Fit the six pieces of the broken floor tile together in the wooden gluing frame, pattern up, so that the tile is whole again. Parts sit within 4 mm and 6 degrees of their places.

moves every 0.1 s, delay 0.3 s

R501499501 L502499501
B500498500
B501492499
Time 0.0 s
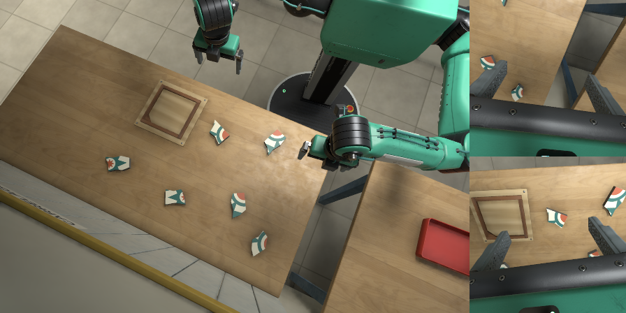C574 R483691375500600499595500470110e460650465 L556697301500600500596500471110e640681305

R501499501 B502484497
B503476495
B504469494
B506462493
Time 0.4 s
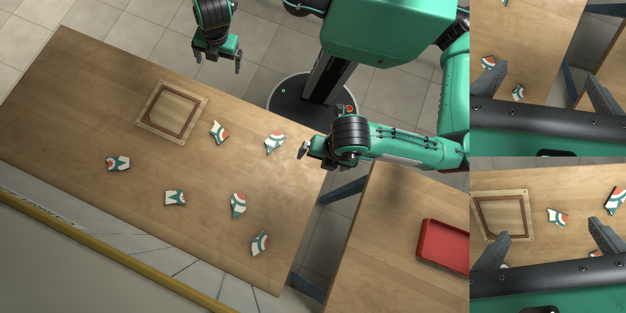C574 R480691376500600500595500470110e457650466 L554697302500600500596500471110e637681305

B507454492
B507449491
B507444490
B507439489
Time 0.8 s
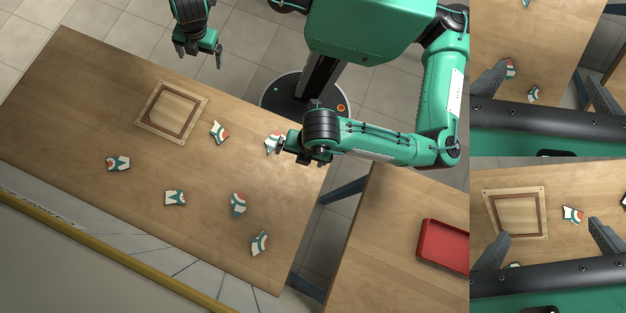C574 R463691382500600499595500468110e442650472 L535697306500600500595500469110e618681308

B508435488
B509432488
B509431488
B509430487
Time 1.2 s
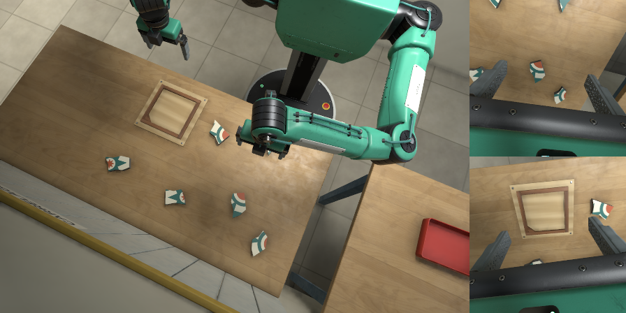C574 R437691391500600499594500465110e418650482 L506697313500600500594500466110e589681312

B509431487
B509431487
B508434488
B508436489
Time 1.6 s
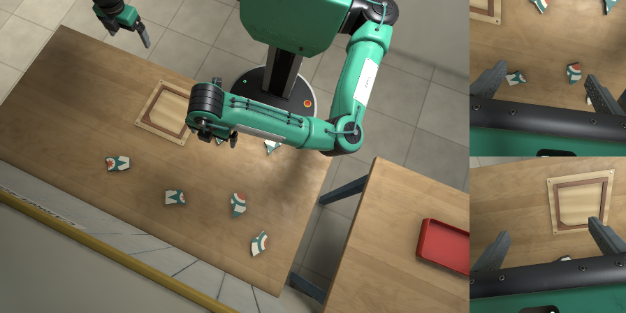C574 R406691403500600499592500461110e391650494 L472697323500600500593500462110e556681318

B508440489
L502499500 B507445490
B506451491
B506457492
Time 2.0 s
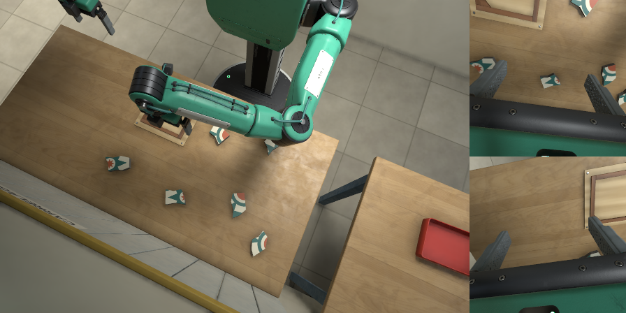C574 R378691415500600499591500458110e367650507 L442697332500600500591500459110e526681325

B505464493
B504472495
B503480497
B502487498
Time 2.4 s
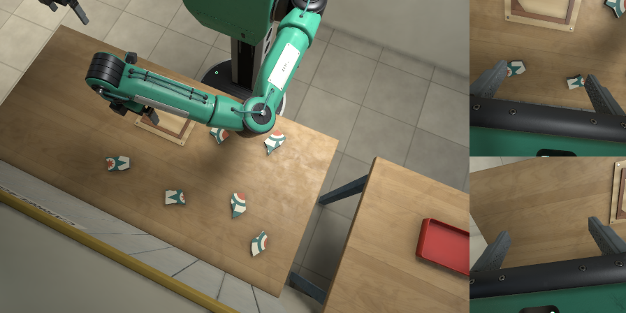C574 R359691424500600499590500456110e350649516 L421697340500600500590500457110e505681331

hold
hold
hold
hold
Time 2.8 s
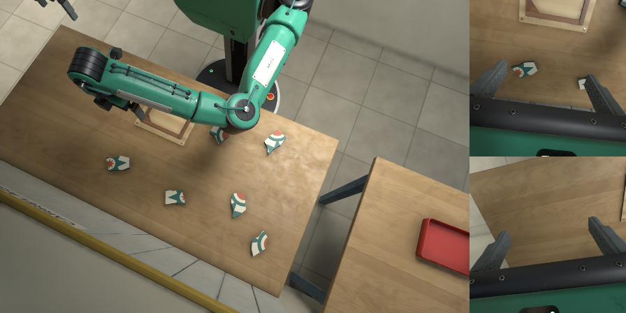C574 R353691427500600499590500455110e345649519 L414697342500600500590500456110e498681333

hold
hold
hold
hold
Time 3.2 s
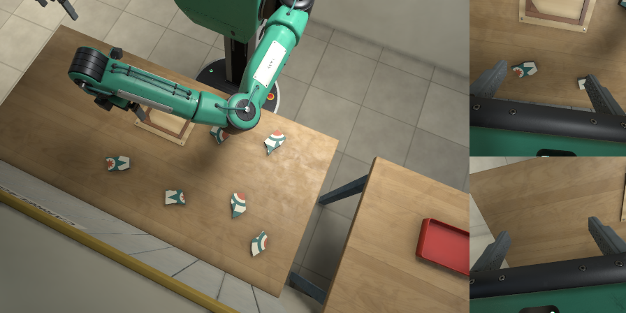C574 R353691427500600499590500455110e345650519 L414697342500600500590500456110e498681333

L506501497500497500500
L511504492500493500500e511497495
L522508481500485500500e530486488
L533510470500478501492e546479484
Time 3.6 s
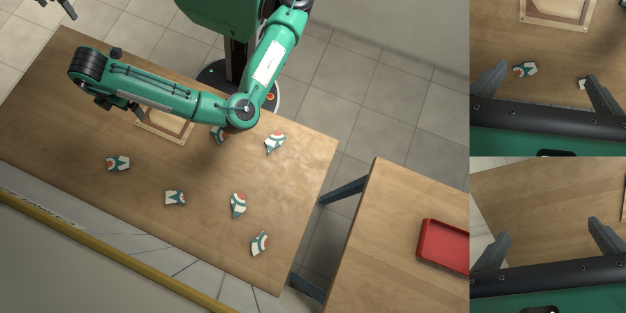C574 R353691427500600499590500455110e345650519 L415697342500600500591500458110e498681332

L542513462500472501500e554474485
L547518459500469500491e555478489
L547520458500467500500e550494491
L546523458500467500491e545510492
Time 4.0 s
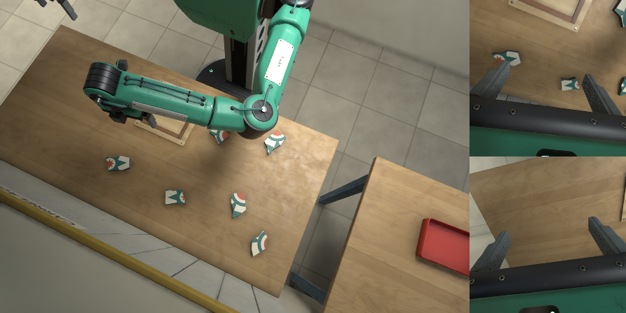C574 R354691427500600499590500455110e345650519 L427702330500600500599500486102e516674326

L547527457501467500500e542516494
L547528457500468500492e541515497
L547529457500468500500e538515499
L547529458500468500493
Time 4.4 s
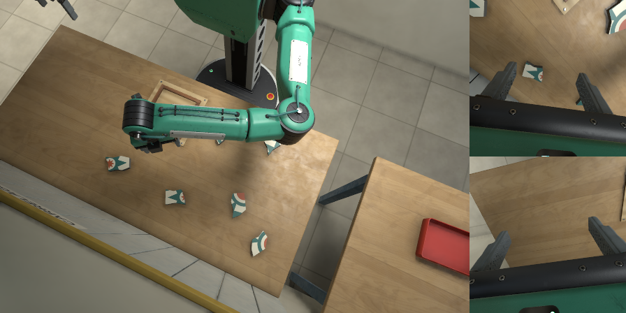C574 R353691427500600499590500455110e344650519 L446712312500600500594500534084e536674323

L547531458500467500500
L547531458499467500497
L547531458499468500500
L547531458500468500500e523511504
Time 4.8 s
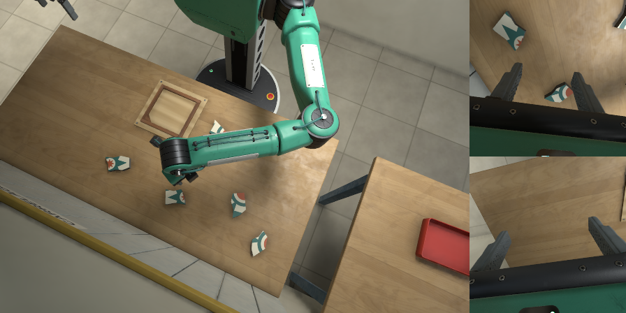C574 R354691427500600499590500455110e345650519 L465725294500600501568500573069e553681323

L546530458500468500500
L546528457500467499500
L546527458499467499500
L546525458499468500500
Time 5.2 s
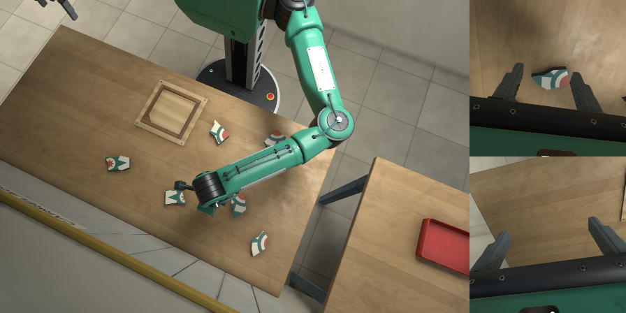C574 R354691427500600499590500455110e345650519 L485738276499600501527500596066e563687325

L546522458499468500500e500508500
L544519460499469500500e496504499
L538516466499473500500
L530513472499479500500
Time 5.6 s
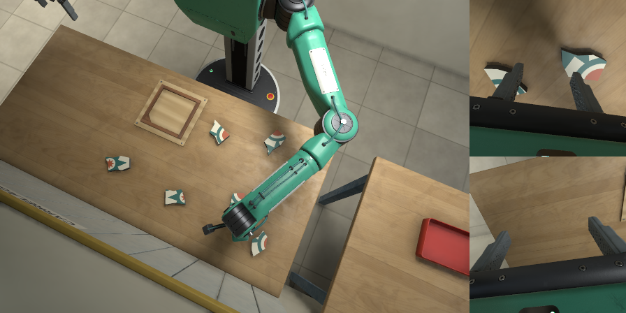C574 R354691427500600499590500455110e345650519 L504749258500600501479499598066e566691326

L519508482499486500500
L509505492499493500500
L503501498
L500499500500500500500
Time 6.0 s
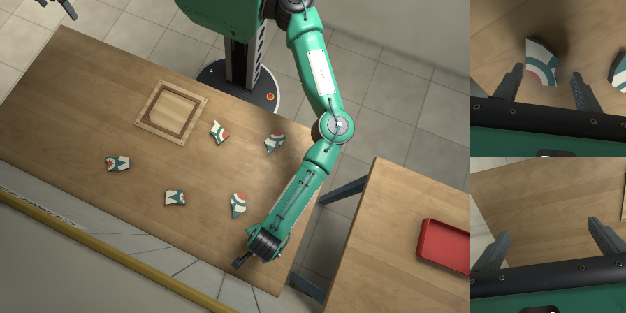C574 R354691426500600499590500455110e345650519 L517755245499600500449499586066e564693326

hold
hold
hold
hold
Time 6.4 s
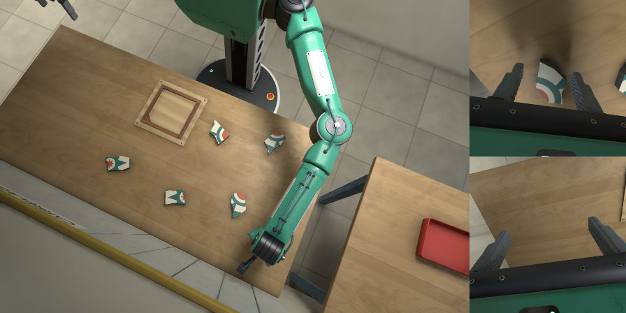C574 R354691427500600499590500455110e345650519 L518756245499600500447499585066e563694325

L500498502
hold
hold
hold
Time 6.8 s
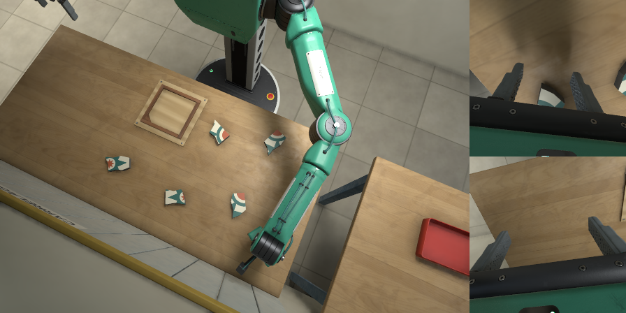C574 R354691427500600499590500455110e345650519 L518756245500600500447500585066e563694325

L501490501
L501479501
L501467501
L501461501
L501461501
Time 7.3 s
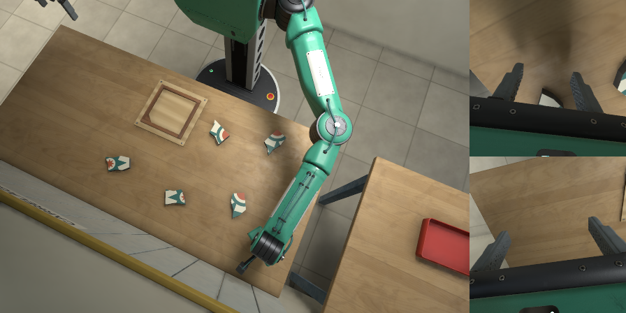C574 R354691426500600499590500455110e345650519 L518753245500600500447500585066e564692325

L500469501500500499500
L501482501
Le496493498
L501499501
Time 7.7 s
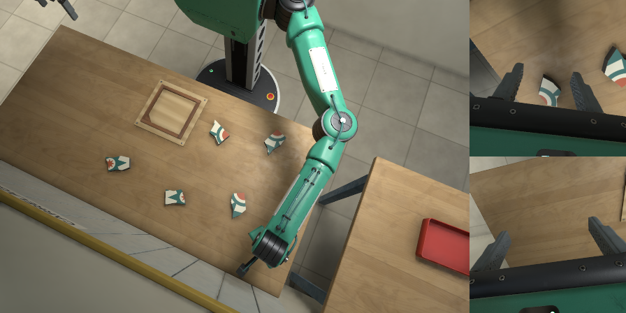C574 R354691427500600499590500455110e345650519 L518738245499600500447500585066e564686325

hold
hold
L501499501
hold
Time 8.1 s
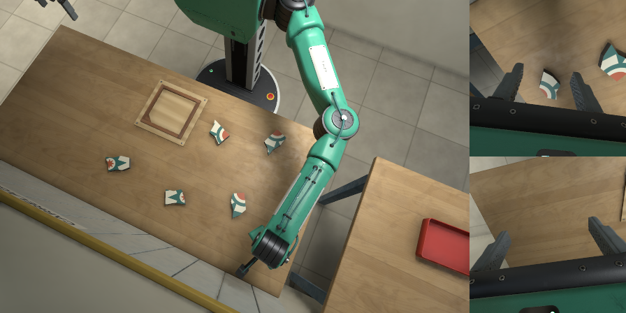C574 R354691427500600499590500455110e345650519 L518735245500600500447500585066e564684325

hold
hold
hold
L502499501
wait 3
L503503503
L507508507
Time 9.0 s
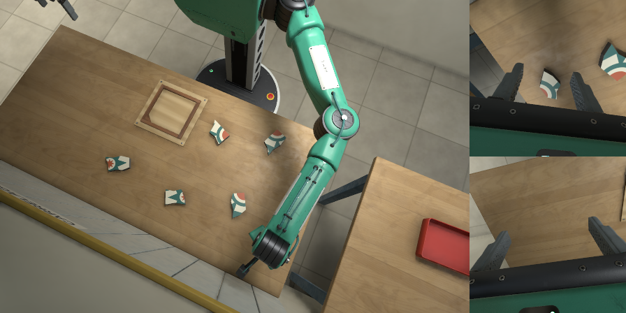C574 R354691427500600499590500455110e345650519 L518735245500600500447500585066e564684325

L516514515500502501500
L524519522500503501500
L530523528500503500500
L531524530500504500500
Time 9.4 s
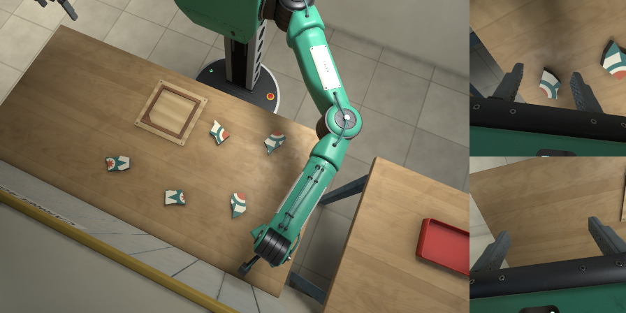C574 R353691426500600499590500455110e345650519 L521739248500600500448500586066e570686327

L527524526
L522522521500502501500
L514516514500502500500
L508510508
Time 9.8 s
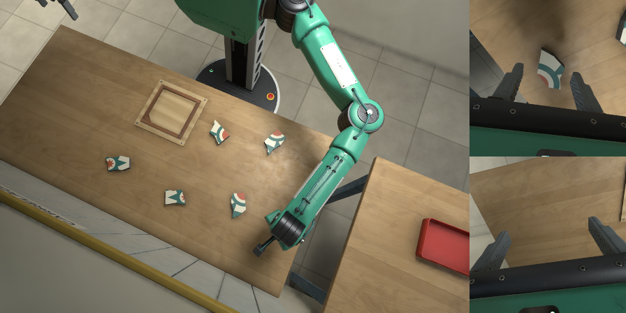C574 R354691427500600499590500455110e345650519 L533749259500600500452500588066e588691334

L502505503
hold
L500499501
hold
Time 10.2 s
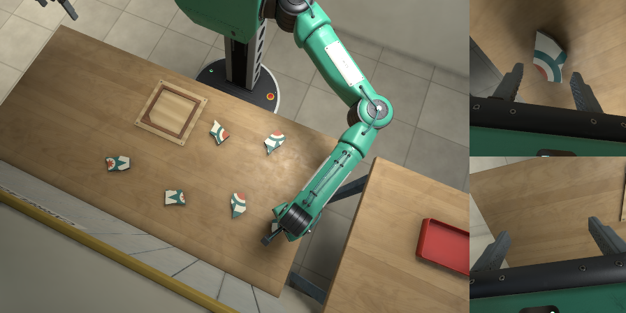C574 R354691427500600499590500455110e345650519 L537755263500600500454500589066e592693337

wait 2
L500504501
L500509501e496500497
L500513501
L500513501500500501500
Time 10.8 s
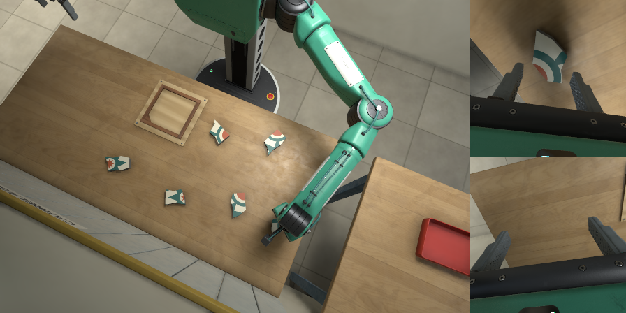C574 R354691427500600499590500455110e345650519 L537756263500600500454500589066e592693337

L501512502
L501507501
hold
hold
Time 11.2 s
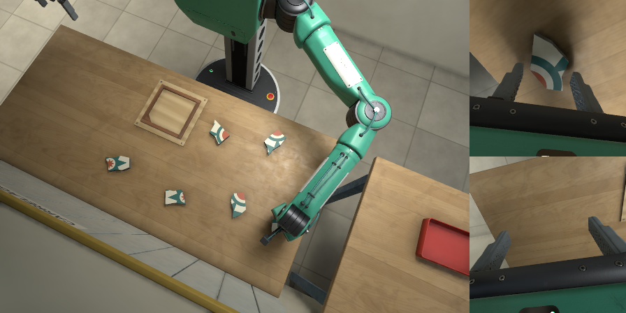C574 R354691426500600499590500455110e345650519 L537761263500600500454500589066e592694337

L500499501500500500468
hold
hold
hold
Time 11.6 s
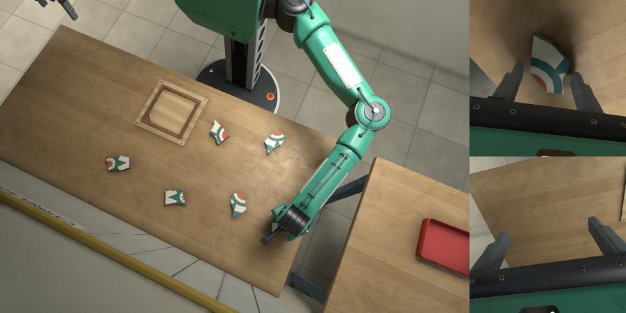C574 R354691427500600499590500455110e345650519 L537762263500600500454500589056e592694337

L500498501
L500493501
L500487501
L501481501
L501479501
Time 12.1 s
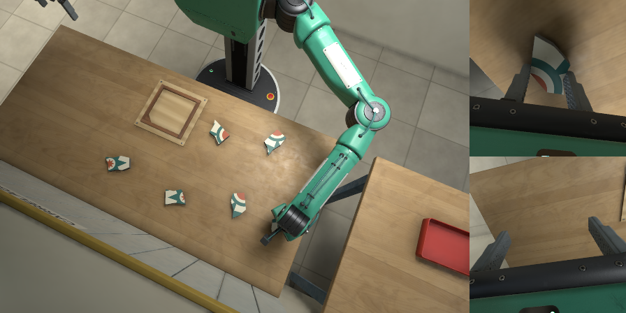C574 R354691426500600499590500455110e345650519 L537761263500600500454500589047e592694337

L500486500
L500495501
L500499501
hold
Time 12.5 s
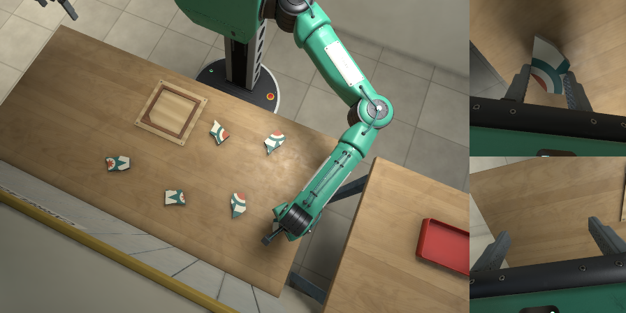C574 R354691427500600499590500455110e345650519 L537754263499600500454500589047e592692337

hold
hold
L500498501
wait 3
L498495502500501500500
L495490505500503500500
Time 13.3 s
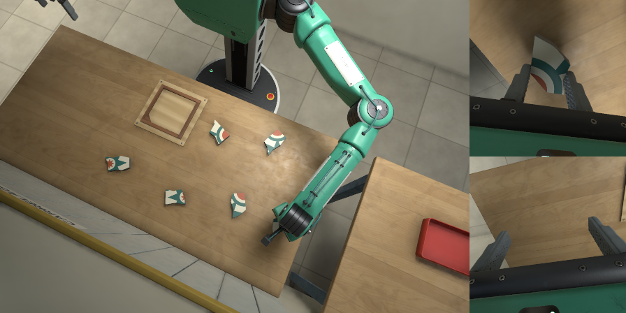C574 R354691426500600499590500455110e345650519 L537754263500600500454500589047e592692337

L486485513500508500500
L475482522500515500500
L464483532500521500500e497493498
L458486538500525500500e494493496
L455491540500526500500
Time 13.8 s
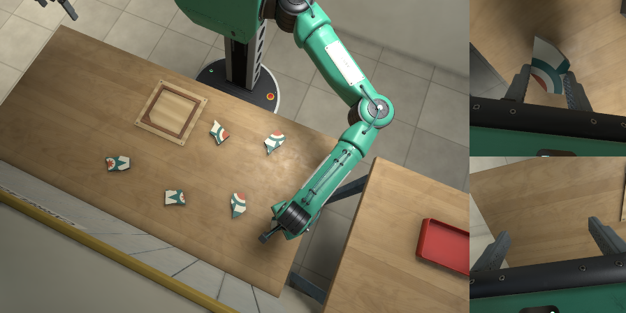C574 R354691426500600500590500455110e345650519 L533750266500600500462500592047e592691337

L455496540500527500500
L455499540501527501500
L455499540501527501500
L455498540501527500500e478499489
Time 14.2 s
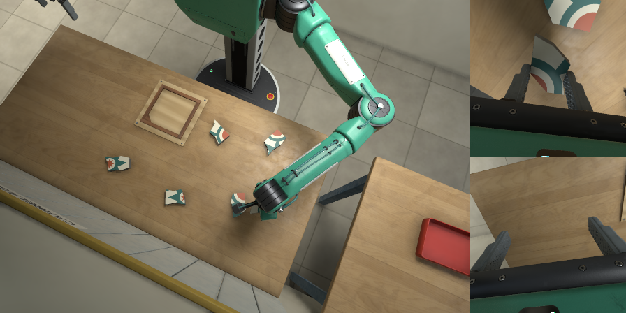C574 R354691427500600499590500455110e345650519 L515746281500600499497501600047e589689335

L455498540500527500500
L454498540500527500500
L455499540500527501500
L455499540501527501500e464500488
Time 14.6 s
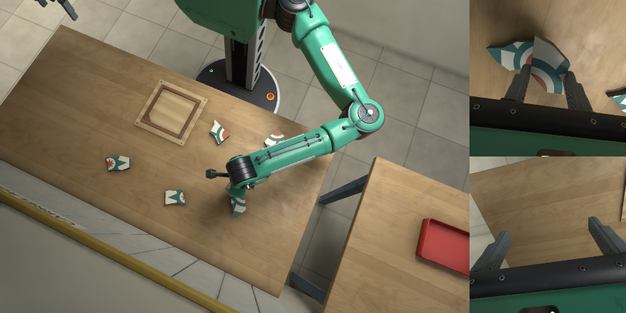C574 R354691427500600500590500455110e345650519 L496746298500600500536500593047e580690331

L456499541501527500500
L455499540500527500500
L455499540500527501500
L455499540500527501500
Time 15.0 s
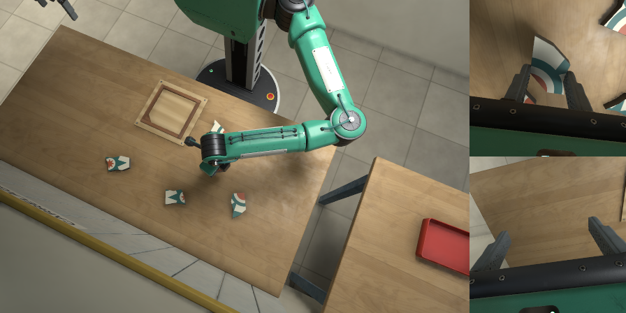C574 R354691427500600499590500455110e345650519 L474746316500600500573500569047e566690326

L456498540500527501500e450500496
L456498540500527500500e448500498
L456499540500527500500e449499500
L456502540500527500500e449502503
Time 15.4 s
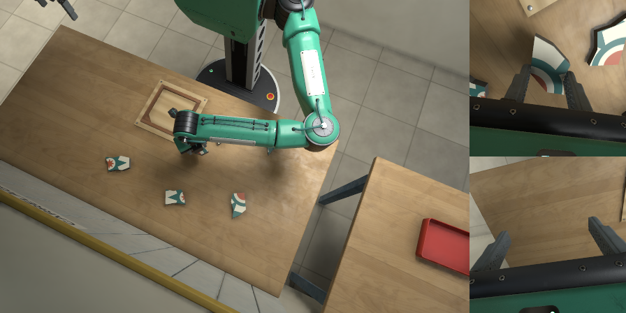C574 R353691427500600499590500455110e345650519 L457746331500600500592500539047e546691323

L456501539500526501500e447503507
L456505539500526501500e447504510
L458508538500526501500e448504513
L463509533500523501500
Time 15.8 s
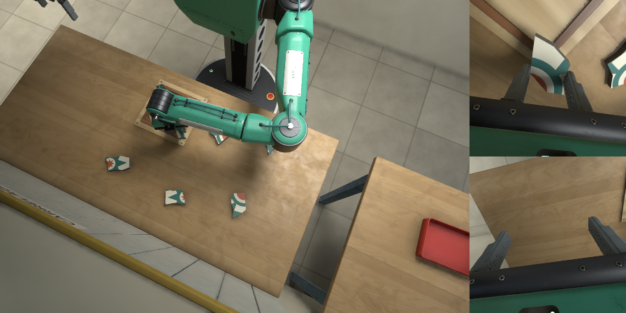C574 R353691427500600499590500455110e345650519 L438746348501600500600499501047e524692324

L471508527501518501500
L483507518501511500500
L492504509500506500500
L498501503
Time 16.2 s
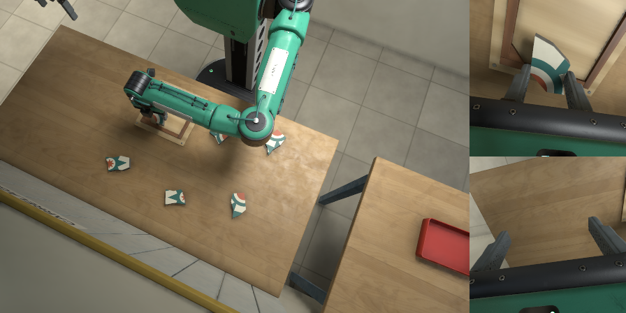C574 R353691427500600499590500455110e345650519 L421750362500600500594500466047e505694330

hold
hold
hold
hold
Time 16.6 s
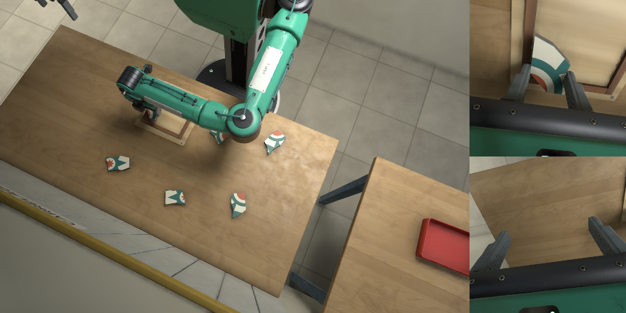C574 R354691427500600499590500455110e345650519 L417752366500600500591500459047e502694331

L502499500
L503499500
hold
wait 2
L499504500
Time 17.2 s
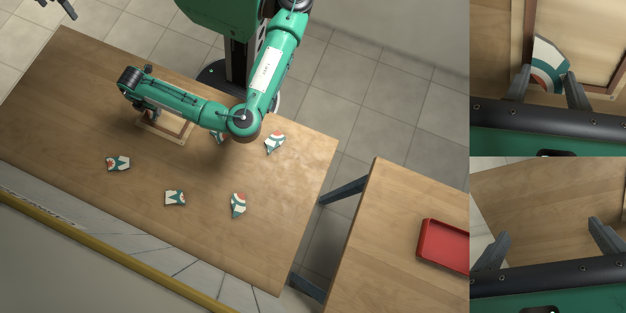C574 R353691427500600499590500455110e345650519 L417752365500600500591500459047e503695331

L498509500500499500500
L499514500
L500515501
L500512501
L499507500
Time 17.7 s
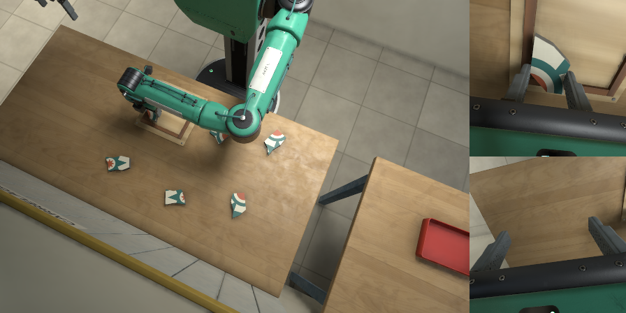C574 R353691427500600499590500455110e345650519 L416755365500600500591500460047e502697331

L499503499
L499501500
hold
hold
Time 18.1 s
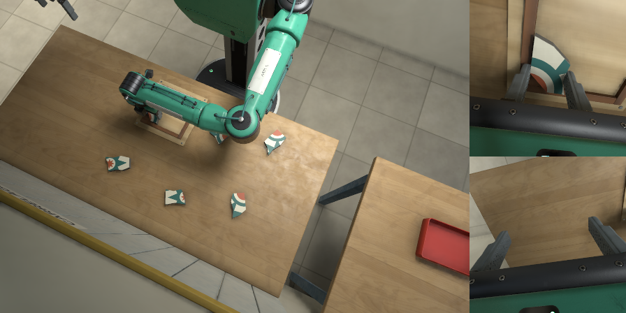C574 R353691427500600499590500455110e345650519 L416760365500600500592500460047e501699332

L500499500500500501515
L500499500500500501509
hold
hold
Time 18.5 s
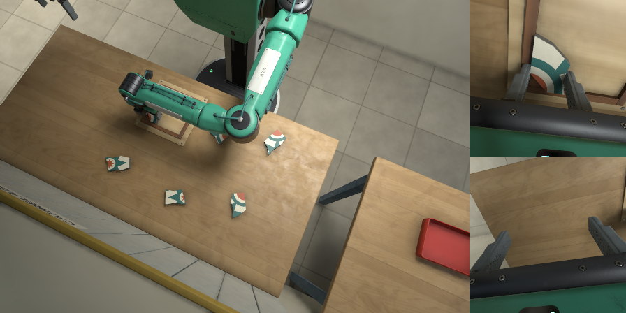C574 R354691427500600499590500455110e345650519 L415760365501600500592500460047e501699332

L502498501
L502493501
L502487500
L506480499500498500500
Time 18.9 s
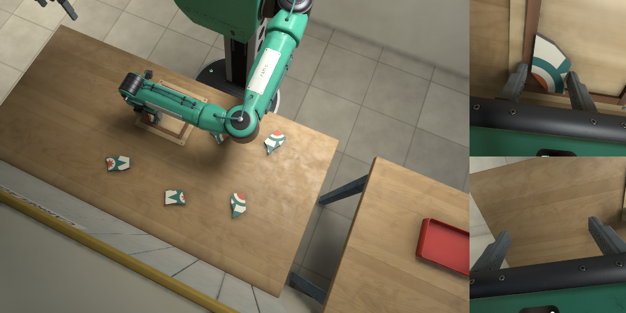C574 R353691427500600499590500455110e345650519 L415760365500600500592500460056e501699332

L512475497500494500505e507485495
L525475493500488500500e521485490
L539479489500481500500e534490487
L549488487500476500500e545497486
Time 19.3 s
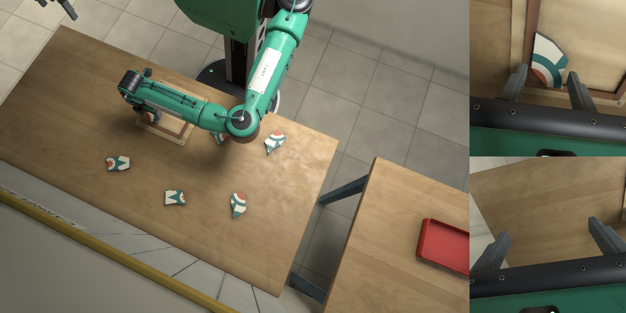C574 R353691427500600499590500455110e345650519 L416754365500600500592500462056e503695331

L553495486500474500504e549500488
L554499485500473500500e553501490
L555500485500473499500e554502493
R501499501 L554502485501473499500e556501496
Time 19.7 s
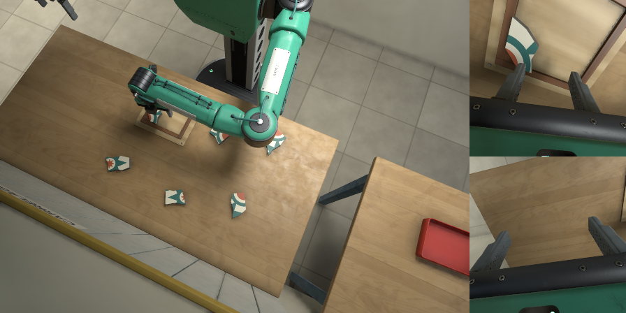C574 R354691427500600499590500455110e345650519 L433747360499600500599501489065e521692325

L554505485501473500500
L554509485500473500500
L553512486500474499500
L546513488500477499500
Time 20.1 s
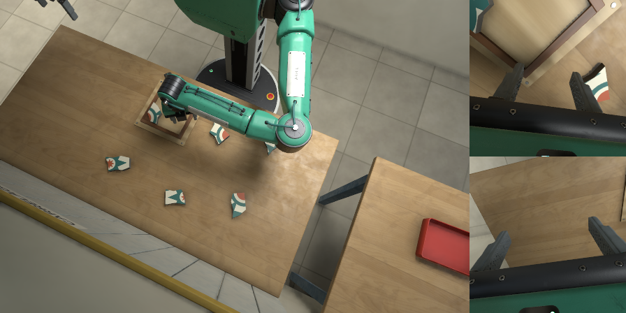C574 R353691427500600499590500455110e345650519 L455747354499600500596501529065e546693323

L536513491500482499500
L523510494500489500500
L512507497500494500500
L505503499
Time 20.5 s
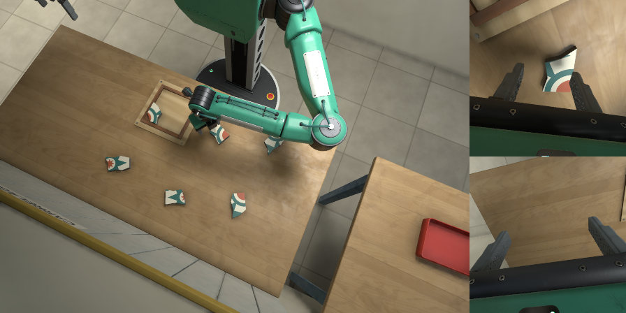C574 R354691427500600499590500455110e345650519 L475753348500600500580500560065e566696326

hold
hold
hold
L502504503
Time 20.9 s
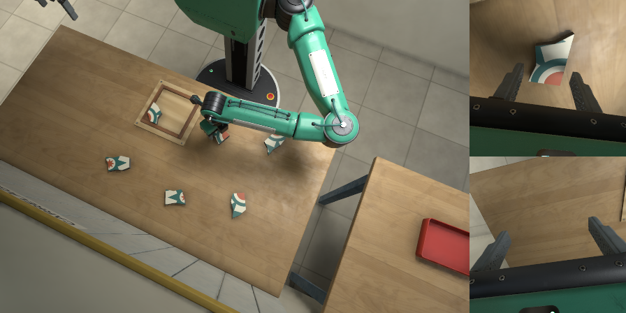C574 R353691427500600499590500455110e345650519 L480755347500600500575500567065e570697328

L502508505500499500500
L502513504e500503500
L501514502
L501511500
L501507501
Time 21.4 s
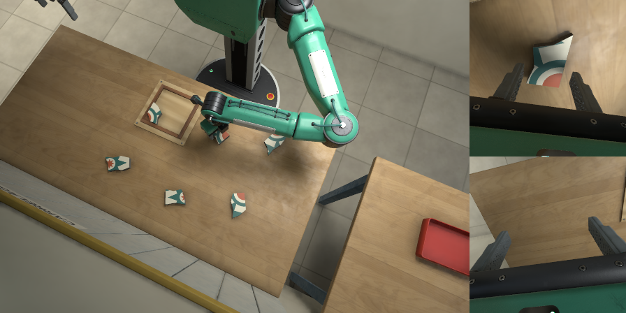C574 R354691427500600499590500455110e345650519 L480758348500600500574500567065e570698328

L501503501
hold
hold
L501499500500500500468
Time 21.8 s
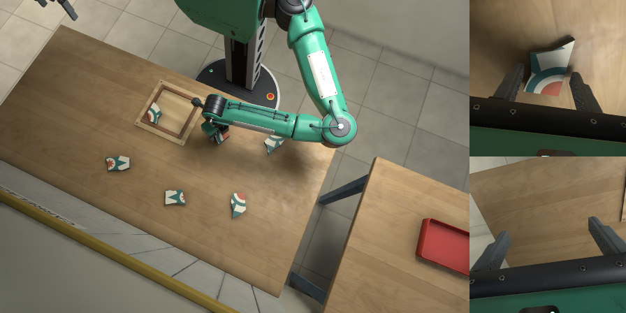C574 R353691427500600499590500455110e345650519 L480762348500600500574500567065e570700328

hold
hold
hold
hold
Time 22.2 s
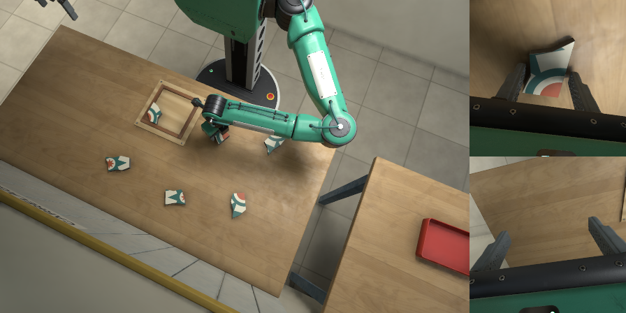C574 R353691427500600499590500455110e345650519 L480762348500600500574500567046e570700328

L501494501
L501488501
L501482500
L501480500
L501485500
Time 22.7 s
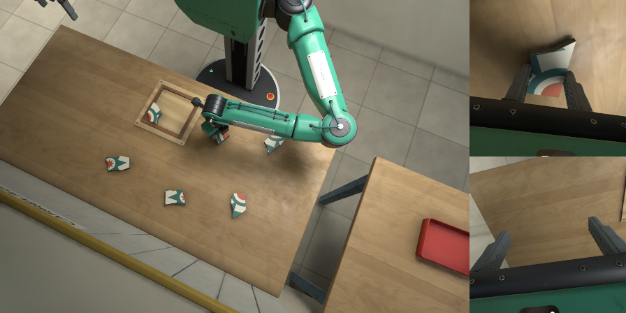C574 R353691427500600499590500455110e345650519 L480760348500600500574500567046e570699328

L501494501
hold
hold
hold
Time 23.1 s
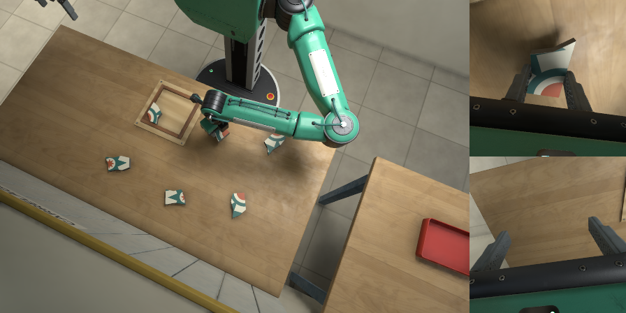C574 R353691427500600499590500455110e345650519 L480755348500600500574500567046e570696327

L500495501500501500500
L497491501500504500500
L487486503500511500500
L477483506500519500500
L467483508500527500500
L460486510500533501500e456490491
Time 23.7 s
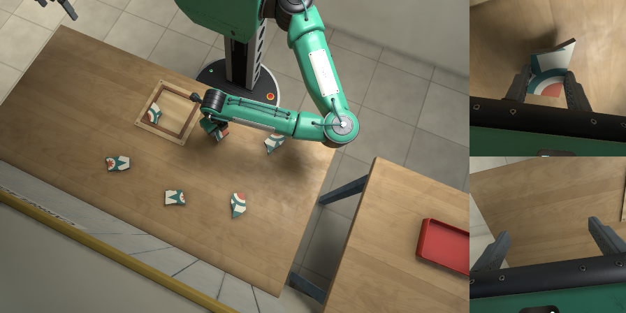C574 R354691427500600499590500455110e345650519 L479753348500600500577500564046e567695326

L457494510500535501500e451494494
L458500510499535500500
L458506511500535501500
L460510511500534501500
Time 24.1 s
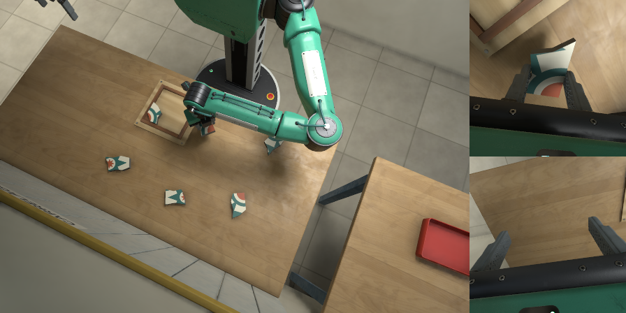C574 R353691427500600499590500455110e345650519 L464747351500600500596500528046e549692323

L465510509500529501500
L472509507499524501500
L483508504500516500500
L493505502500508500500
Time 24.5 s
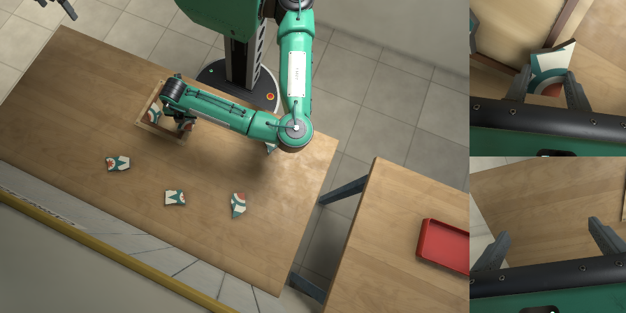C574 R353691427500600499590500455110e344650519 L446750355500600500598500478046e531694324

L499502501
hold
hold
hold
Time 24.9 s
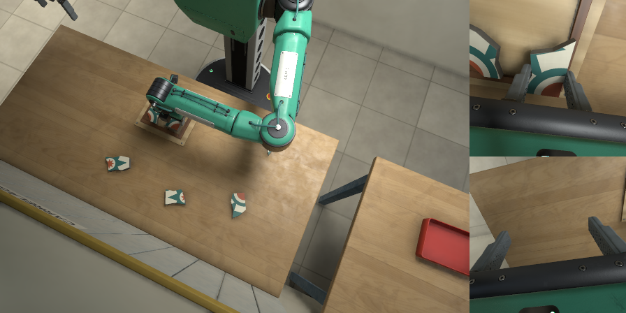C574 R353691427500600499590500455110e345650519 L439753357500600500591500459046e526695324

L500501501
L500505501
L500510501
L501513500
L502512499
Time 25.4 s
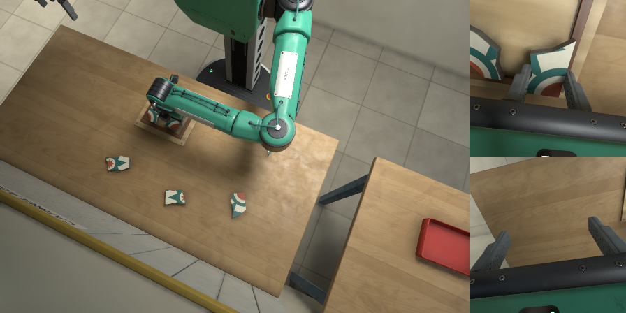C574 R353691427500600499590500455110e344650519 L439754357500600500591500459046e525696325

L503507498
L503503498
L502501498
hold
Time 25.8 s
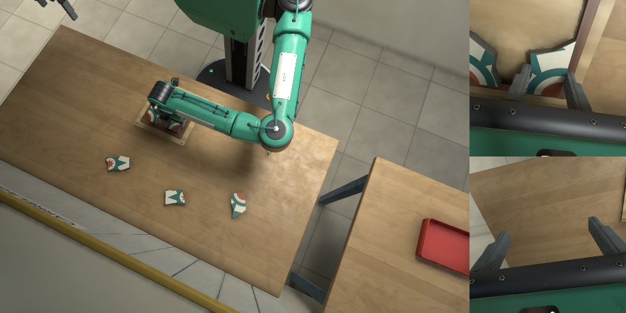C574 R353691427500600499590500455110e344650519 L439759357500600500591500459046e526699325

hold
hold
L501499499500500500514
L501499499500500500509
hold
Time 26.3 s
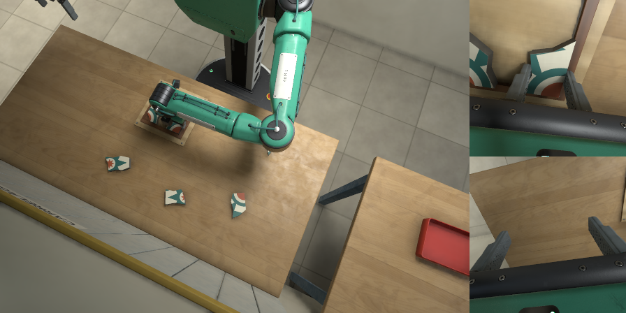C574 R353691427500600499590500455110e344650519 L440760356500600500591500459046e526699325

hold
L502496501e499495499
L502491501
L503484499
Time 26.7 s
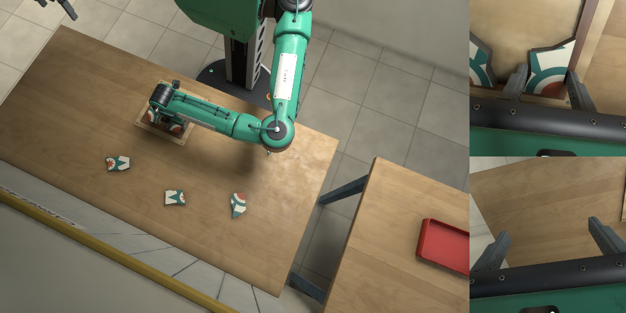C574 R353691427500600499590500455110e344650519 L440760356500600500591500459055e526699325

L505477495500499500500
L513476485500497500504
L523479473500495500500
L530484462500493500500
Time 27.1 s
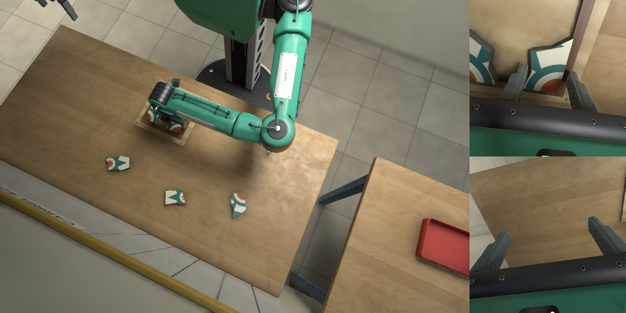C574 R353691427500600499590500455110e345650519 L440755355500600500591500459055e527695324

L535492457500491500500e543492498
L537498454500491500504
L537499454500491500500
L537499454500491500500
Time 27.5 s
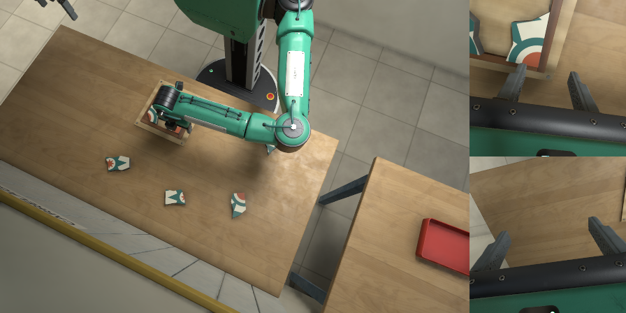C574 R354691427500600499590500455110e345650519 L450748343500600500594500467059e542691323

L537500454499491500500
L537500454499491500504e532497506
L537499453500491500500e528494506
L537500453500491500500
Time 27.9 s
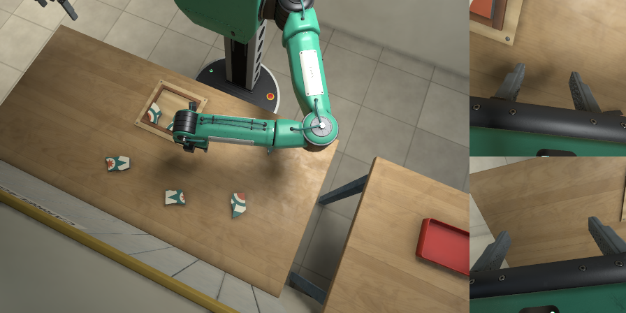C574 R353691427500600499590500455110e345650519 L465748323500600500598500480063e559691324

L537503454500491500500
L537506454499491499500
L536509454499492499500
L533511459500493500500
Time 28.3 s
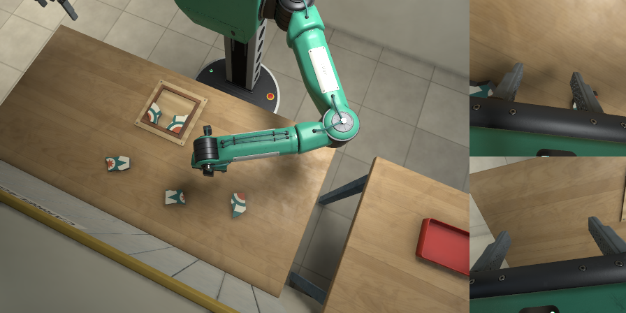C574 R353691427500600499590500455110e345650519 L480748304499600500600501493067e571690327

L529512466500493500500
L521511476499495500500e503500501
L511508486499497500500
L505503494
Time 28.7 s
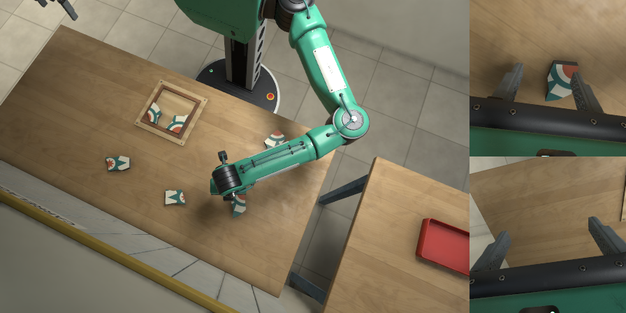C574 R354691427500600499590500455110e345650519 L494752285500600501600500504067e576692329

hold
hold
hold
hold
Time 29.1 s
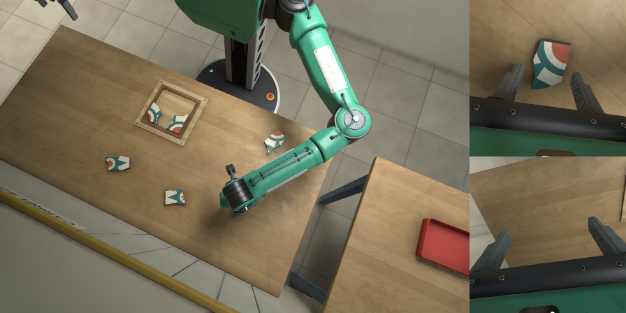C574 R354691427500600499590500455110e345650519 L498755280500600500600500508067e576692329

hold
L500500501
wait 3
L501503502500499500500
L502507504
L502512503
L501514502
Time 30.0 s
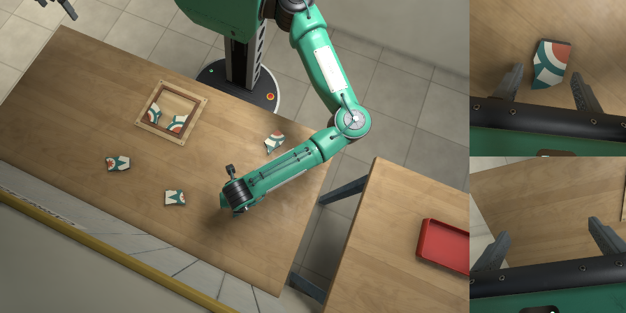C574 R354691427500600499590500455110e345650519 L498755280500600500600500509067e576692329

L501512501
L501507500
hold
hold
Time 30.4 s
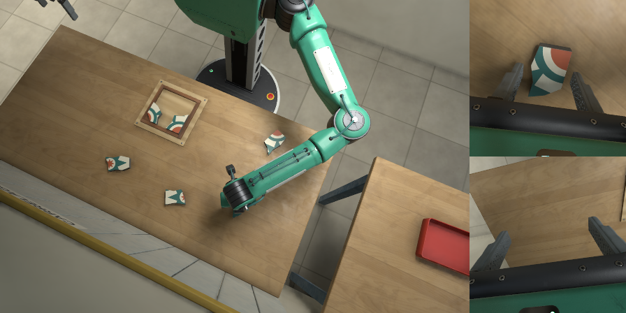C574 R354691427500600499590500455110e345650519 L498761281500600500600500509067e576694329

L501499501500500500470
hold
hold
hold
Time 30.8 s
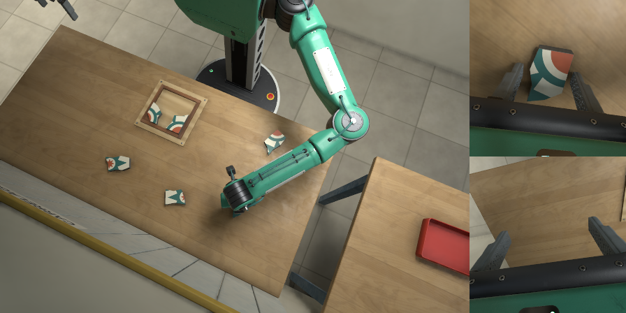C574 R354691427500600499590500455110e345650519 L499762280500600500600500509065e576695329

L500498501
L500494501
L500487501
L501481501
L501479501
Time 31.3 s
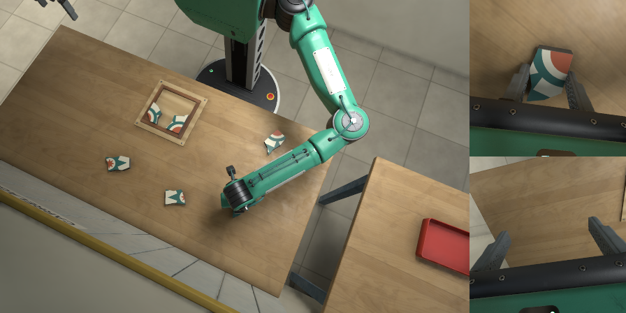C574 R354691427500600499590500455110e345650519 L499762281500600500600500509050e576694329

L501486500
L501494500
hold
hold
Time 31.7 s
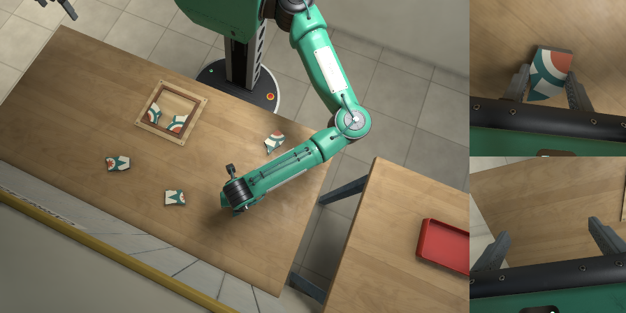C574 R354691427500600499590500455110e345650519 L498755281500600500600500509050e577692329

L499495503
L497490507
L492485517500502500500
L485482529500505500500
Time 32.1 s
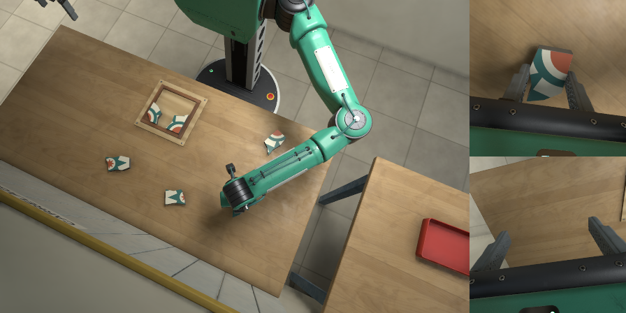C574 R354691427500600499590500455110e345650519 L499754281500600500600500509050e577692329

L477483542500507500500e496492498
L473486550500508500500
L471491553500508500500
L471495554500508501500
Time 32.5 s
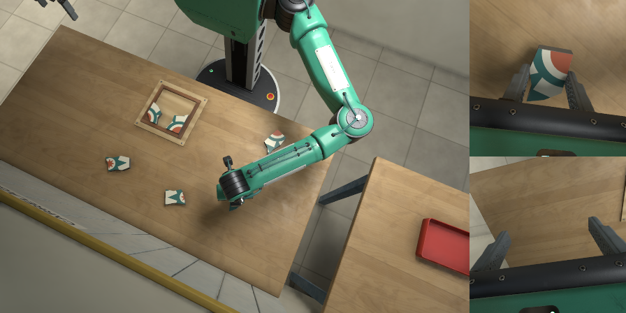C574 R354691427500600499590500455110e345650519 L494749289500600500600500505050e577690329

L471499554501509501500
L471499554501509500500e477502493
L471499554501509500500e471499492
L471499554500508500500
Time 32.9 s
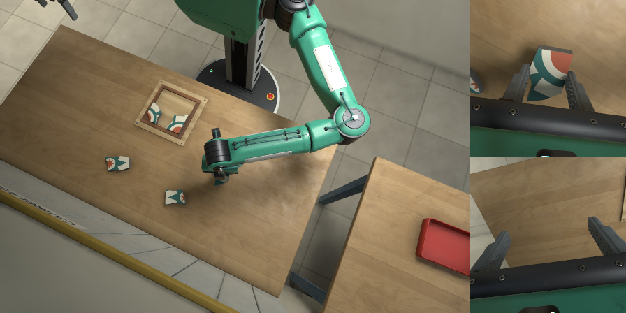C574 R353691427500600499590500455110e345650519 L481746311500600499600500493050e572690327

L471499554500508500500
L471498553500508500500
L471501554501509501500
L471504554501509501500e455505497
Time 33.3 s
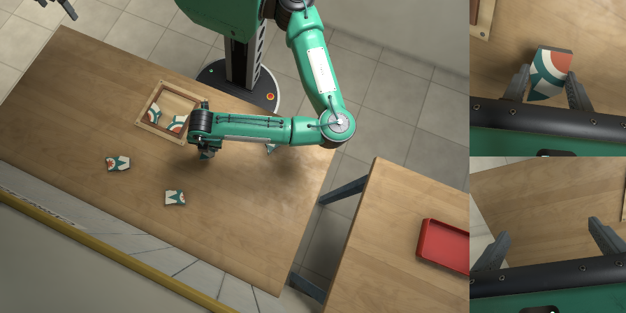C574 R353691427500600499590500455110e345650519 L469746334500600499598500480050e559690324

L472507553500508500500e451505499
L473510551500508500500e452507501
L477511545501507501500
L482510536501506501500
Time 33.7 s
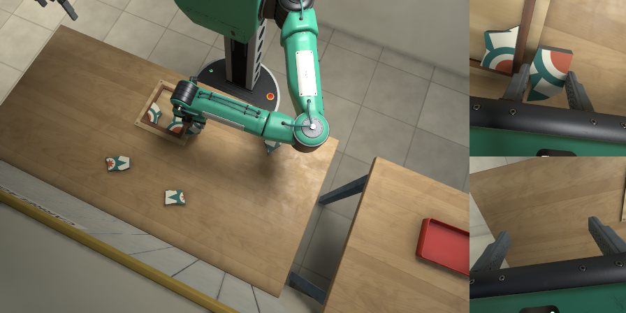C574 R353691427500600499590500455110e345650519 L456747356500600500595500468050e539692323

L490508523
L495506512500502500500
hold
hold
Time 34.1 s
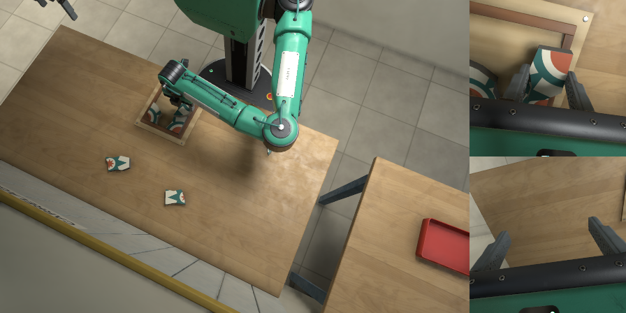C574 R353691427500600499590500455110e345650519 L447752373500600500591500459050e524696325

hold
hold
hold
hold
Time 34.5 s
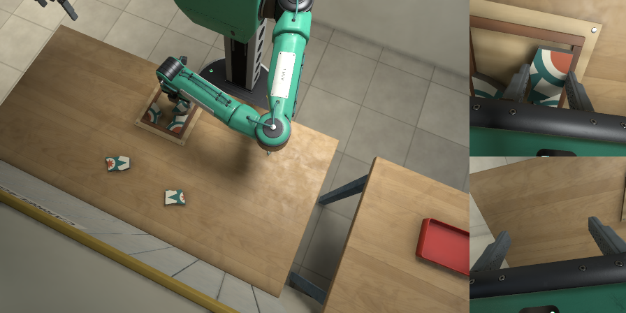C574 R353691427500600499590500455110e345650519 L446754375500600500591500458050e523696325

L502499500
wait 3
L502501501
L502505501
L502510500
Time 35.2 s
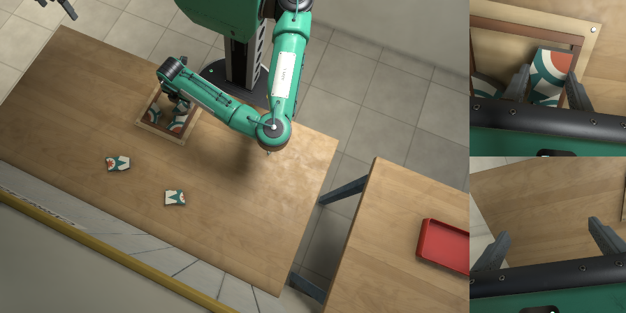C574 R353691427500600499590500455110e345650519 L446754375500600500591500458050e523696325

L502513500
L503511500
L505507500
L506504500
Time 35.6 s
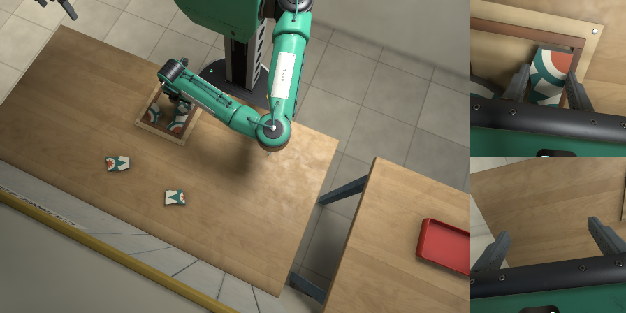C574 R353691427500600499590500455110e345650519 L446758375500600500591500458050e524699325

hold
hold
L502500500500500500514
L502500500500500500509
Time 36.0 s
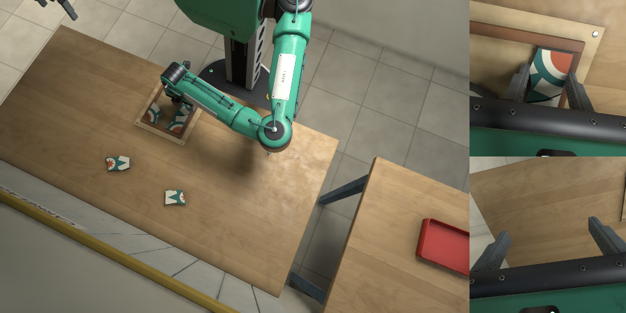C574 R353691427500600499590500455110e345650519 L448760375500600500591500459050e525700325

hold
hold
L501498501
L501493501
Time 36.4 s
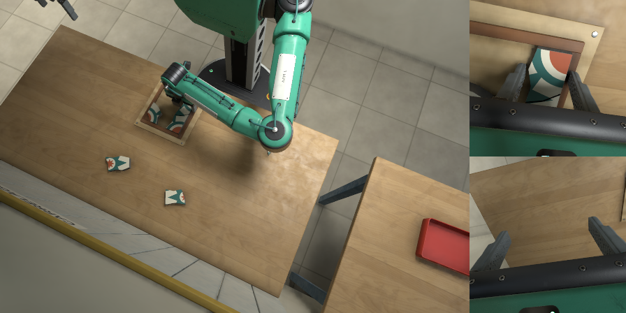C574 R353691427500600499590500455110e345650519 L448760374500600500591500459059e526700325

L502487500
L506480498
L514475496500502500504
L529475489500504500500e530482495
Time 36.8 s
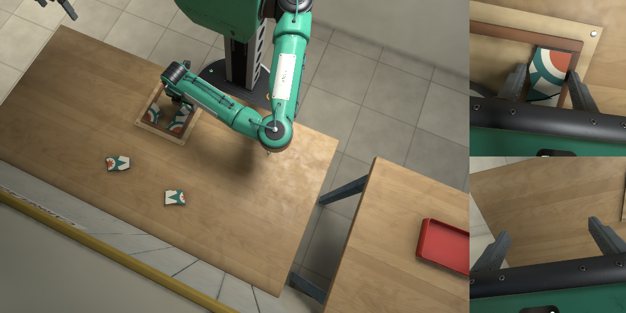C574 R353691427500600499590500455110e345650519 L448758374500600500591500459059e526699325

L544480482500505500500e550484495
L555488478500507500500e565489498
L560495477500508500504e572494504
L562499476500508500500e576496511
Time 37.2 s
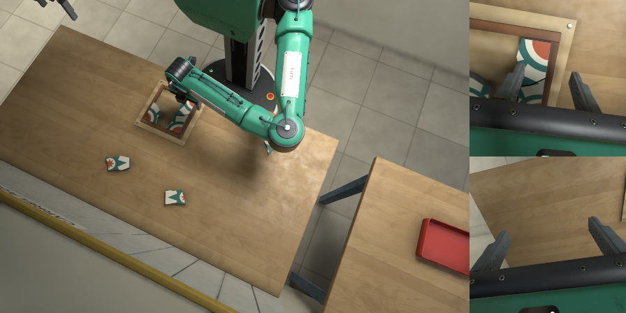C574 R353691427500600499590499455110e345650519 L459748370500600500589500454063e538692323

L562500475500507499500e578495517
L562500475500507499500e578494524
L561500476499508499500
L562502476499508499500
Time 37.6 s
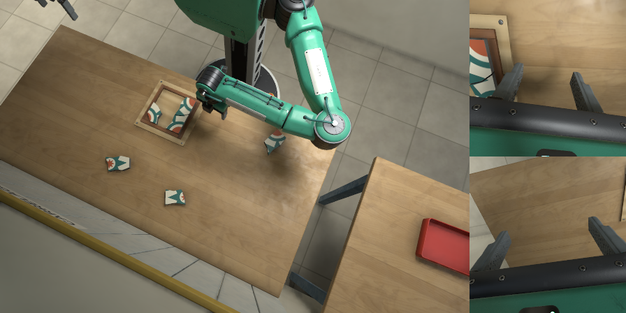C574 R354691427500600499590500455110e345650519 L484747360499600500583501445067e570690327

L562505475500508499505
L561509476500507500500
L560511477500507500497e554495550
L552512480500507499500
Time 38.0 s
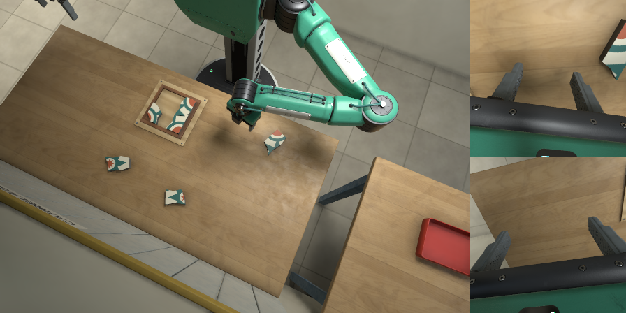C574 R354691427500600499590500455110e345650519 L509748350500600500576500435072e601689342

L541511484500505499500
L526510490499503499500
L514506495
L505503498500501500500
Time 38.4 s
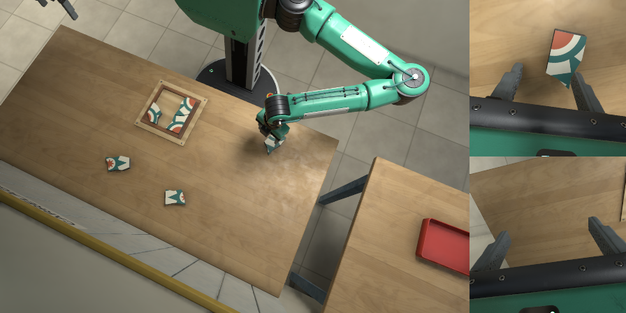C574 R354691427500600499590500455110e345650519 L531753341499600501570501429069e620687361

hold
hold
hold
hold
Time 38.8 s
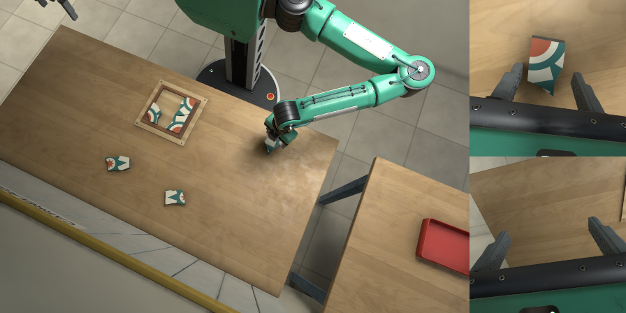C574 R354691427500600499590500455110e345650519 L534755339500600500569501427069e622687364

hold
L499499501
hold
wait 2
L499504503500499500500
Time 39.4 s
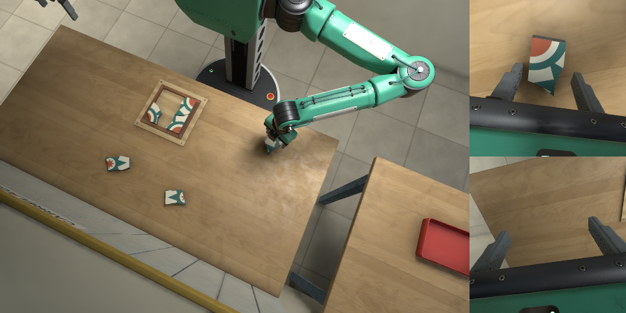C574 R354691427500600499590500455110e345650519 L534755339500600500569500427069e622687363

L498509504
L499513503500499500500
L500514501
L501511501
L501507501
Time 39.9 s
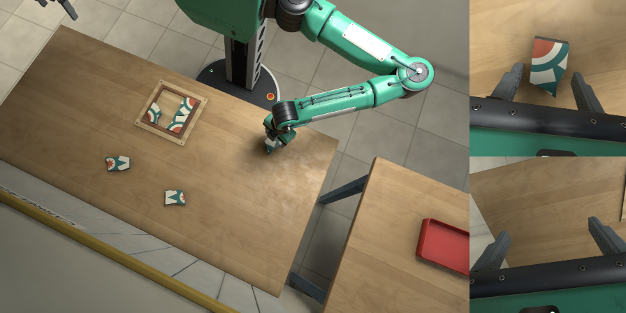C574 R354691427500600499590500455110e345650519 L533759340500600500570500428069e621688362

L501503501
hold
hold
L500499500499500500470
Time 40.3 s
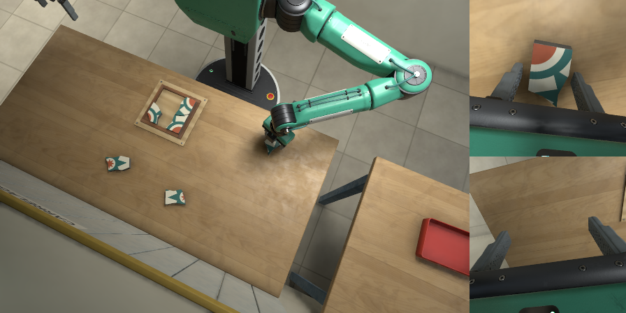C574 R354691427500600499590500455110e345650519 L533762340500600500570500428069e621689362

hold
L500500501500500500500
hold
L500499501
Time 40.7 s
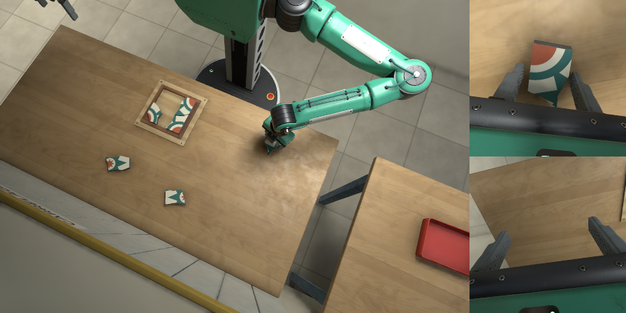C574 R354691427500600499590500455110e345650519 L533762340500600500570500428052e621689362

L500494501
L500488501
L501482501
L501479501
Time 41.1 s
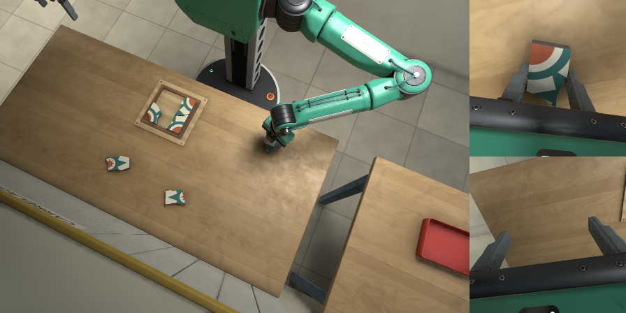C574 R354691427500600499590500455110e345650519 L533762340500600500570500428052e621689362

L501485501
hold
L500499500
hold
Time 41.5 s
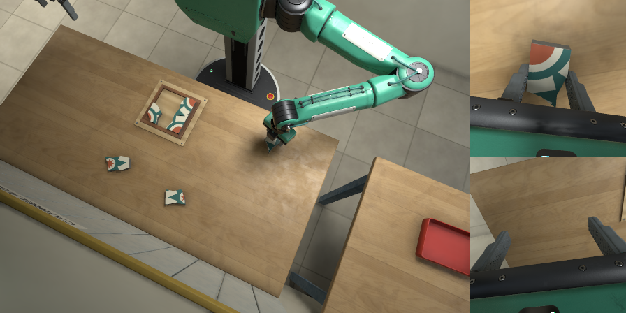C574 R354691427500600499590500455110e345650519 L533755340500600500570500428052e622687363

hold
hold
L499495502
L495491503
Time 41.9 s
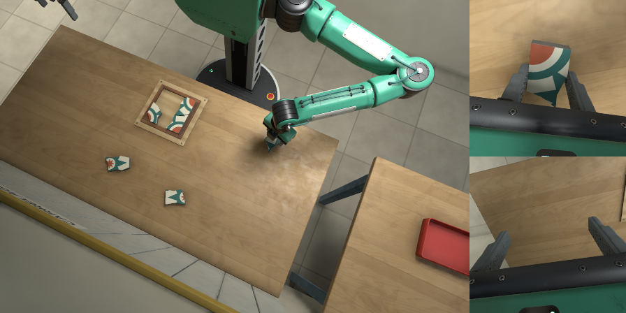C574 R354691427500600499590500455110e345650519 L533755340500600500570500428052e622687363

L481486508500498500500
L467483514500496500500e476499470
L452483520500495500500e461500457
L444486523500495500500e448500450
L439492525500495500500e437503448
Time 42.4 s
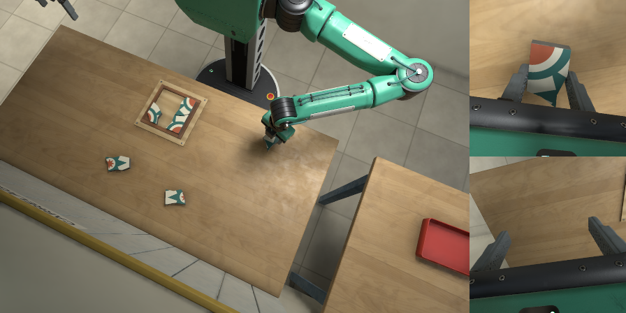C574 R354691427500600499590500455110e345650519 L528751342500600500571500430052e617687357

L439496525500494500500e432502452
L440498526500494501500
L440498526500494501500
L440498525500494501500
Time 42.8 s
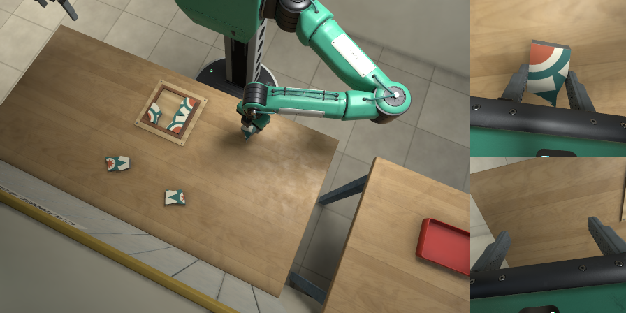C574 R354691426500600500590500455110e345650519 L504746351501600500576499435052e591688336

L440499525500494501500
L440499525500494501500
L441499524500494501500e426502494
L441501524500494501500e430502499
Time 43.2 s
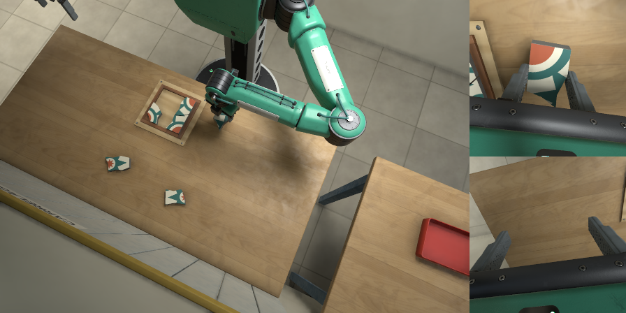C574 R354691427500600500590500455110e345650519 L479746362501600500582499443052e559690324

L441504524500494501500e431503505
L441507524500495501500
L443509523500495501500
L450511520500495501500
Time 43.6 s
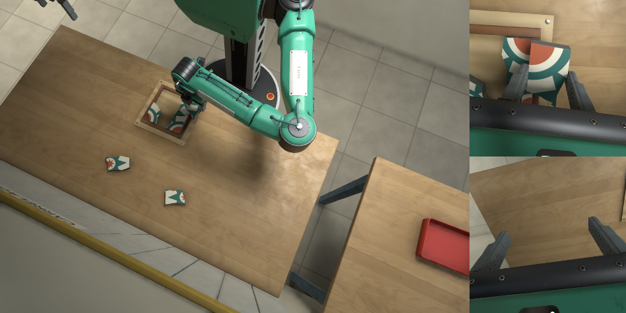C574 R353691427500600499590500455110e345650519 L453747372501600500587499450052e527691324

L461511516500496501500
L476509509500497501500
L488506504
hold
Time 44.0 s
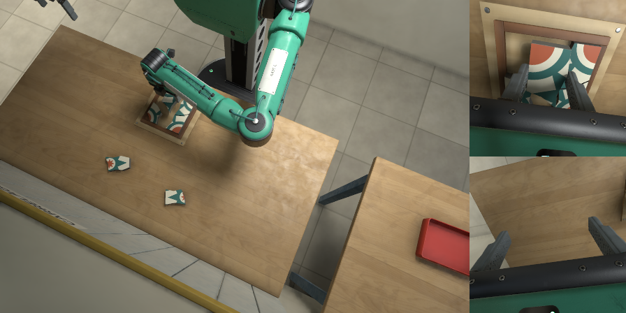C574 R353691427500600499590500455110e345650519 L431751381501600500590499457052e505695330

hold
hold
L501499500
hold
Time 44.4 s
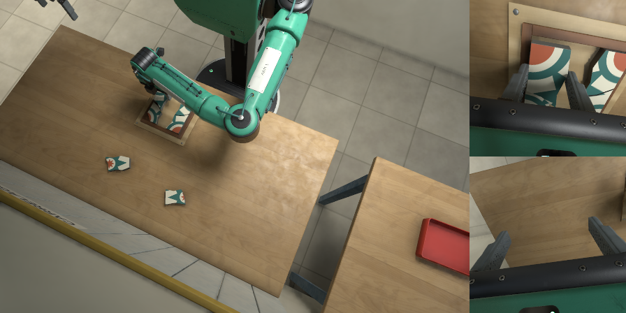C574 R353691427500600499590500455110e345650519 L425754383500600500591499458052e502696332

hold
L502499500
L503499499
hold
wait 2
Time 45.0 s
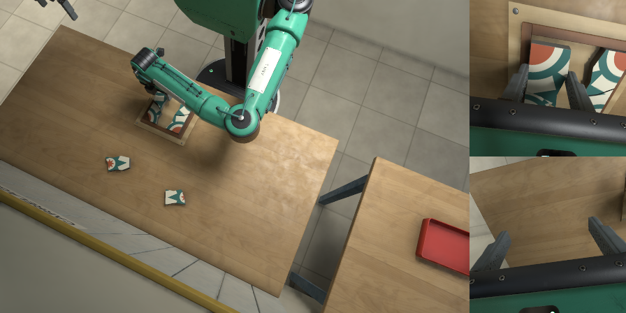C574 R353691427500600499590500455110e345650519 L425754383500600500591499458052e502696331

L501501501
L501504500
L501509500500500501500
L501513500
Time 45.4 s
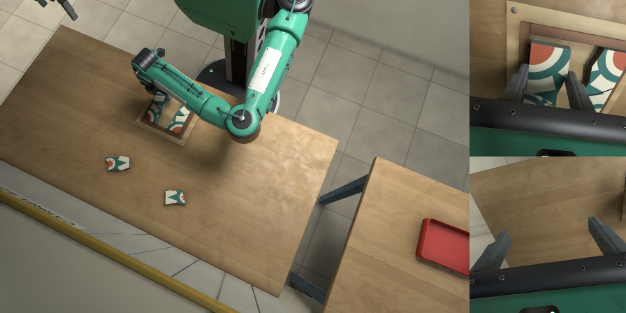C574 R353691427500600499590500455110e345650519 L426754383500600500591499458052e502697331

L500511502
L498507503
L497503504
hold
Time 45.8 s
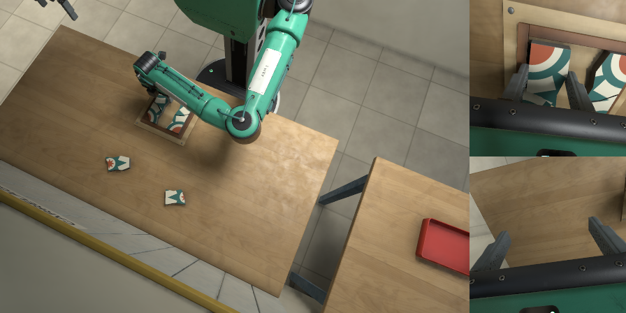C574 R353691427500600499590500455110e345650519 L426759383500600500591500458052e502700332

L500499501
hold
hold
hold
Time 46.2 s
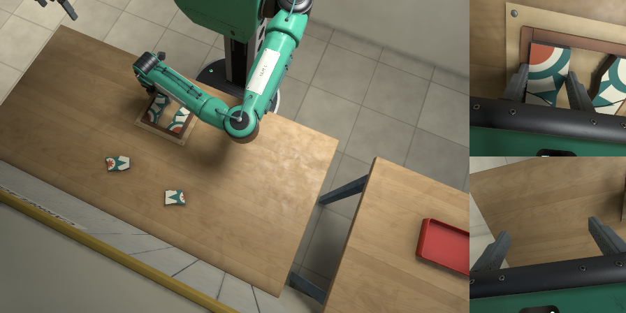C574 R354691427500600499590500455110e345650519 L424760383500600500591500458052e501700332

L501500501500500500514
L501500501500500500509
hold
L501499500
L501496500
L501490500e499492499
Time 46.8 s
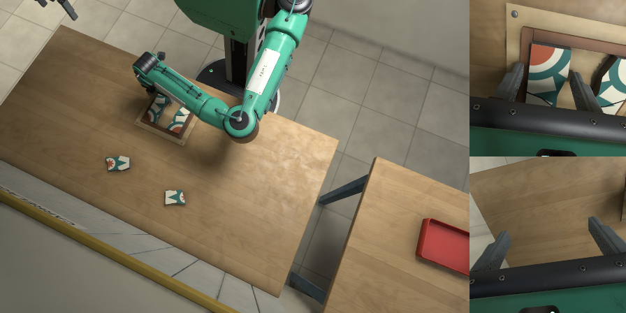C574 R353691427500600499590500455110e345650519 L424760384500600500591500458061e501700333

L502483498
L503477493500499500500
L505475481500497500503
L507477466500495500500
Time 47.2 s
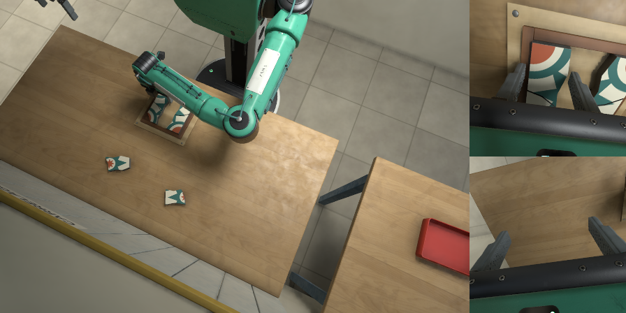C574 R353691427500600499590500455110e345650519 L424758383500600500591500458061e501698332

L509484452500493500506
L510492444500492500500
L512498441500491500507e529495491
L511500441500491500500
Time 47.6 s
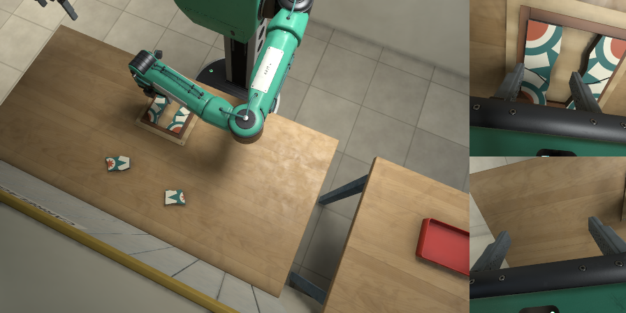C574 R353691427500600499590500455110e345650519 L426748373500600500593500463070e509693328

L511499441500491500506
L511499441499492500500
L511499441499492500503
L511500441499491500500e513498498
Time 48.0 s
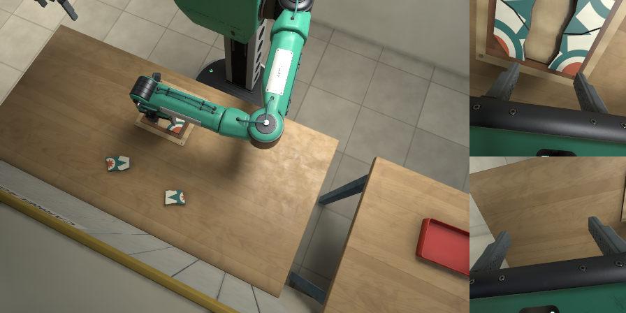C574 R353691427500600499590500455110e345650519 L430747348500600500597500475083e521692325

L512501440500491500500e510496498
L512503441500491500500
L512506442499491500500
L511508442499492501500
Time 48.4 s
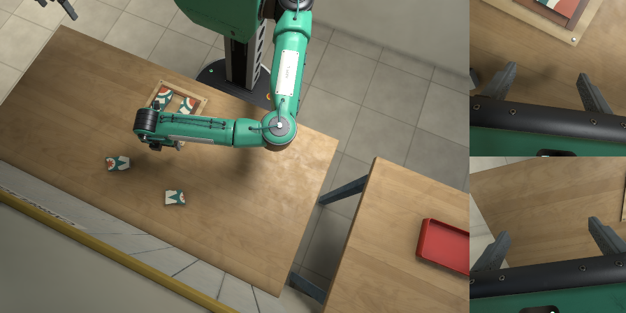C574 R353691427500600499590500455110e345650519 L435748320500600500599500489086e527691324

L510511448499493501500
L508512455499493500500
L506511468499495500500
L504508482e491501501
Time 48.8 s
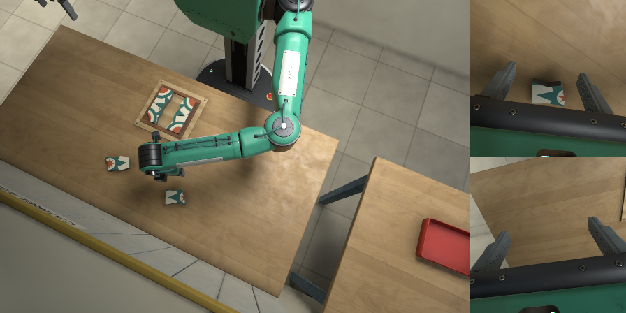C574 R353691427500600499590500455110e345651519 L439750298500600501600500500086e528693324

L502504494499499500500
L501501499
hold
hold
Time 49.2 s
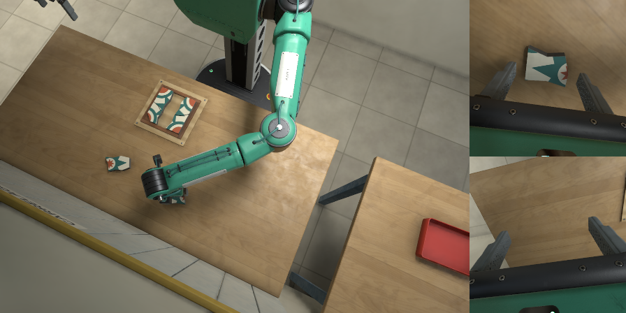C574 R353691427500600499590500455110e345650519 L441755286500600500600500506086e525693324

hold
hold
L501498501
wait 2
L501499501
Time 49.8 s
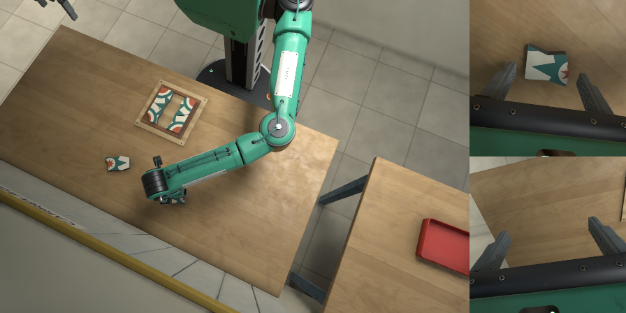C574 R353691427500600499590500455110e345650519 L441755286500600500600500506086e525694324

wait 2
L502504499
L503509498500499500500
L503513499
L502514500
L501512501
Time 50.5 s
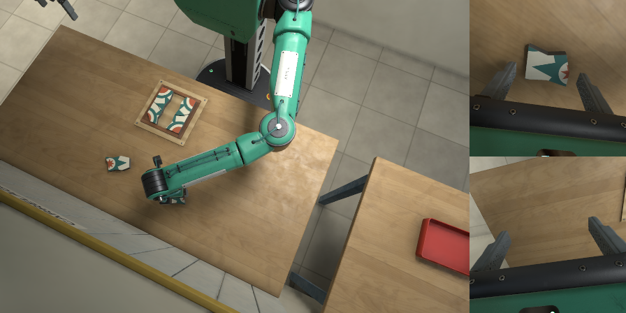C574 R353691427500600499590500455110e345650519 L441756286500600500600500506086e525695324

L501507501
L501502500
hold
hold
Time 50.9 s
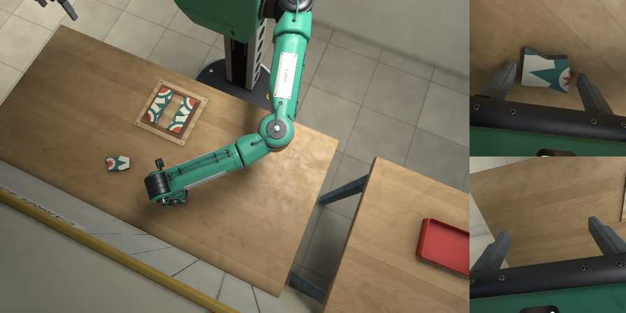C574 R353691427500600499590500455110e345650519 L441762286500600500600500507086e525697325

L502499501500500501470
hold
hold
hold
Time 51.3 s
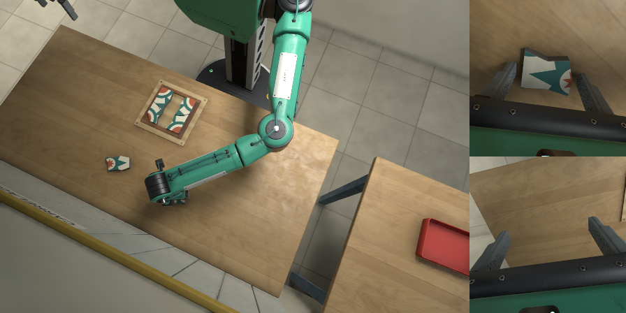C574 R353691427500600499590500455110e345650519 L441762286500600500600500507084e525698325

L501498501
L501493501
L501487500500500500500
L501481500
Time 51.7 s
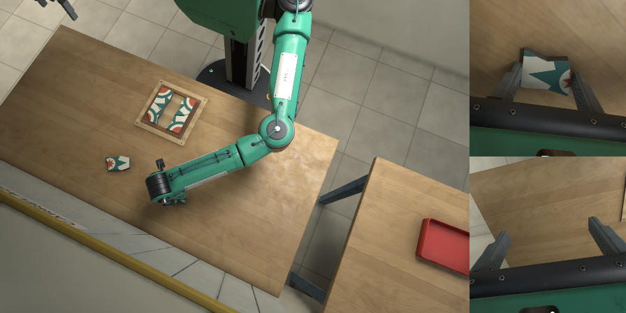C574 R353691427500600499590500455110e345650519 L441762286500600500600500507068e525698325

L501480500
L501486501
L501494501
hold
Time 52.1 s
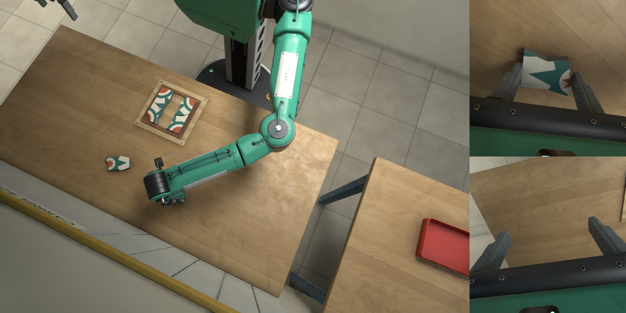C574 R353691427500600499590500455110e345650519 L441756285500600500600500507068e526695324

hold
L501495502500501500500
L501490506500503500500
L501485517500510500500
L501483530500518500500e510489498
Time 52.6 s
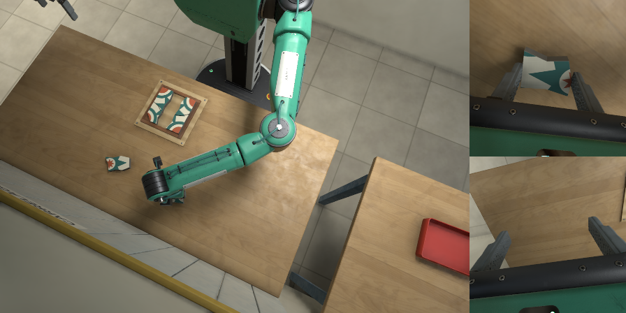C574 R353691427500600499590500455110e345650519 L441754286500600500600500507068e526694324

L500483542500526500500
L499485549500531500500
L498490553501533500500
L499496553501533500500
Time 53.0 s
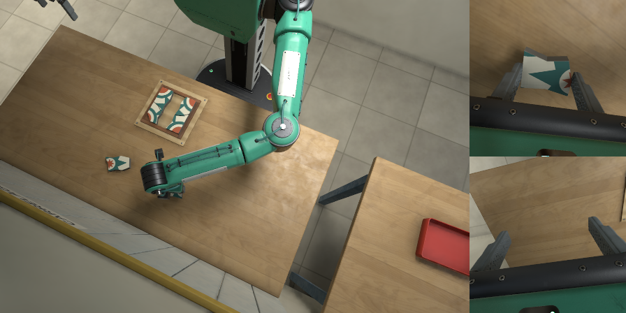C574 R353691427500600499590500455110e345650519 L441749294500600499599500488068e530690323

L499499553501533500500
L498499554501533500500e498498500
L498499554500533500500
L498499554500533500500
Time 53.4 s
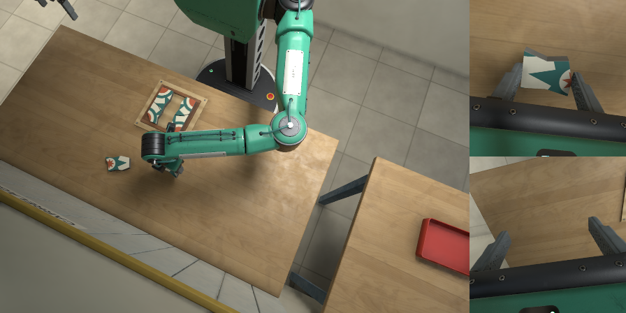C574 R353691427500600499590500455110e345650519 L440746316500600499583500444068e532690323

L499499554501533500500
L499499554501533500500
L499501553500533500500
L498504553500533500500e478502504
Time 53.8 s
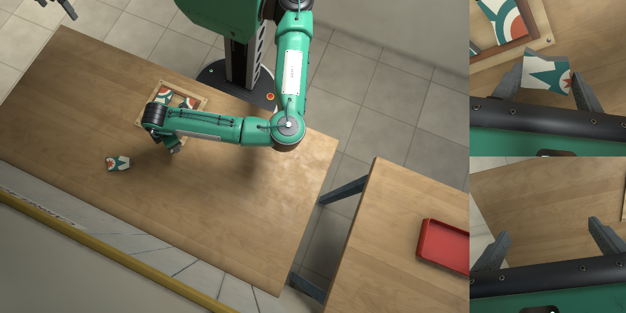C574 R353691427500600499590500455110e345650519 L439746338500600499548500412068e529690323

L498507553500533500500e476503505
L499509551500531500500e475506506
L499511545500527500500e476506506
L500510536501522500500
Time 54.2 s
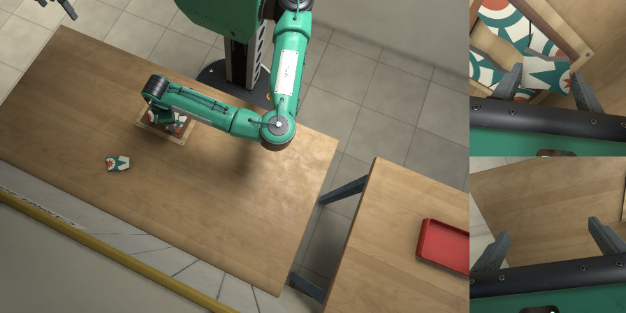C574 R353691427500600499590500455110e345650519 L438747361500600500501500400068e521691325

L500508523501514500500
L501505512500507500500
L501502505
hold
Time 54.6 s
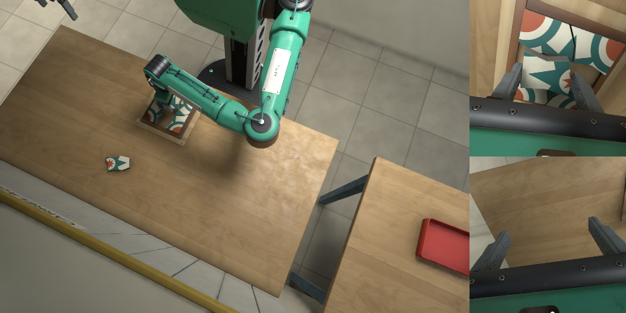C574 R353691427500600499590500455110e345650519 L437752378500600500465500406068e513693327

hold
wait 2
L502499500
L502500500
hold
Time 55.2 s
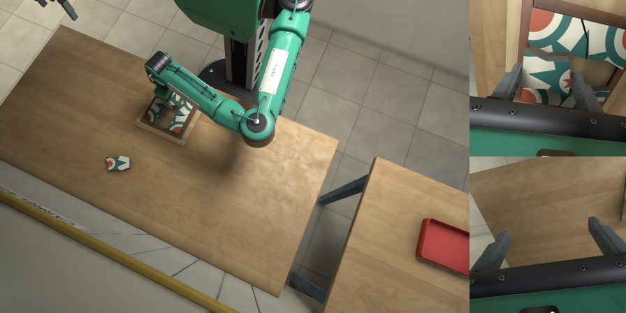C574 R353691427500600499590500455110e345650519 L437753380500600500461500408068e512694327

L501499500
hold
hold
hold
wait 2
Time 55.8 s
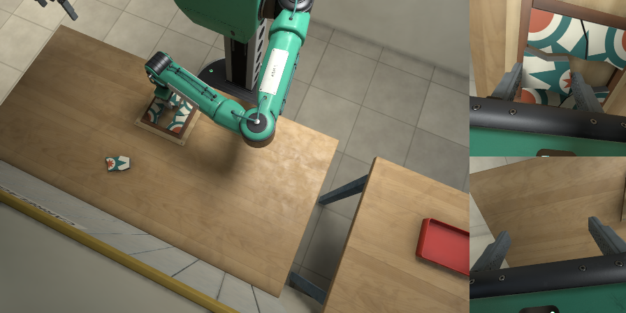C574 R353691427500600499590500455110e345650519 L437754379500600500461500408068e512694327

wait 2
L501500500
L501502500
L501504500
L501506501
L501508501
L501509501500500501500
L501508500
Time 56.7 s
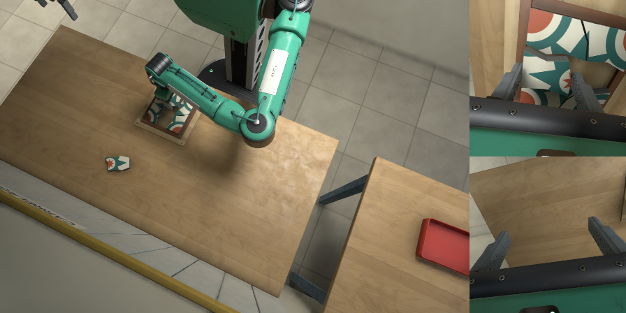C574 R353691427500600499590500455110e345650519 L437756379500600500461500408068e512695327

L502506500
L502503501
L502501502
hold
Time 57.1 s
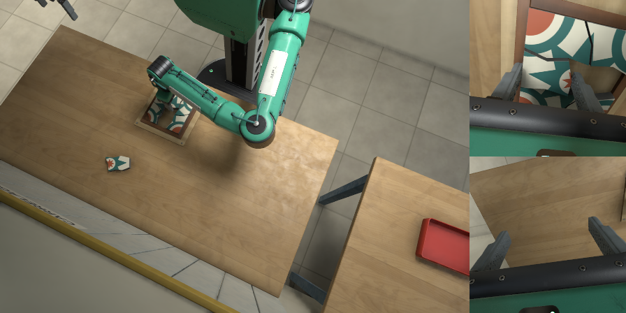C574 R353691427500600499590500455110e345650519 L437759379500600500461500408068e513697328

hold
hold
L502499502500500500514
L502499502500500500509
L501499501
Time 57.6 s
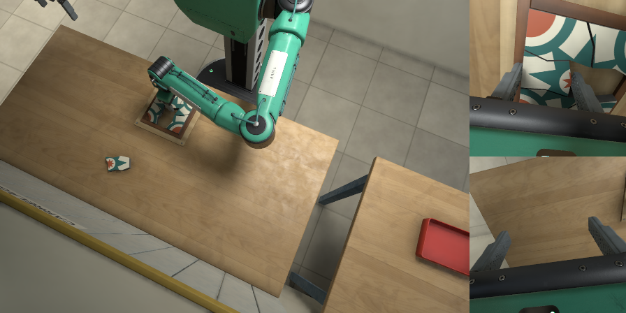C574 R353691427500600499590500455110e345650519 L437760380500600500461500408068e513698328

hold
L501497500
L501491500
L500483498
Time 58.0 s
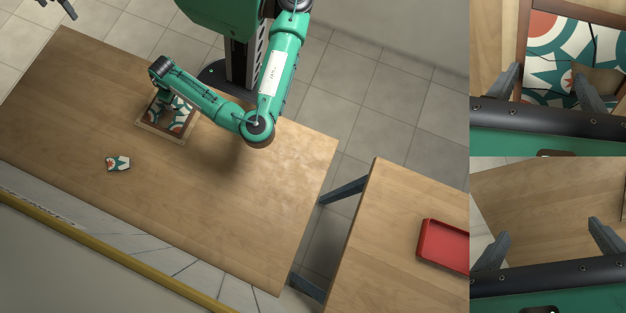C574 R353691427500600499590500455110e345650519 L437760380500600500461500408077e512698328

L496477494500499500500
L488476484500498500500
L477478471500496500500
L468484460500494500503
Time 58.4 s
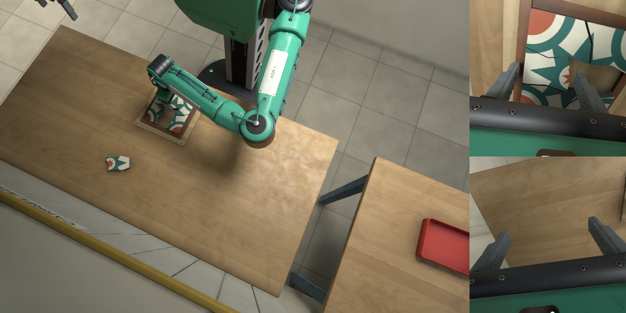C574 R353691427500600499590500455110e345650519 L436755379500600500461500408077e512695327

L463492453500493500500e486492504
L461497450500493500493
L460499449500492500500
L460501450500492501500
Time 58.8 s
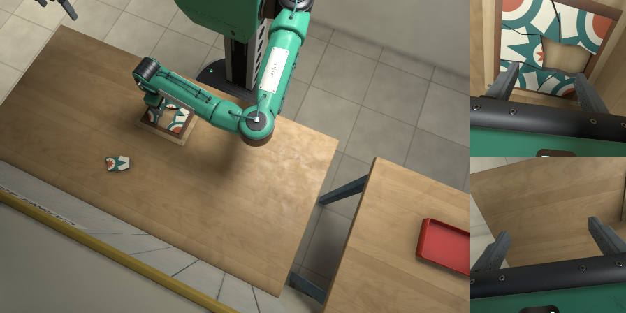C574 R353691427500600499590500455110e345650519 L423747363500600500469500405080e509690328

L460504450499493501500
L461507450499493501500e465501517
L461510451499493500500e460500523
L464511454499493501500
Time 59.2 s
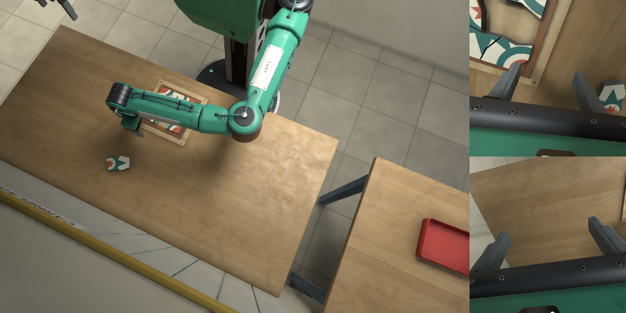C574 R353691427500600499590500455110e345650519 L408748344500600501478501402073e498691333

L469512462499494501500
L479511473498496501500
L489508485
L496505493
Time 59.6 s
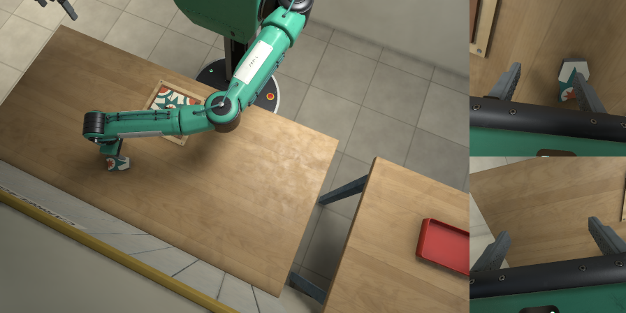C574 R353691427500600499590500455110e345650519 L392752324500600502488502401073e481692343

hold
L501500500500499500500
hold
hold
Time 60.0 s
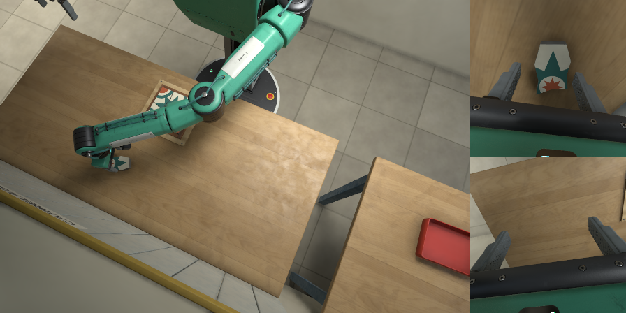C574 R353691427500600499590500455110e345650519 L387755318500600500490500400073e476694348

hold
hold
L502502499
L501505498
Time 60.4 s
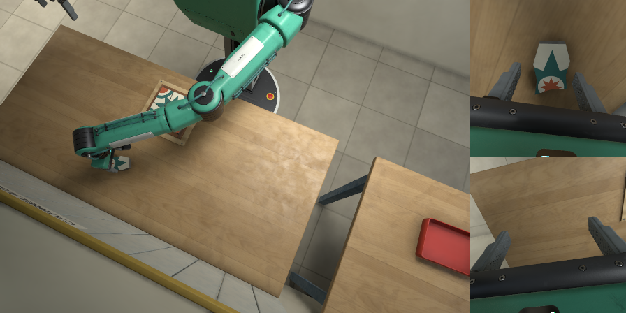C574 R353691427500600499590500455110e345650519 L387755318500600500491500400073e475694348

L501509499500499500500
L501511500
L502509500
L502506500
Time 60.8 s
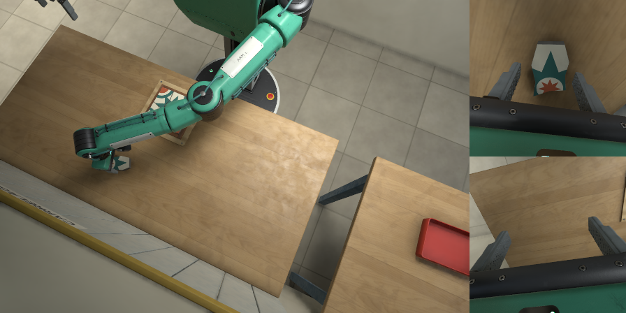C574 R353691427500600499590500455110e345650519 L387757317500600500492500400073e474695349

L502503501
hold
L501500501
hold
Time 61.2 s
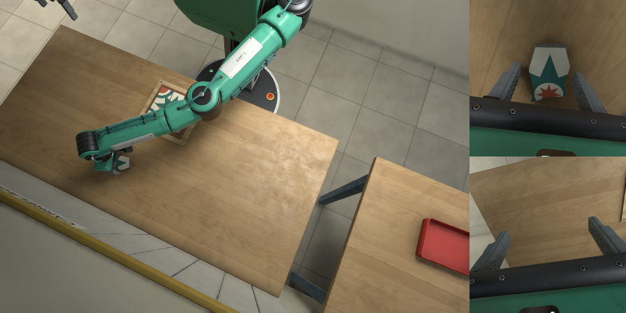C574 R353691427500600499590500455110e345650519 L387761317500600500492500400073e474697350

L502499501500500500467
hold
hold
hold
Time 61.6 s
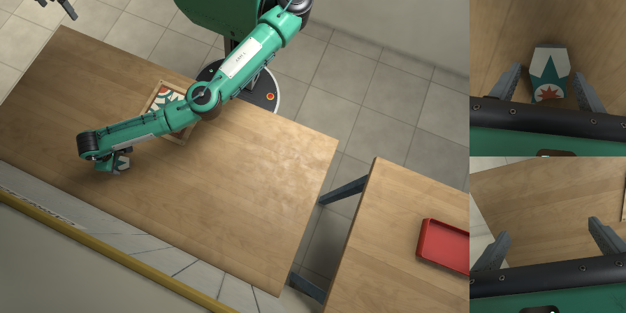C574 R353691427500600499590500455110e345650519 L387761317500600500492500400063e474697350

L502495501
L502490501
L502484501
L502480501
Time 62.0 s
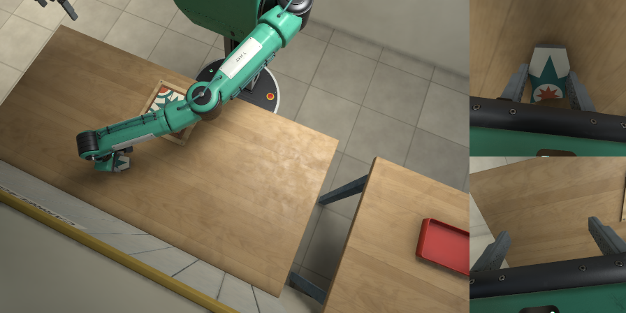C574 R353691427500600499590500455110e345650519 L387761317500600500492500400053e474697350

L502481500
hold
L502496501
hold
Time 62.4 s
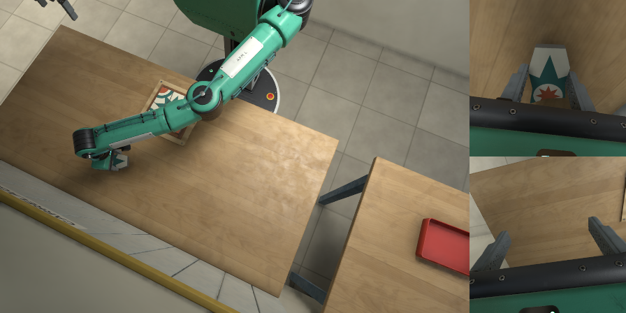C574 R353691427500600499590500455110e345650519 L387754317500600500492500400053e474694349

hold
hold
hold
L502498502
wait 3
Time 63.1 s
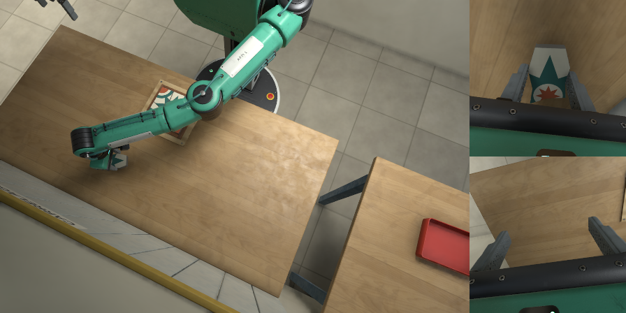C574 R353691427500600499590500455110e345650519 L387754317500600500492500400053e475693349

L503495502499501501500
L504491503499504501500e504493496
L509486508500511500500
L515483514501518500500
L520484520500525500500
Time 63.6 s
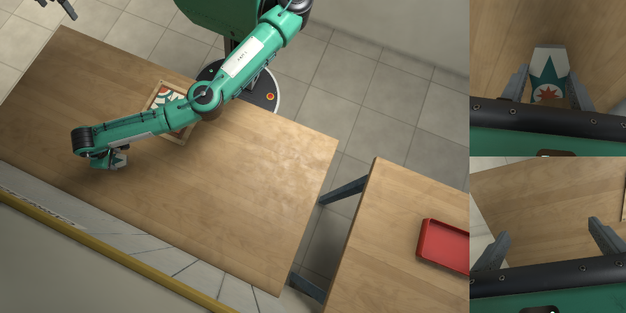C574 R353691427500600499590500455110e345650519 L387753318500600500491500400053e476692347

L524487523500530500500
L525491526500533500500
L525495526501533500500e523499486
L525498526501534500500e521499488
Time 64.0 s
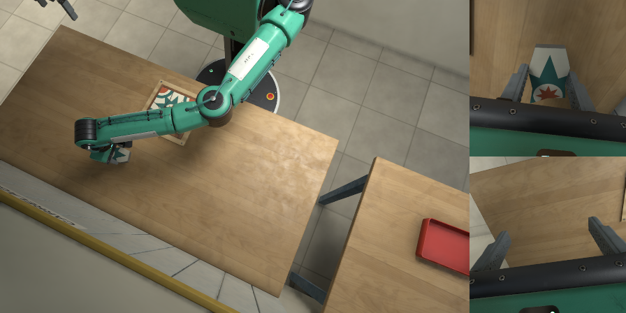C574 R353691427500600499590500455110e345650519 L393747324500600499462499407053e487689339

L525499526501534500500e521497489
L525500526500533500500
L525499526500534500500
L524497525500534500500
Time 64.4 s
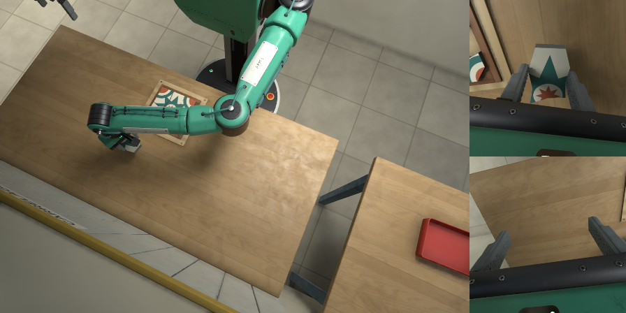C574 R353691427500600499590500455110e344650519 L403746335500600500423499436053e497688333

L524498526500534500500
L524501526500533500500
L525503526501533500500
L525506525501533499500e512502496
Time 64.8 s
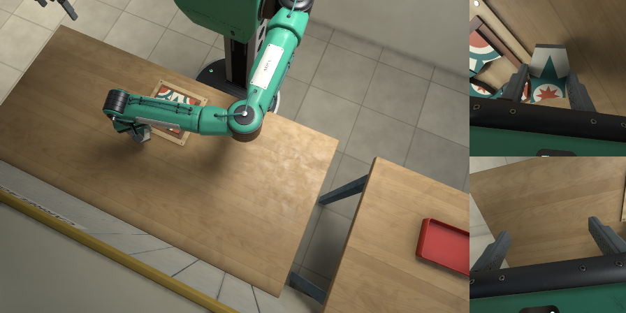C574 R353691427500600499590500455110e345650519 L413746345499600499402499479053e505689329

L524509524500532500500e510502497
L520510522500527500500e510504497
L517510518500522500500e508507498
L511508511500514500500e504504499
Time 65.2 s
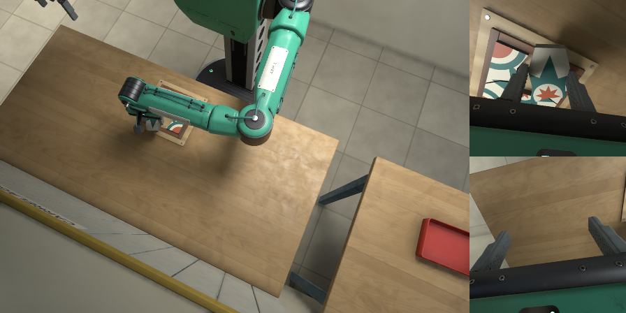C574 R353691427500600499590500455110e345650519 L423748356500600500404500527053e512690327

L506505506500507500500
hold
L502499501500501500500
hold
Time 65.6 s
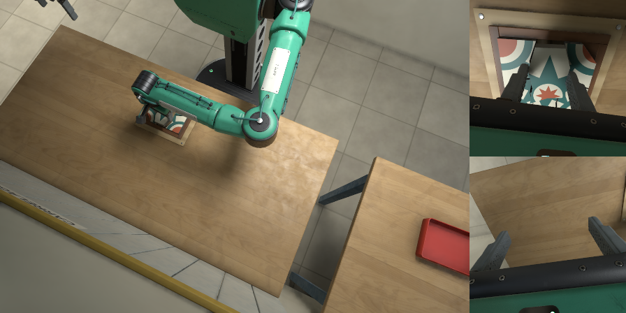C574 R353691427500600499590500455110e345650519 L429753362500600500415500553053e514691327

hold
hold
hold
L500499500
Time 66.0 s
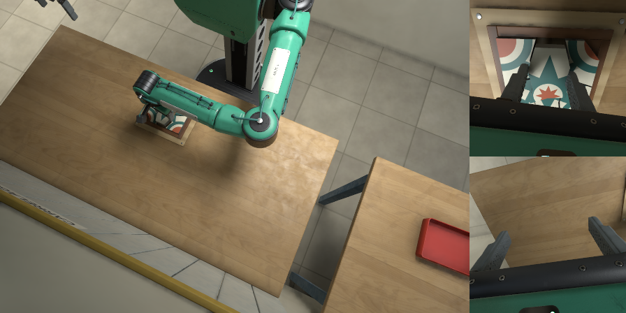C574 R353691427500600499590500455110e345650519 L429753362500600500416500554053e514691327

hold
L501499500
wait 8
L500500500
L500502500
L501504500
L501505500
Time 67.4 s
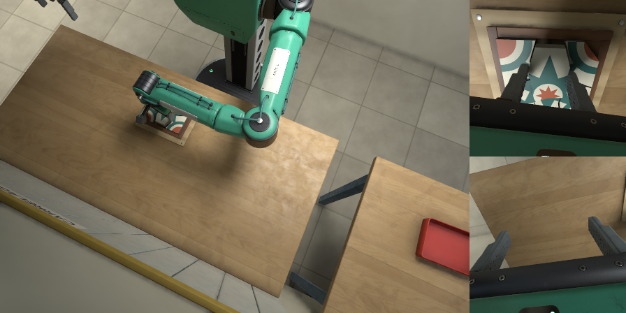C574 R353691427500600499590500455110e345650519 L429753362500600500416500554053e514691327

L501506500
L501507501
L501506501
L501504500
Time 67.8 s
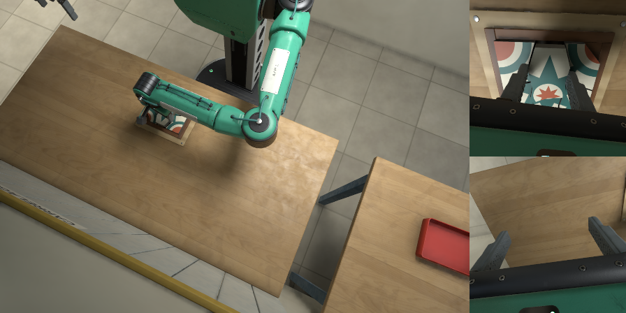C574 R353691427500600499590500455110e345650519 L428755362500600500416500554053e514693327

hold
L501500501
hold
hold
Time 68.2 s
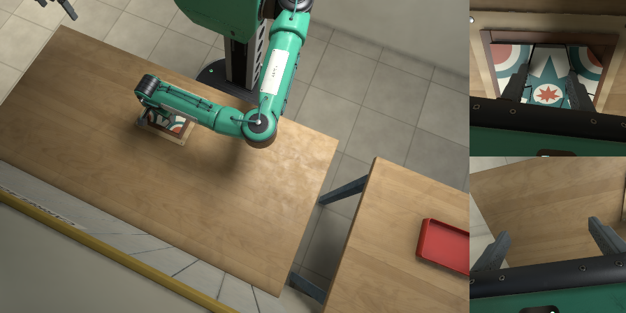C574 R353691427500600499590500455110e345650519 L428758362500600500416500554053e513694327

hold
L502499500500500500514
L502499500500500500509
hold
hold
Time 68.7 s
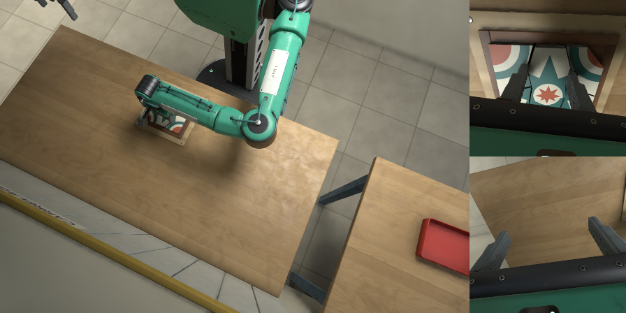C574 R353691427500600499590500455110e345650519 L428758362500600500416500554067e513694327

L501497500
L501491501
L501483501
L501474500500500500505
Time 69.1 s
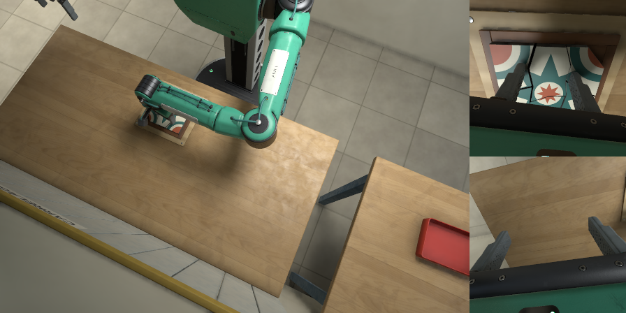C574 R353691427500600499590500455110e345650519 L429758362500600500416500554062e513694327

L500466500500500500528
L499460501
L499457501500500500526
L499457501e497475501
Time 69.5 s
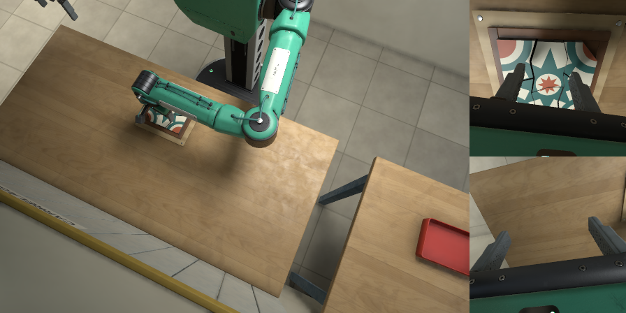C574 R353691427500600499590500455110e345650519 L428748362500600500416500554084e514689327

L499459501
L499462501
L499470501
L500478500
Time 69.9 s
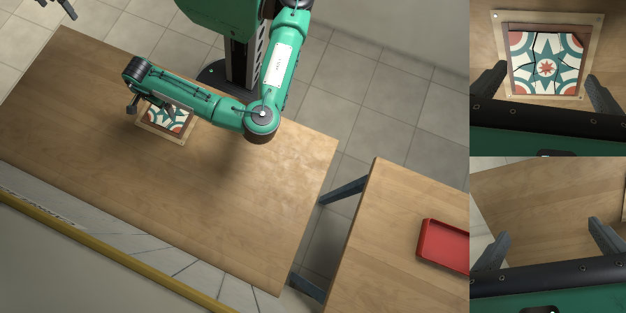C574 R353691427500600499590500455110e345650519 L427730362500600500416500554110e513679327

L501488500
hold
hold
hold
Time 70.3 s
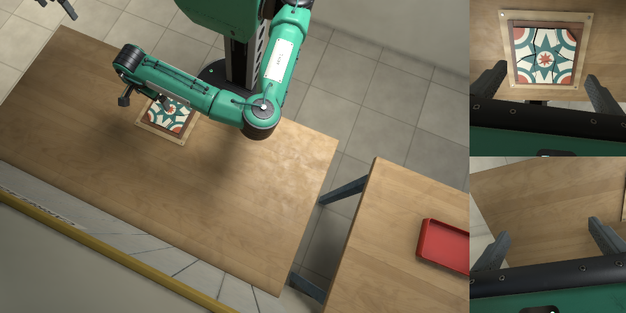C574 R353691427500600499590500455110e345650519 L427721362500600500416500554110e512675327

hold
hold
hold
hold
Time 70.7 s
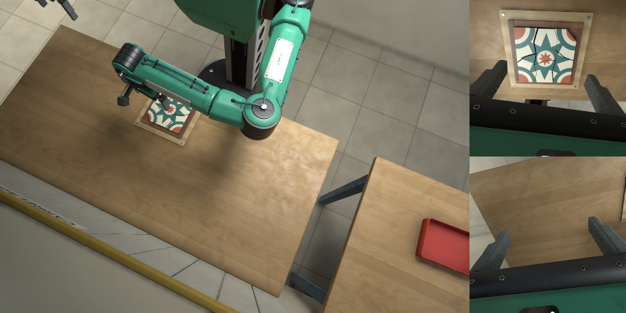C574 R353691427500600499590500455110e345650519 L427721362500600500416500554110e512675328

hold
hold
hold
hold
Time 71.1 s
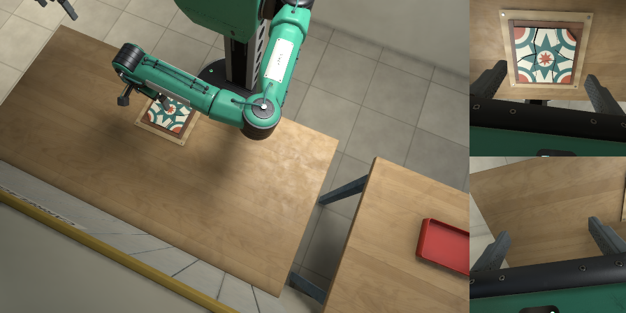C574 R353691427500600499590500455110e345650519 L427721362500600500416500554110e512675328

done
